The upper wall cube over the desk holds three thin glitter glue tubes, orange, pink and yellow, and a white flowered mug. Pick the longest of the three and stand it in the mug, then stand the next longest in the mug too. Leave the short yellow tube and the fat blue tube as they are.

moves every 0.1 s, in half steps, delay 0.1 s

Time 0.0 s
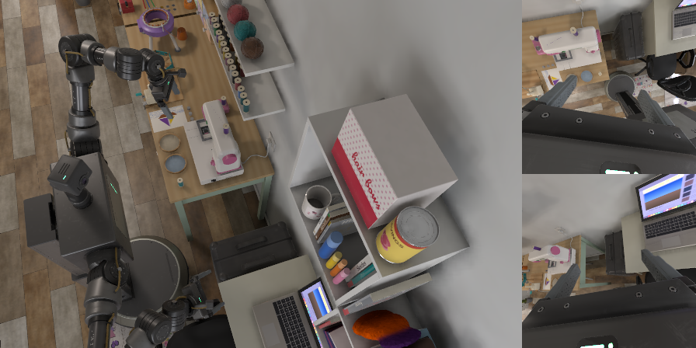C563 R483859317553568551543531415110e408812232 L437809474524597492491494401110e361762494

hold
R500494500 L500494500
R500482500e500482500 L500482500e500482500
R500464500e500464500 L500464500e500464500
R500450500e500450500 L498450500e500450498
R498444500e498448502 L498444500e500448494
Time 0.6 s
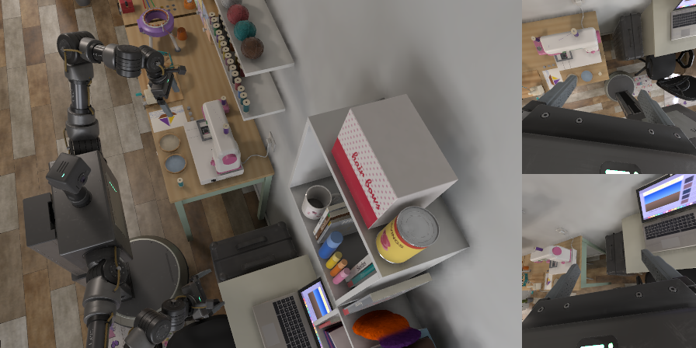C563 R483855317553568551543531415110e408808232 L437804474524597492491494401110e361759494

R500444500e498448502 L498444500e500448494
R500448500e500450500 L500448500e500450496
R500452500e500454500 L500452500e500452500
R500458500e502458498 L502460500e500456506
R500472500e504466498 L500472500e501466512
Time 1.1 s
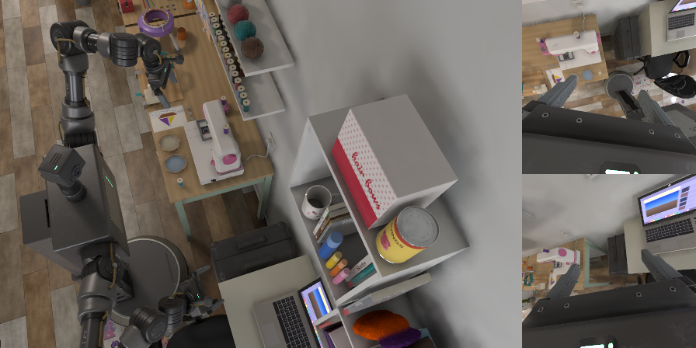C563 R483842317553568551543531415110e407796232 L437791474524597492491494401110e361746493

L500488502
hold
hold
hold
hold
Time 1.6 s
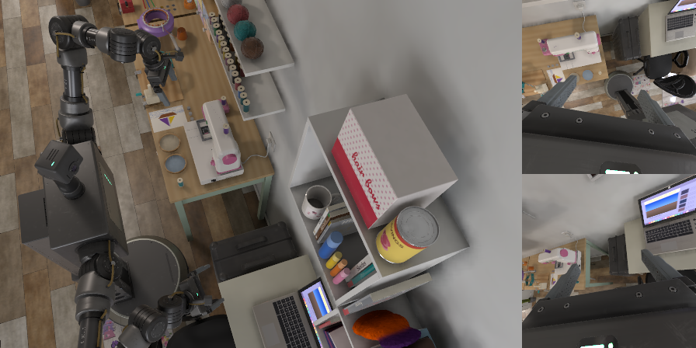C563 R483839317553568551543531415110e408792232 L437789475524597492491494401110e361742494

R510482491506502496460
R523462483514504491460
R540432468525506482460
R552412457535506476460
R561394452544506465460
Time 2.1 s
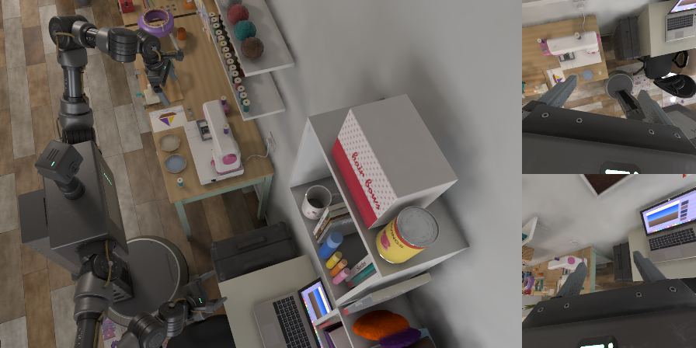C563 R488831313559557557543537418076e403794231 L437789475524597492491494401110e361742494

R567386454548504459465
R570382462545504453500
R572376470541504451500
R573376482533506452500
R574376490525508456500
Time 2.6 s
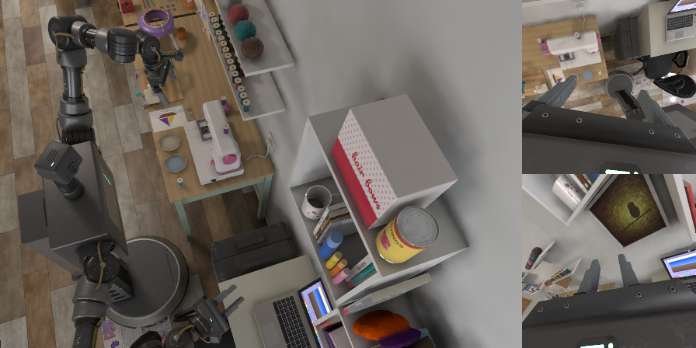C563 R505803303573511568556548432034e398806227 L437789474524597492491494401110e361742494

R572380498518510461500
R570380500510512467500
R570382500500514474500
R572384500493518478500
R574390502485520485500
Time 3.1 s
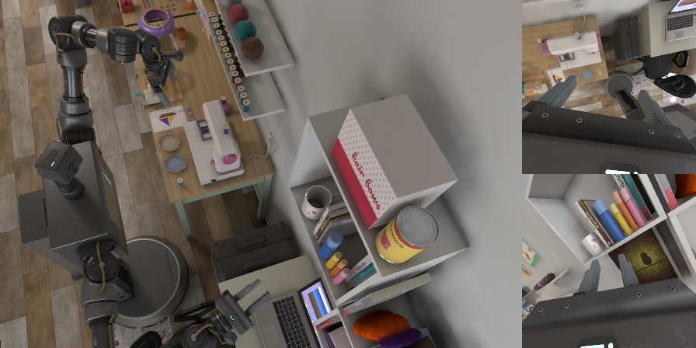C563 R520776303577484562562539432034e418813230 L437789474524597492491494401110e361742494

R578398505477524489500e669512580
R585406511470526496500
R585416517464528500500
R573432520462528504500
R559446515462526504500
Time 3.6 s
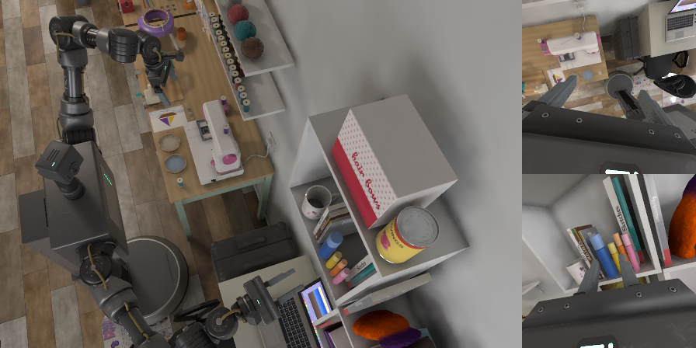C563 R542751305587490548549517414034e455812249 L437789474524597492491494401110e361742494

R543462507470522504500
R528476500478518503500
R516488497488512503500
R508496498
R504500500498502500500
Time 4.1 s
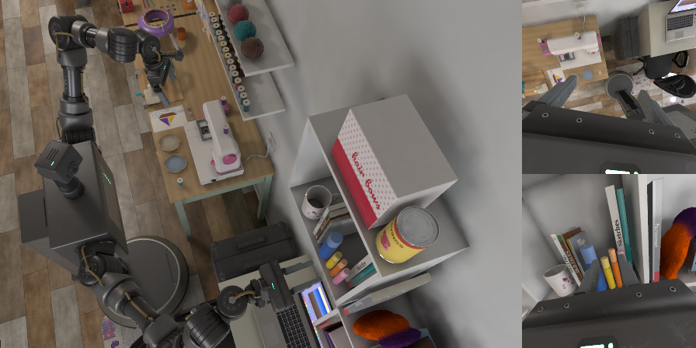C563 R550744306593500536536500407034e464797262 L437789474524597492491494401110e361742494

hold
hold
hold
R498500500
R502500500
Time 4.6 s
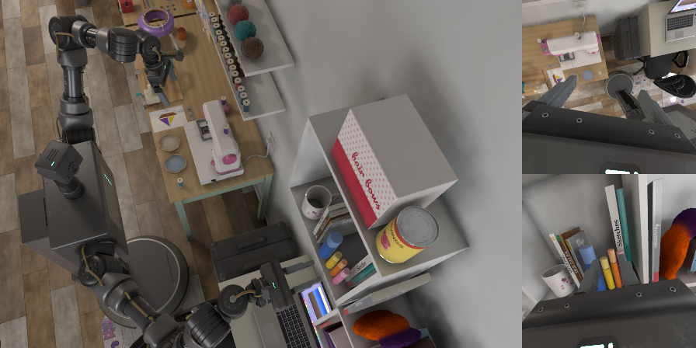C563 R551744307593500536536500407034e464797263 L437789474524597492491494401110e361742494

R514502503
R531504510
R551506517500502500500
R564508524
R568506526
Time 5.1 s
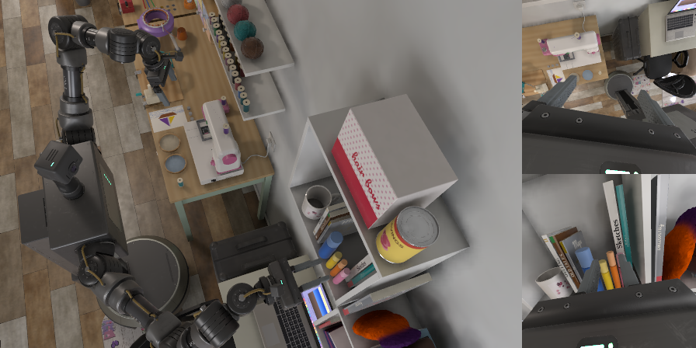C563 R557744309594500535535500406034e466797265 L437789474524597492491494401110e361742494

R561504522
R549500515
R535500510
R522498507
R514500505
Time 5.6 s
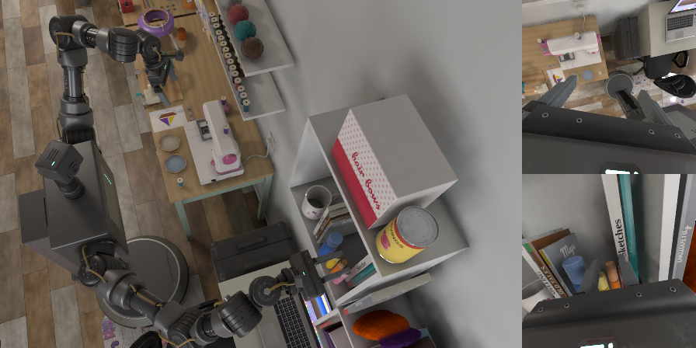C563 R570745313594500535535500406034e471795274 L437789475524597492491494401110e361742494

hold
hold
hold
R500498500500500500479
hold
hold
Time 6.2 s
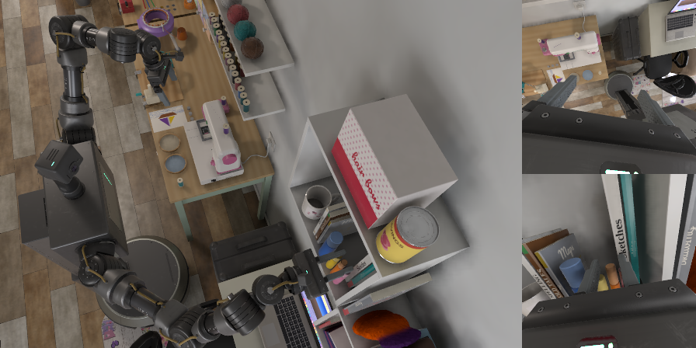C563 R572745314594500535535500406034e472794275 L437789474524597492491494401110e361742494

R500500500
hold
hold
R500500500500500500495
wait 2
R500482500
R500460500
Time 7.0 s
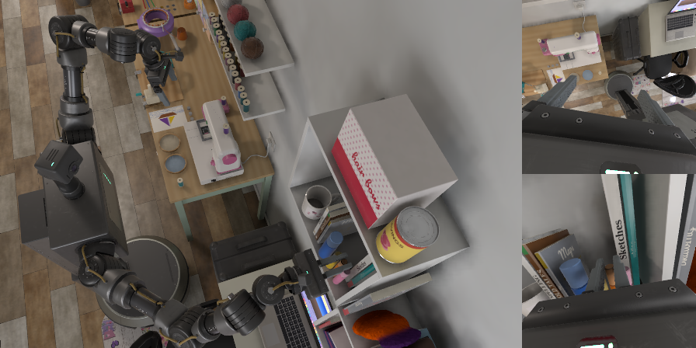C563 R572745314594500535535500406016e472794276 L437789474524597492491494401110e361742494

R498432500
R496416502
R486414501500502500500
R476424497
R465446492
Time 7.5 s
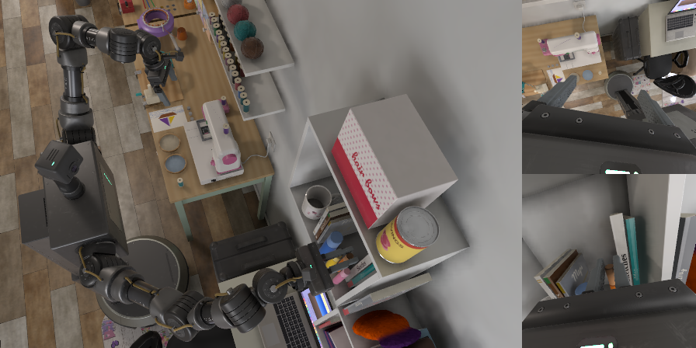C563 R571728314594500535535500406016e470779284 L437789475524597492491494401110e361742494

R461464488
R460478498
R459482518
R461488552
R465492584
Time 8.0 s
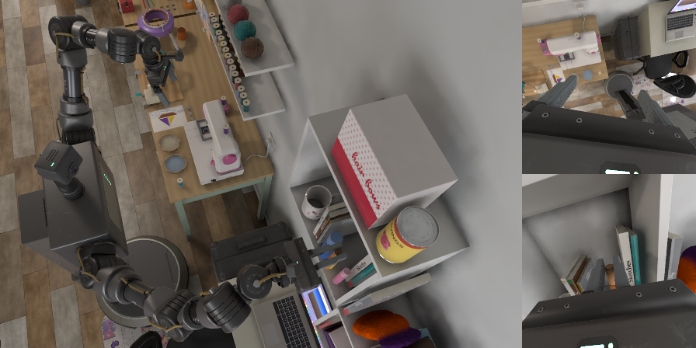C563 R561721314594500534534500406016e466773284 L437789474524597492491494401110e361742494

R464496606
R463496618
R463496614
R466498604
R471498590
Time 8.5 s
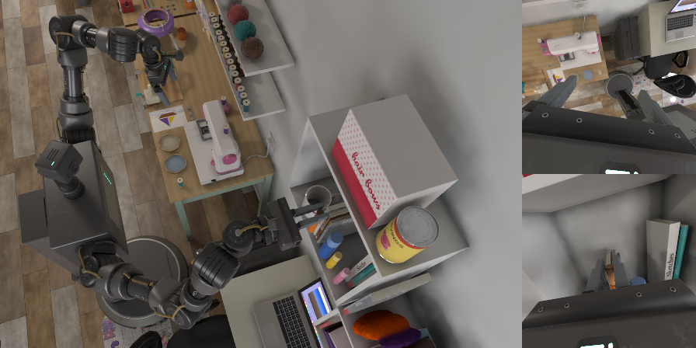C563 R552720340594500534534500406016e469773290 L437789475524597492491494401110e361742494

R477498578
R484498565
R489498549
R496500526
hold
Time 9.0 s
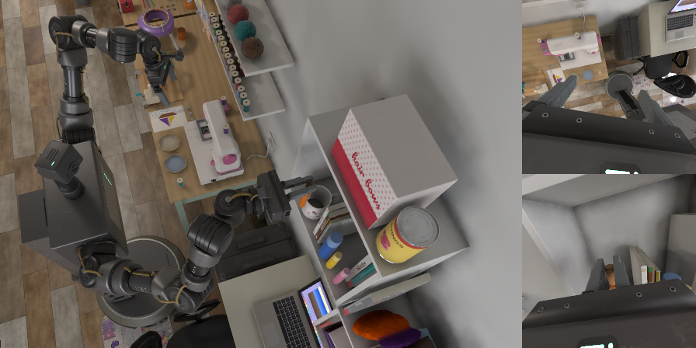C563 R547719356594500534534500406016e470771300 L437789475524597492491494401110e361742494

hold
hold
hold
R515500509
R533500518
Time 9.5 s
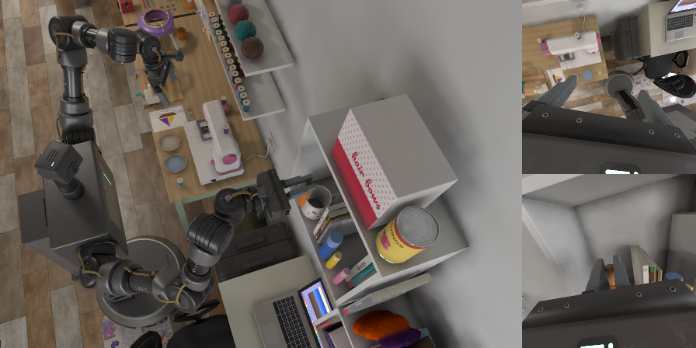C563 R547719356594500534534500406016e471771300 L437789474524597492491494401110e361742494

R550502527
R554508527
R547526523
R535544514
R524562507
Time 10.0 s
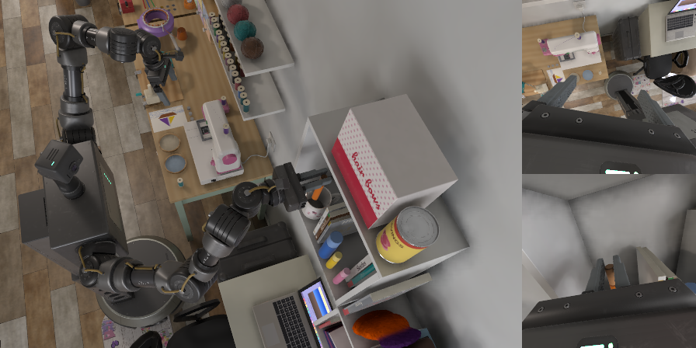C563 R558723363594500534534500406016e472771306 L437789475524597492491494401110e361742494

R520574503
R518574503
R514564505
R510546505
R506532506
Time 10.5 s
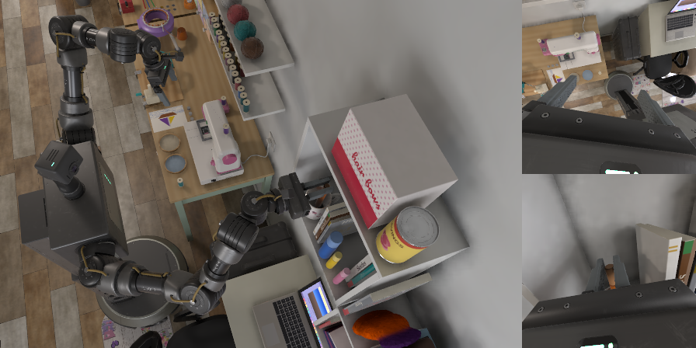C563 R563739364594500534534500406016e478784301 L437789474524597492491494401110e361742494

R502522504
R498516500
R498510500
hold
hold
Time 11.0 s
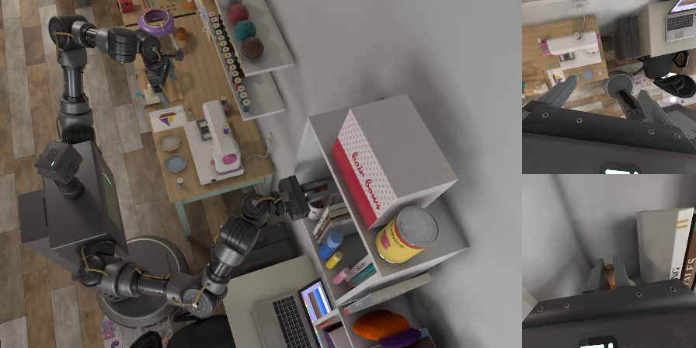C563 R563744364594500534534500406016e479788299 L437789474524597492491494401110e361742494

hold
R500500500500500500518
hold
hold
hold
R496498498
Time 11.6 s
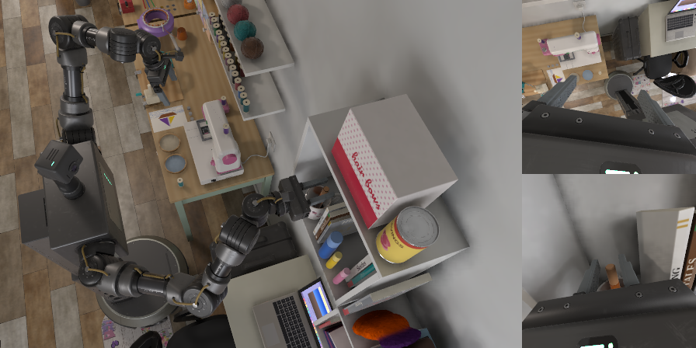C563 R563744364594500534534500406034e479788299 L437789475524597492491494401110e361742494

R484498495
R465498490
R441500479
R422500471
R418500463
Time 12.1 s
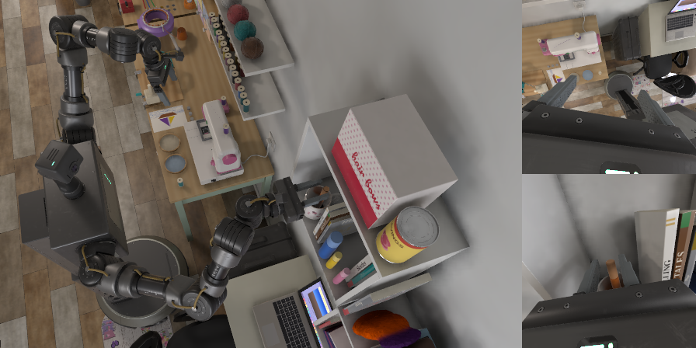C563 R558744362594500534534500406034e479788296 L437789475524597492491494401110e361742494

R429500456
R458506440
R490510426
R517516407
R532518394
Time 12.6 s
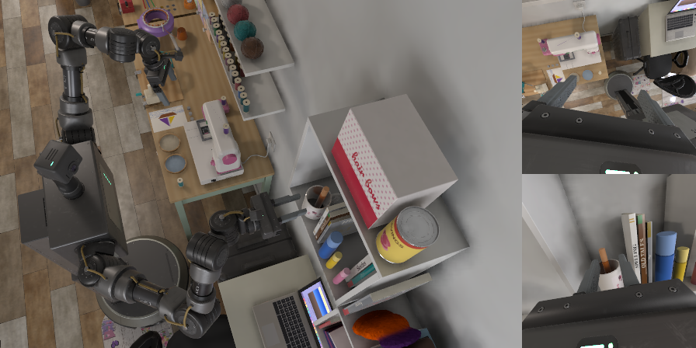C563 R544744350594500534534500406034e475790285 L437789475524597492491494401110e361742494

R539518383
R539516383
R536514390
R532514398
R529512412
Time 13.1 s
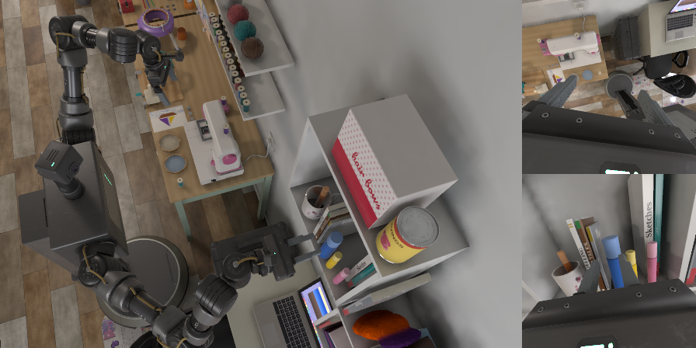C563 R553748323594500534534500406034e469798269 L437789474524597492491494401110e361742494

R525512422
R521510441
R515506455
R509502475
R503500490
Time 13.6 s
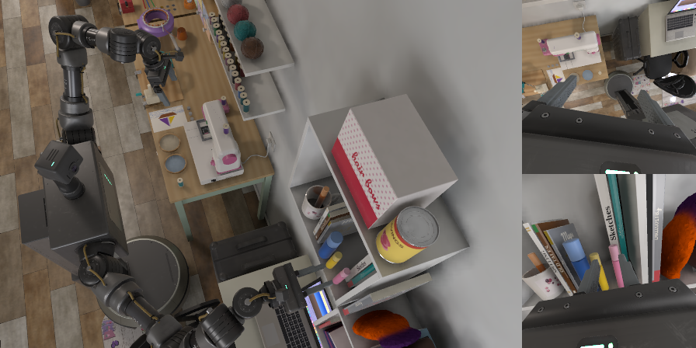C563 R560751305594500535535500406034e466802263 L437789474524597492491494401110e361742494

hold
hold
hold
hold
hold
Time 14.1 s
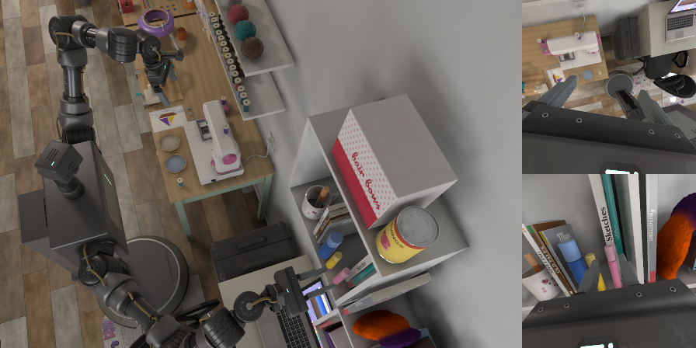C563 R560751304594500534534500406034e465802263 L437789475524597492491494401110e361742494

R512500503
R529498510
R545500517
R553500519
R549500517
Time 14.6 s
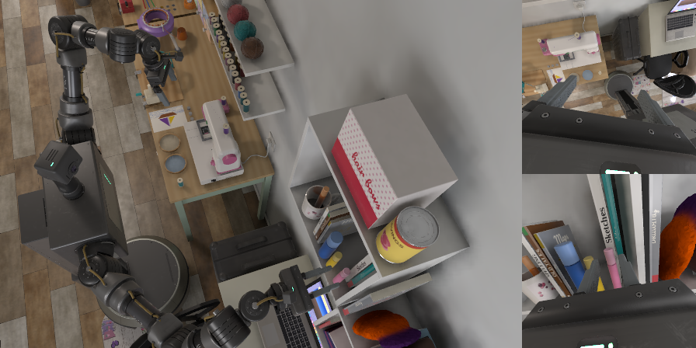C563 R565751306594500534534500406034e468801266 L437789474524597492491494401110e361742494

R537500512
R522500507
R512498503
R506498500
hold
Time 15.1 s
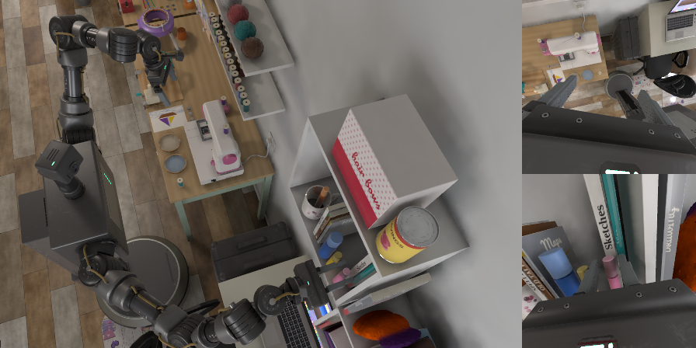C563 R573751309594500534534500406034e471799271 L437789475524597492491494401110e361742494

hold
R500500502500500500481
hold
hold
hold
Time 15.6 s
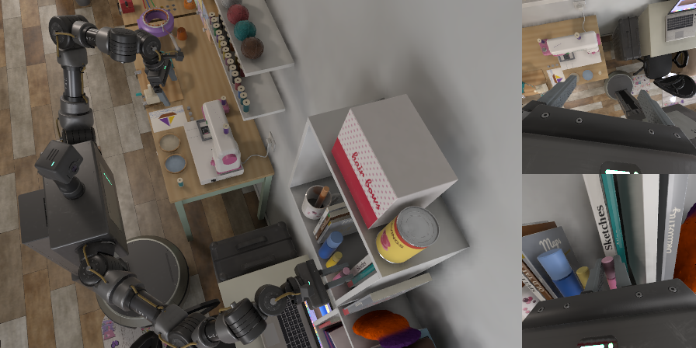C563 R574751309594500534534500406018e471799272 L437789474524597492491494401110e361742494

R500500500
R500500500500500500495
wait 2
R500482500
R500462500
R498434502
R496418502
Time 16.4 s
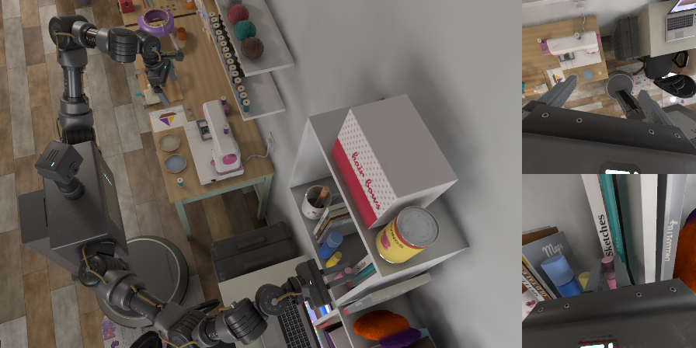C563 R574748309594500535535500406018e471796273 L437789474524597492491494401110e361742494

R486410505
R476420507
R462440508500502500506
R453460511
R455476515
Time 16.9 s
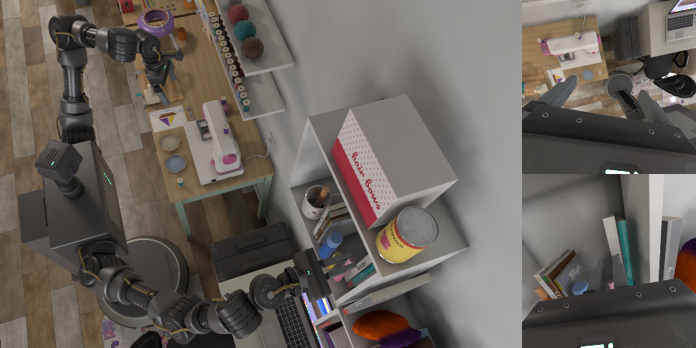C563 R569729310594500534534500406014e468779282 L437789475524597492491494401110e361742494

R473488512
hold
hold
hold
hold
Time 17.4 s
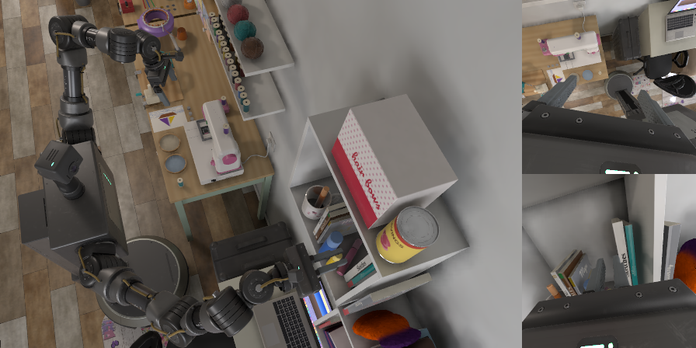C563 R564727312594500534534500406015e467779280 L437789474524597492491494401110e361742494

hold
R496516494500496500517
R495536490500492502500
R495566482498486502500
R493586476498480502500
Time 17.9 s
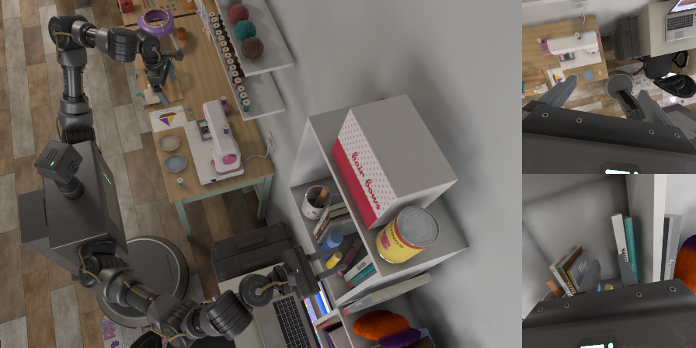C563 R563730312593501536536500407032e468781278 L437789475524597492491494401110e361742494

R492606472498476502500
R494614474498472504500
R503610482498474504500
R512602491498478504500
R520588503498482502500
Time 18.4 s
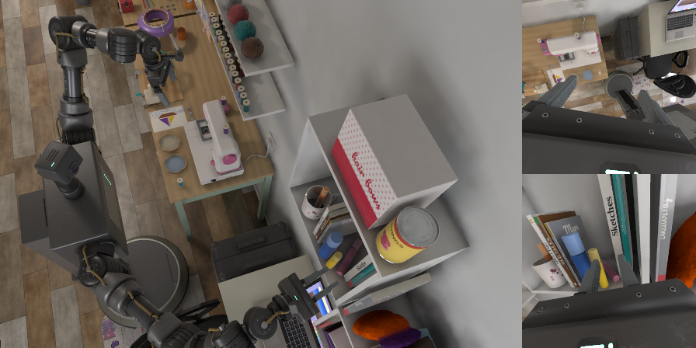C563 R563756306584504554554500416032e467799265 L437789474524597492491494401110e361742494

R525576509498486502500
R523558509500488502500
R516540505500492502500
R508522502
hold
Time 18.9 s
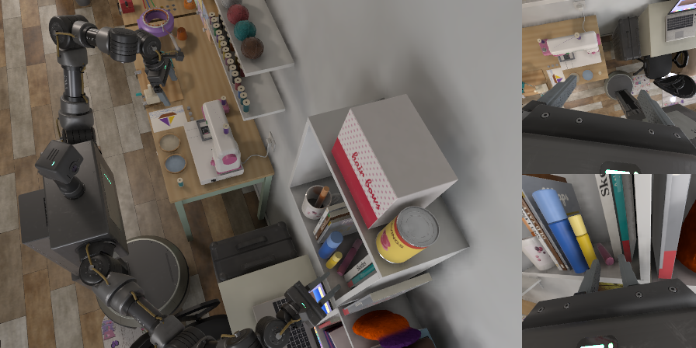C563 R568771307578505563563500422032e467808263 L437789474524597492491494401110e361742494

hold
hold
hold
hold
hold
R508506506502496498491
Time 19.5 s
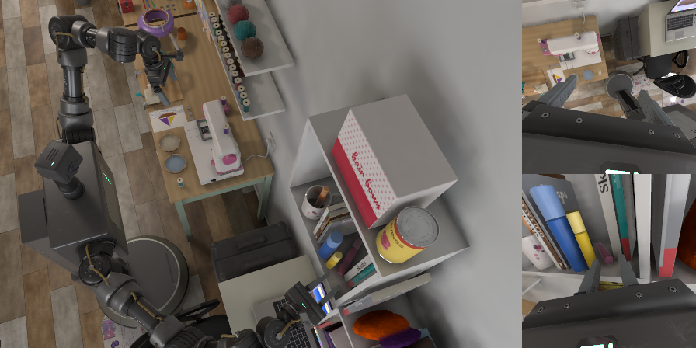C563 R568772307578505563563500422032e467808263 L437789474524597492491494401110e361742494

R515512509502494496500
R521516515504494496500
R521514515504496496500
R517508517
R511504515
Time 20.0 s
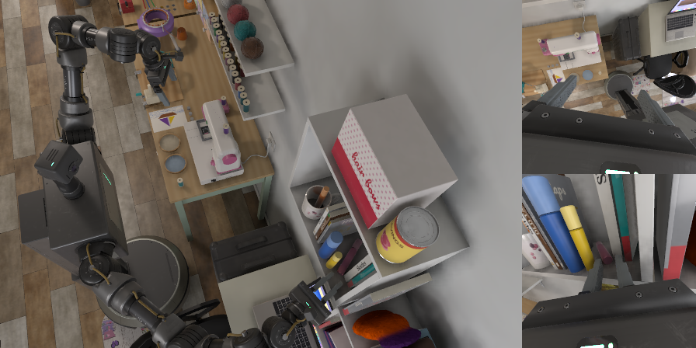C563 R571774309576502565565500424023e469810265 L437789474524597492491494401110e361742494

R505500510
R502500504
hold
hold
hold
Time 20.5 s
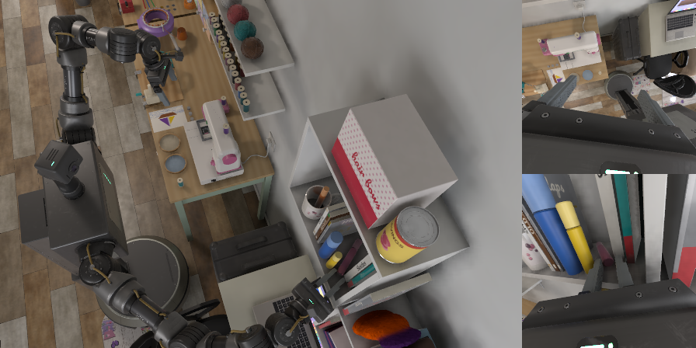C563 R573775311575502566566500425023e470810267 L437789474524597492491494401110e361742494

R500500502
R502500506
R502498508
R505498510
R504498508
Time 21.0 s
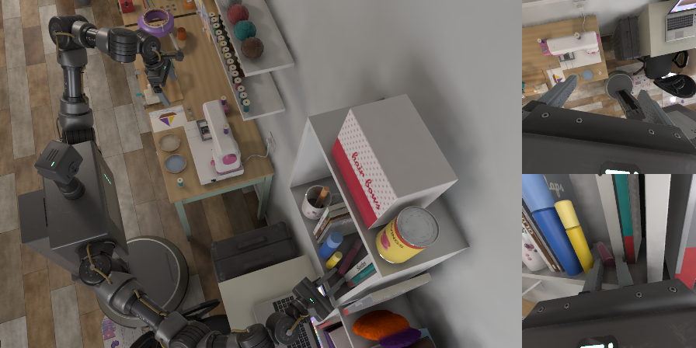C563 R573775312575502566566500425023e471810267 L437789474524597492491494401110e361742494

R504500506
R504500504
R504500506
hold
hold
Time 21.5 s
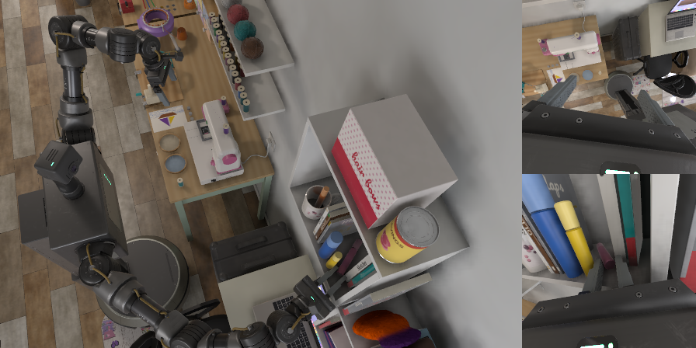C563 R574775313575501566566500425023e471810268 L437789474524597492491494401110e361742494

hold
hold
R502502502498500500495
hold
hold
hold
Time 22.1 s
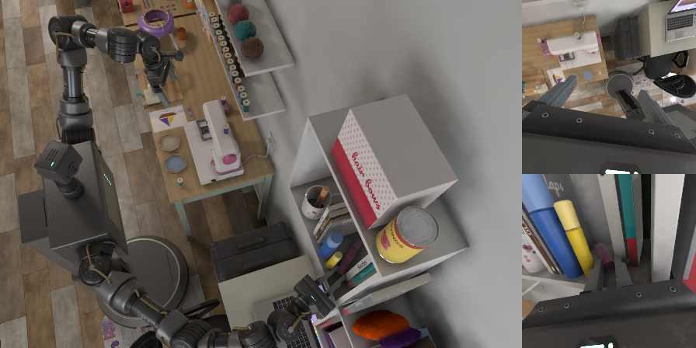C563 R574775314576502566566499424020e472809269 L437789474524597492491494401110e361742494

R500502502500500500497
hold
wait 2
R498502494
R491500486
R487500481
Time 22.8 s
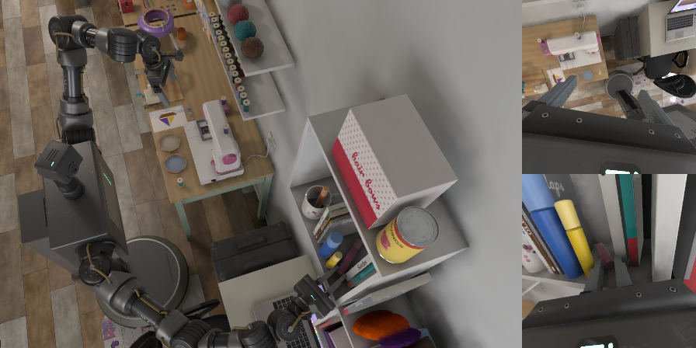C563 R574775314576501566566499424020e471810268 L437789474524597492491494401110e361742494

R485500479
R480500475
R476500473
R478500475
R483500479
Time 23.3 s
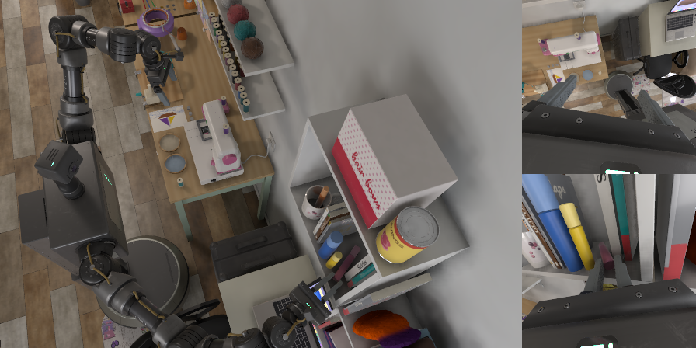C563 R570775308576502565565500424020e469811264 L437789474524597492491494401110e361742494

R489500489
hold
hold
R500500500
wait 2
R500500500500500500507
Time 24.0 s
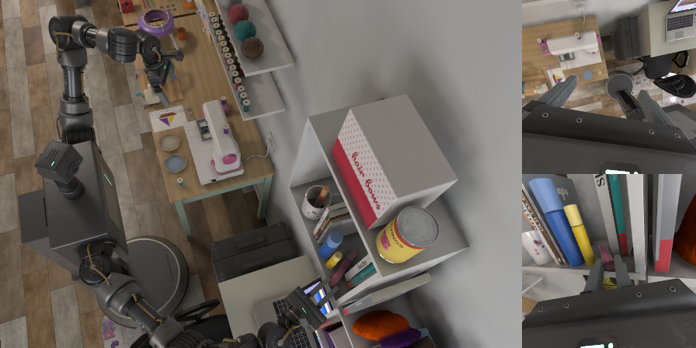C563 R568775306576502566566499424020e467812262 L437789474524597492491494401110e361742494

hold
hold
hold
R502500502500492502500
R504502506500478502500
R509506515500468502500
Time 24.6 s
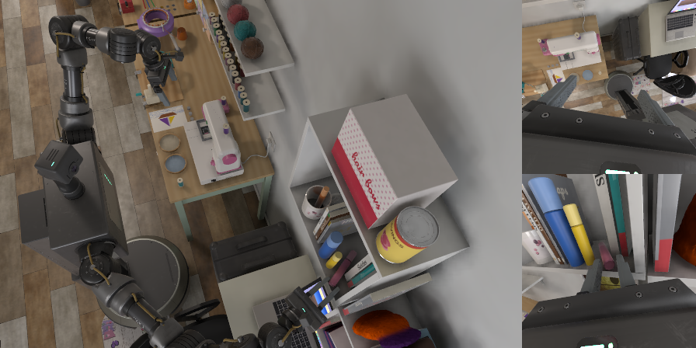C563 R568775306575502567567500425027e467811262 L437789474524597492491494401110e361742494

R513504523500472500500
R513498521500484500500
R515496519500494500500e513450545
R513496513e510474529
R506498506e505490514
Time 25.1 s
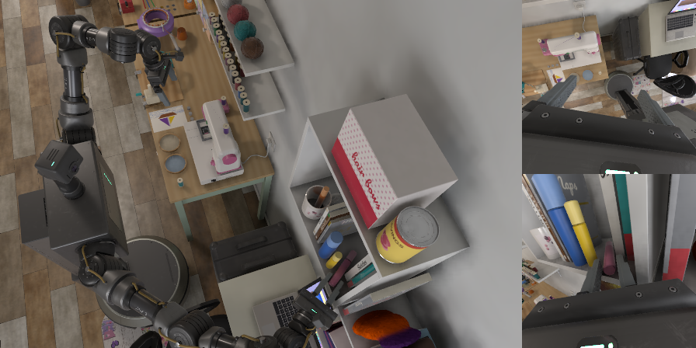C563 R571775310561502579579500439027e472794275 L437789475524597492491494401110e361742494

Re502500502
hold
R500500498500500500488
hold
hold
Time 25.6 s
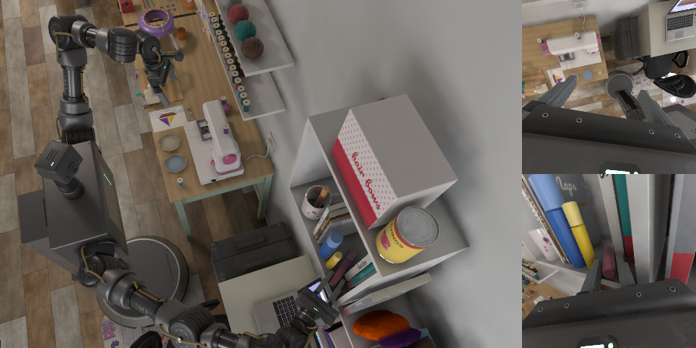C563 R572775310561502579579500439024e472793276 L437789474524597492491494401110e361742495

hold
hold
R498500500500500500494
hold
hold
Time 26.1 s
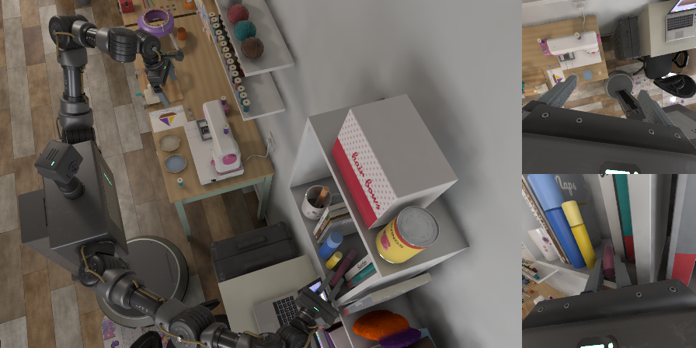C563 R572775311561502579579500439019e472793276 L437789474524597492491494401110e361742495

R500500500
hold
hold
R491494490 L513502485496500498460e504502500
R481488477 L528504468492500494460e512506503
R470486464 L549504443485498489460
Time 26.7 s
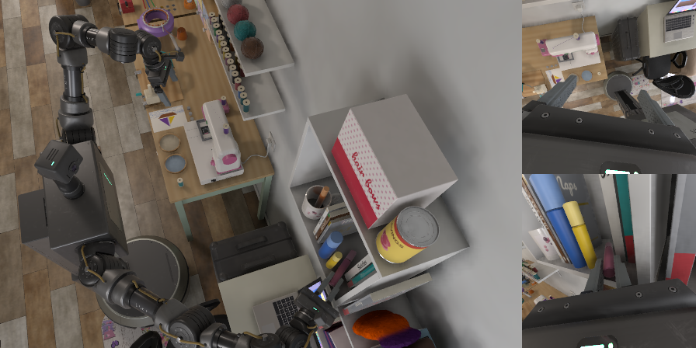C563 R571775310561502579579500439019e472793276 L438789473525596490491492401110e361742494

R463488456 L562502424479496485460
R453488443e467518444 L571498408477494479460
R442488431e454520431 L576494399475492477469
R435490426 L570488396474488473500
R434490428 L564482394472486474500
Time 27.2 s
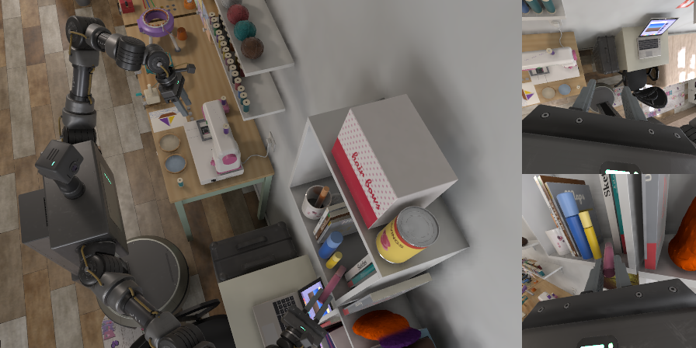C563 R560772296562502579579500438019e465795265 L455789454539589476493477403045e371746498

R435490446e453518445 L558478394470484474500
R436492474500498500500 L556476400469484476500
R437492514500494500500 L550478405467486476500e538512494
R435492548500492500500 L547478409465486478500
R428492576500490500500 L543478413463486482500
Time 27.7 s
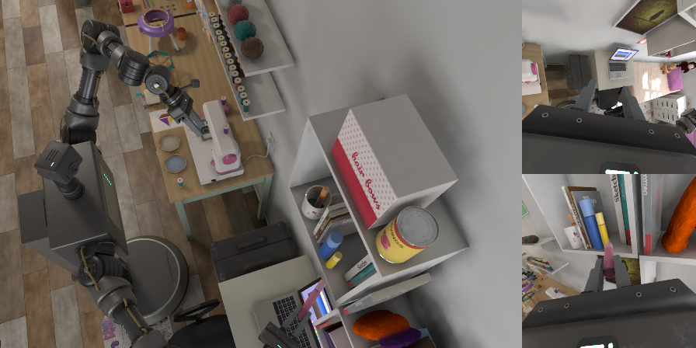C563 R545770289560502580580500440019e455802251 L469784430559572463498456410045e382750498

R421492593500492498500 L539476418463488484500
R426492603502492498500 L535478420463488486500
R432494610 L531478422461490488500
R441496614 L530480426459490490500e541514484
R449498615500498500500 L532480432459490492500
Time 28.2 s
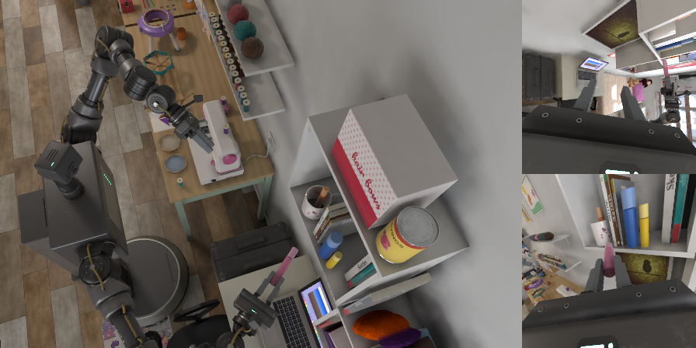C563 R528768311556502583583500444019e448814244 L478779410571551451500430428045e393753495

R451496619 L532480434459490492500
R451498619 L532480438460492494500
R451498615 L533482442462492494500
R451498613 L531480444460492496500
R452496609 L529482446460492496500e542520471
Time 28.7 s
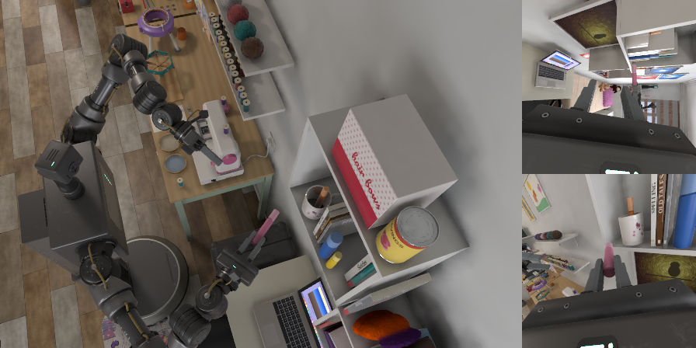C563 R515768339556502583583500444019e453814248 L487774394578529444501411455045e404758490

R456498603 L527482448460492496500
R461498590 L527484450460492498500
R468498574 L525484454462494498500
R475498556 L522486461468494498500
R482498539 L516488469474496500500
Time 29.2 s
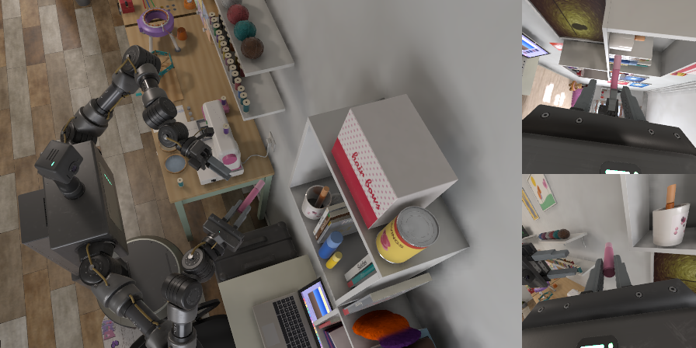C563 R505767361556502583583500444019e464810259 L494770382582508443500401486045e415763483

R489500521 L511490477480496499500
R492498508 L507494486486498499500
L504498492492498498500
L500498496496500500500
R500500502
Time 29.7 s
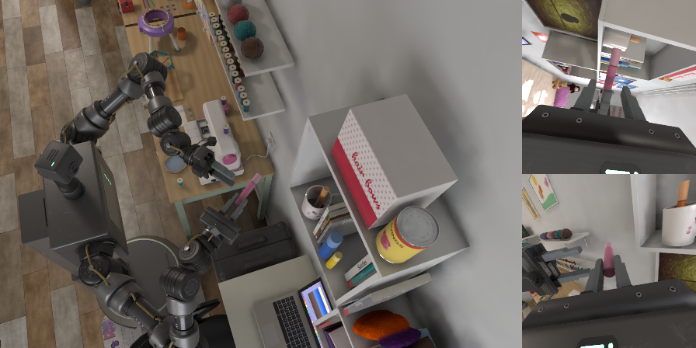C563 R503767365556502583583500444019e467808263 L496768378583500444500400500045e420767479

hold
L500500502
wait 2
L514500491500500500491
L529498480e512500473
L546498467
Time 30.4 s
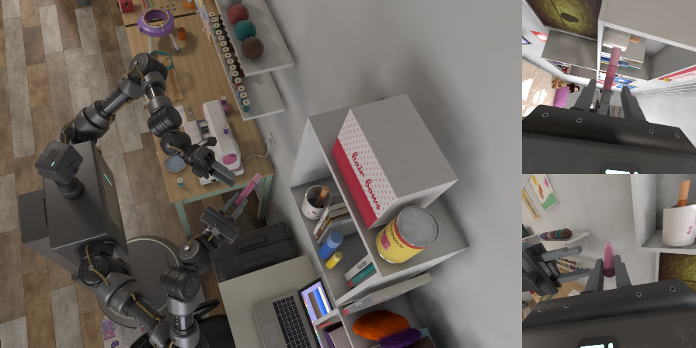C563 R503767365556502583583500444019e467808263 L497768378583500444500400500045e420767478

L554498461
L550500463
L540498472
L527498482
L517498491
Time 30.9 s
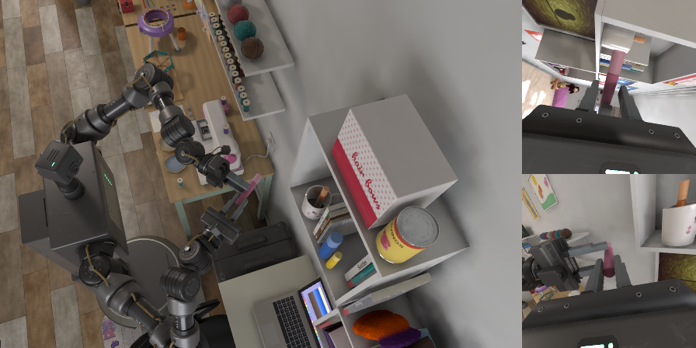C563 R503767365556502583583500444019e467808263 L509768370583500444500400500036e426769468

L508498496
hold
hold
L500500500500500500479
hold
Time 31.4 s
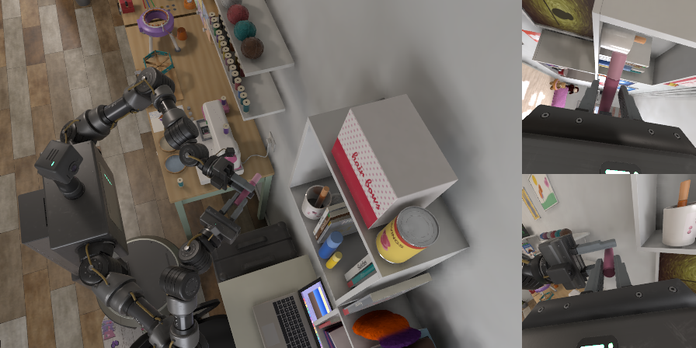C563 R503767365556502583583500444019e467808263 L511768368583500444500400500036e427770466

hold
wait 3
L500500500500500500494
hold
hold
R498500500500500500515
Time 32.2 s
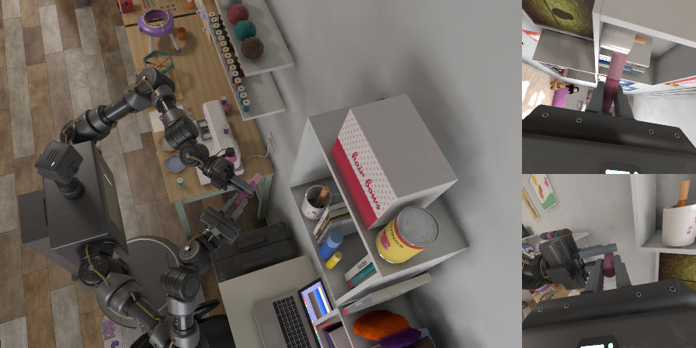C563 R503767365556502583583500444019e467808263 L511768368583500444500400500018e427770466

hold
hold
hold
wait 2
R496496496
R489488487
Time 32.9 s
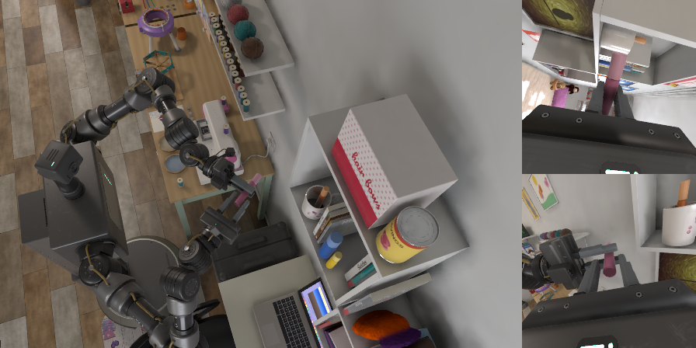C563 R503767365556502583583500444034e467808263 L511768368583500444500400500018e427770466

R487476483 L498498500506500496500
R487468485 L498498500517500487500
R494462492 L498498500535500476500e484474493
R498462500502500500500 L498500502552500463500
R502466506 L498500502567500452500
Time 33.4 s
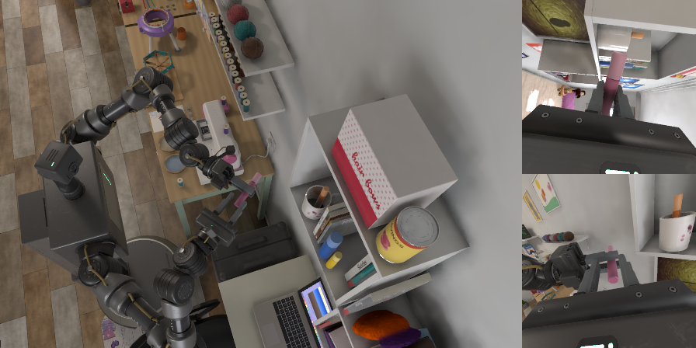C563 R501761362556501583583500444034e466804262 L511768368583500444490402484018e426768465

R504470506502500498500 L498500500581500443500e467452480
R504480504 L500500500587500439500
R500488500 L498498500590500437500e460448468
L498500500587500439500
L498498498579500443500
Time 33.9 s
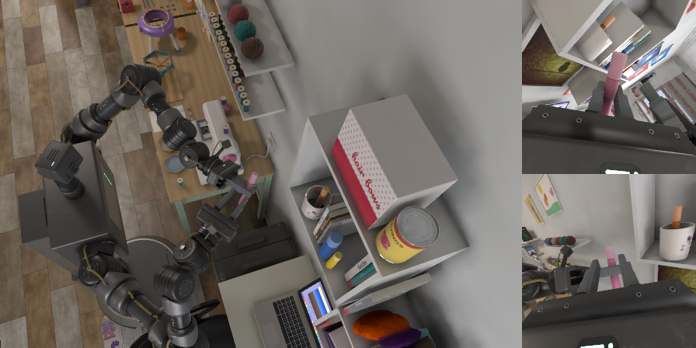C563 R502756363556500583583500444034e467801265 L511768369583500444455441433018e419757460

L500500500563500454500
L500500502544500467500e481478477
L500500502527500480500
L500500500514500491500
L500500500506500498500
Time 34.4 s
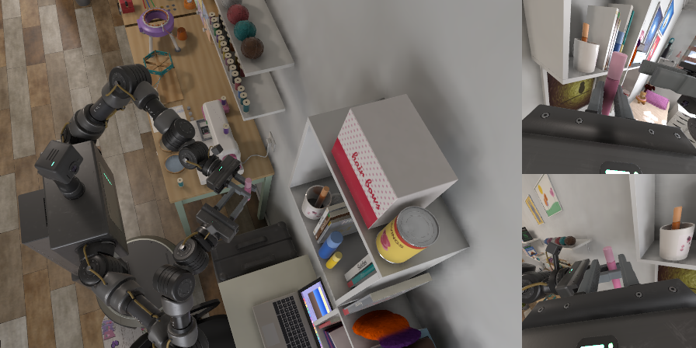C563 R502755363556500583583500444034e467801265 L511768368583500444444499417018e413750454

hold
hold
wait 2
R507500512
R515500523
R524502539
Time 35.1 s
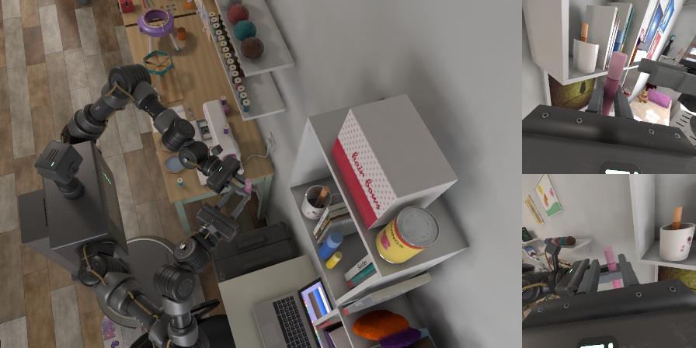C563 R502755364556500583583500444034e467801265 L511768368583500444444500417018e413750454

R529502544
R527502543
R520500531
R513500519
R509500512
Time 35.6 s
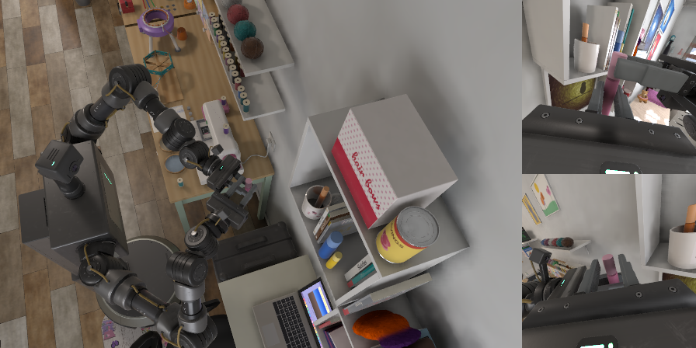C563 R508756373556500583583500444034e472800273 L511768369583500444444500417018e413750453

R504500506
hold
hold
R498500502500502500481
hold
hold
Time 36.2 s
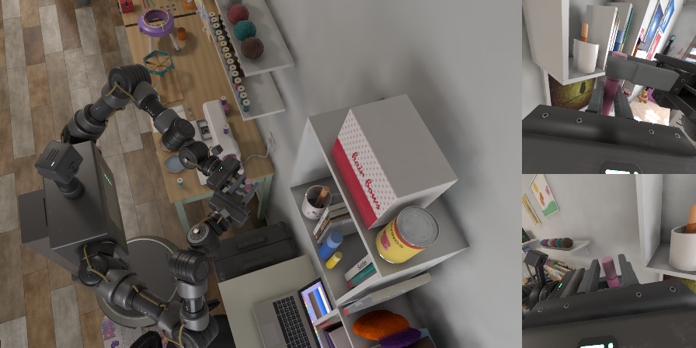C563 R509756374556500583583500444034e473800275 L511768368583500444444500417018e413750454

hold
hold
hold
R500500500500500500495 L500500502500500500524
hold
hold
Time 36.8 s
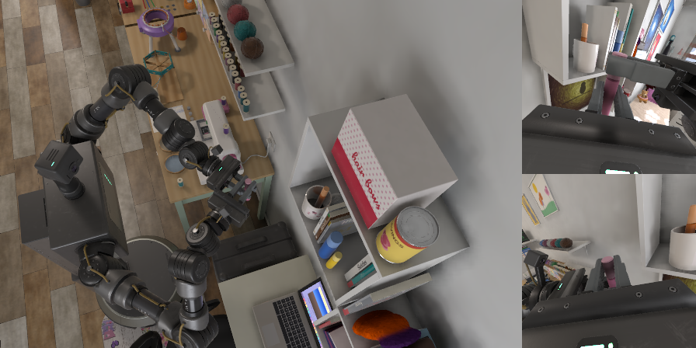C563 R509756374556500583583500444018e473800275 L511768368583500444444500417018e413750454

L498498500
hold
hold
L490500507
L477500515
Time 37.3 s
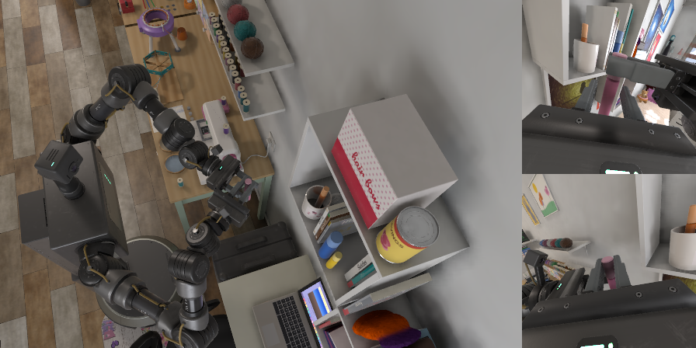C563 R509756374556500583583500444018e473800275 L511768368583500444444500417042e413750454

R506490498500502500500 L456502531
R518476493500508500500 L436504544
R535456484500518500500 L425508555e451476559
R552436473500528500500 L421514557e449478559
R568424464500536500500 L427518552e453482555
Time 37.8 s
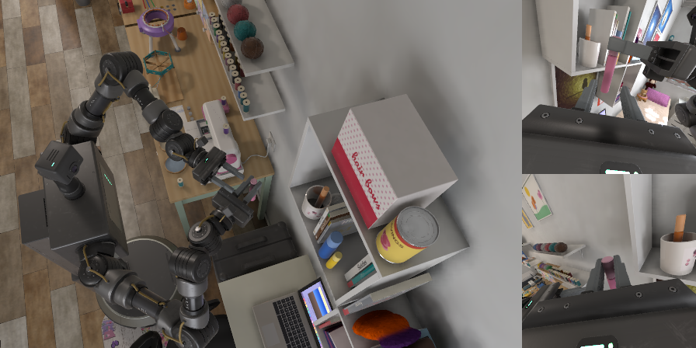C563 R513752372560500580580500440018e473797276 L500769376583500444444500417042e405746463

R578420459500540500500 L437518546e459488549
R584424459500542498500 L450514535
R590428459500544498500 L463512526
R586438463500544500500 L477508515
R574448468500540500500
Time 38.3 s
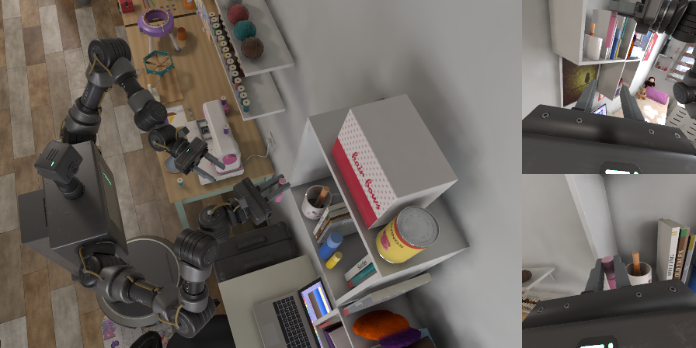C563 R534732363584500554554500416018e472781286 L485773386583500444444500417042e396743474

R563458474500534500500
R547470481500526498500
R531480486502518498500
hold
R504496496
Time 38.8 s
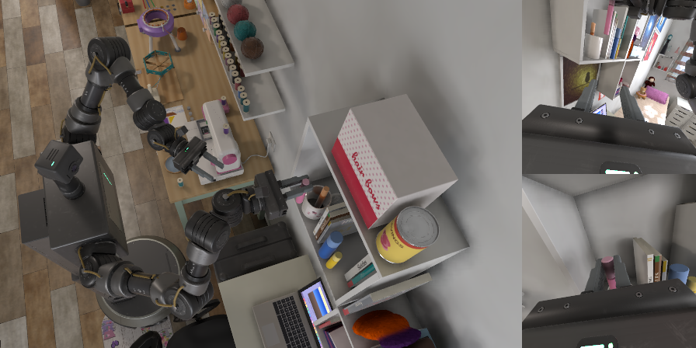C563 R546725358594500534534500406018e470772296 L484773387583500444444500417042e395743475

hold
hold
R518500507
R537500514
R551502519 L500500502
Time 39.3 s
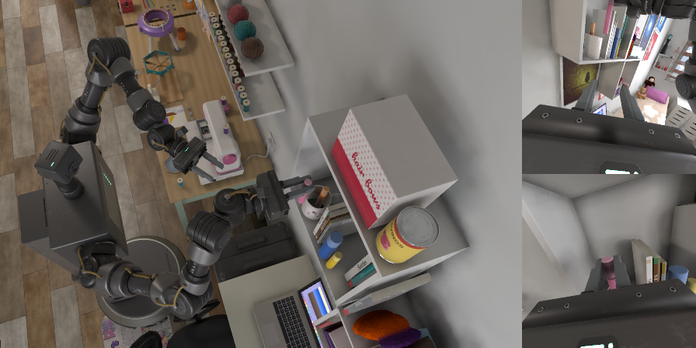C563 R548724358594500534534500406018e470772297 L484773386583500444444500417042e395743475

R551508519
R539524514
R521542509
R506562502
R500576498
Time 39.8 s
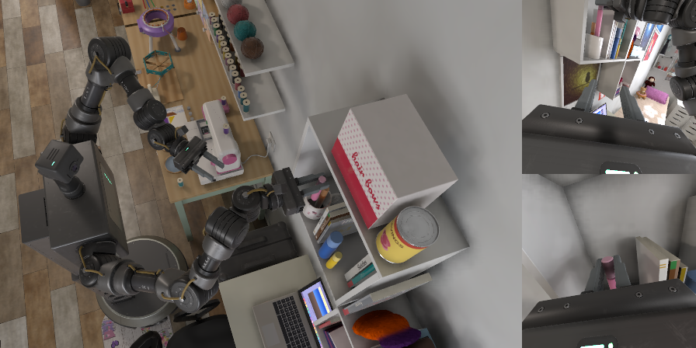C563 R557730362594500534534500406018e473774300 L484773387583500444444500417042e395743475

R498578496
R500566498
R500552502
R498536504
R496526502
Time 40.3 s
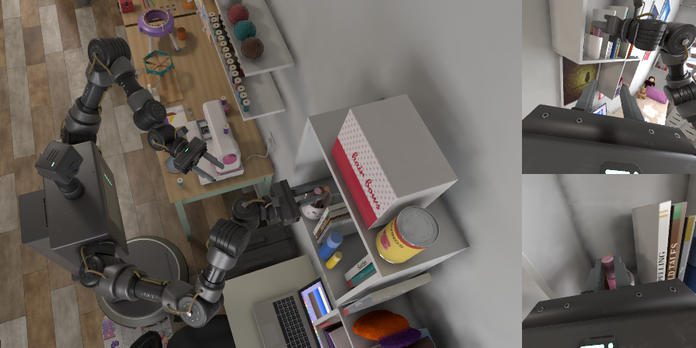C563 R557746362594500534534500406018e477786293 L484773386583500444444500417042e395743475

R498518500
R498510498
R500504498
hold
hold
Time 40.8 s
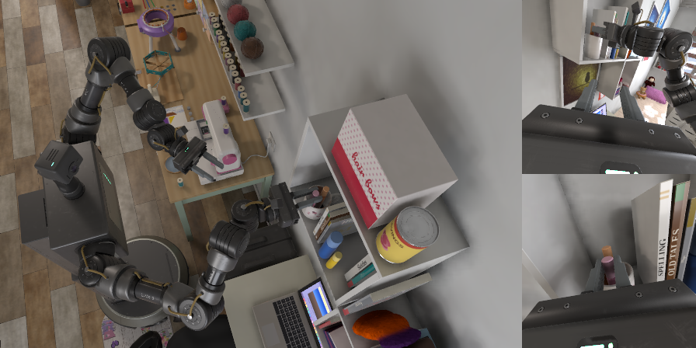C563 R557750362594500534534500406018e477789291 L484773387583500444444500417042e395743475

hold
hold
hold
R498498500
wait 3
R500498502498500500522
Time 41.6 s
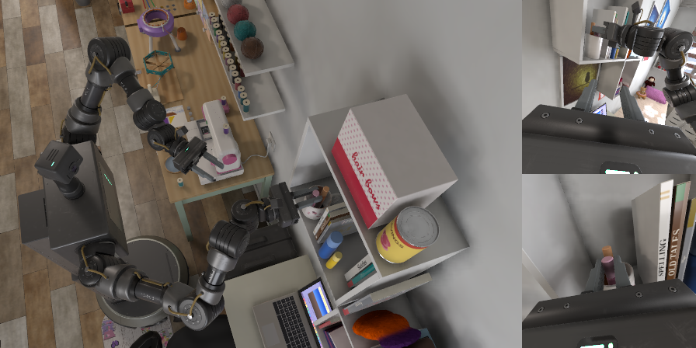C563 R557749362594500534534500406018e477789291 L484773387583500444444500417042e395743475

hold
hold
hold
R490500497
R475500491
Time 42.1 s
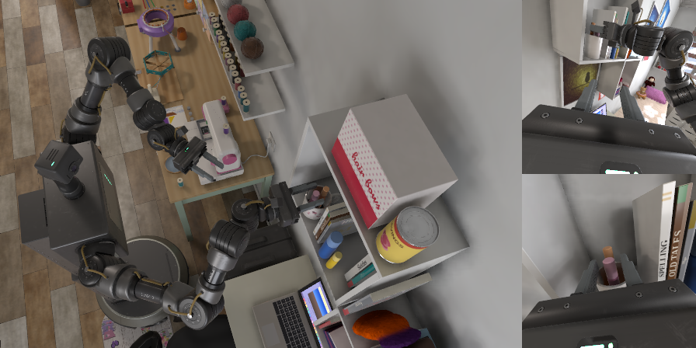C563 R557749362594500534534499406040e477789291 L484773387583500444444500417042e395743475

R453500483
R432498476
R420498473
R422498475e476480465
R435498478e470472466
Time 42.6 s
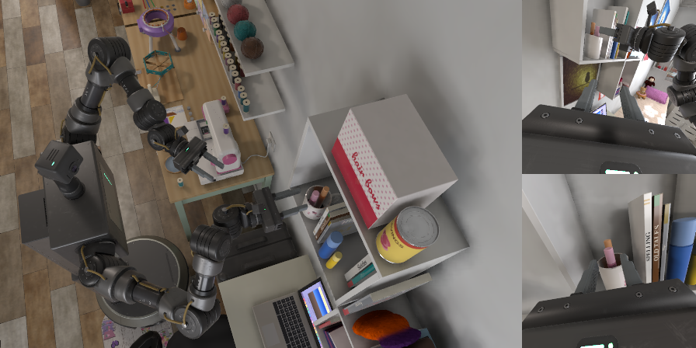C563 R543749357594500534534500406040e475788286 L484773387583500444444500417042e395743475

R451498485e468468468
R469502492e477478477
R486500497
hold
hold
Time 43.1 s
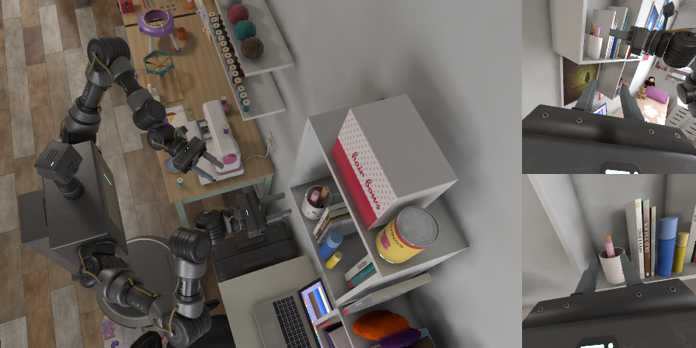C563 R534749354594500534534500406040e469783279 L484773387583500444444500417042e395743475

hold
R500500500
hold
hold
hold
hold
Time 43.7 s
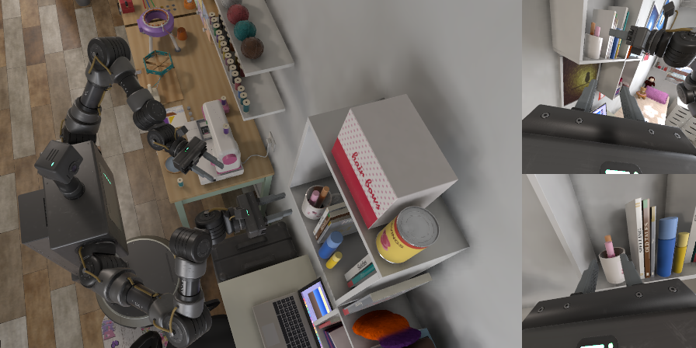C563 R535749354594500534534499406040e469782279 L484773387583500444444500417042e395743475

hold
hold
hold
hold
hold
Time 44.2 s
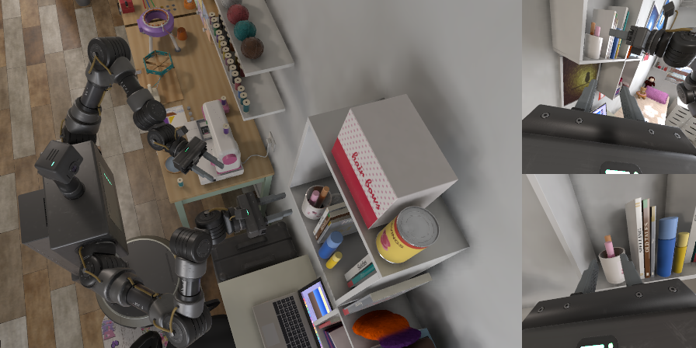C563 R535749354594500534534499406040e469782279 L484773387583500444444500417042e395743475

hold
hold
hold
hold
hold
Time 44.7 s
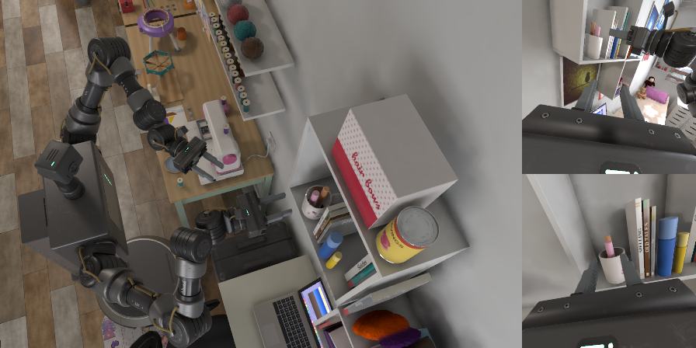C563 R535749354594500534534500406040e469782279 L484773387583500444444500417042e395743475

done
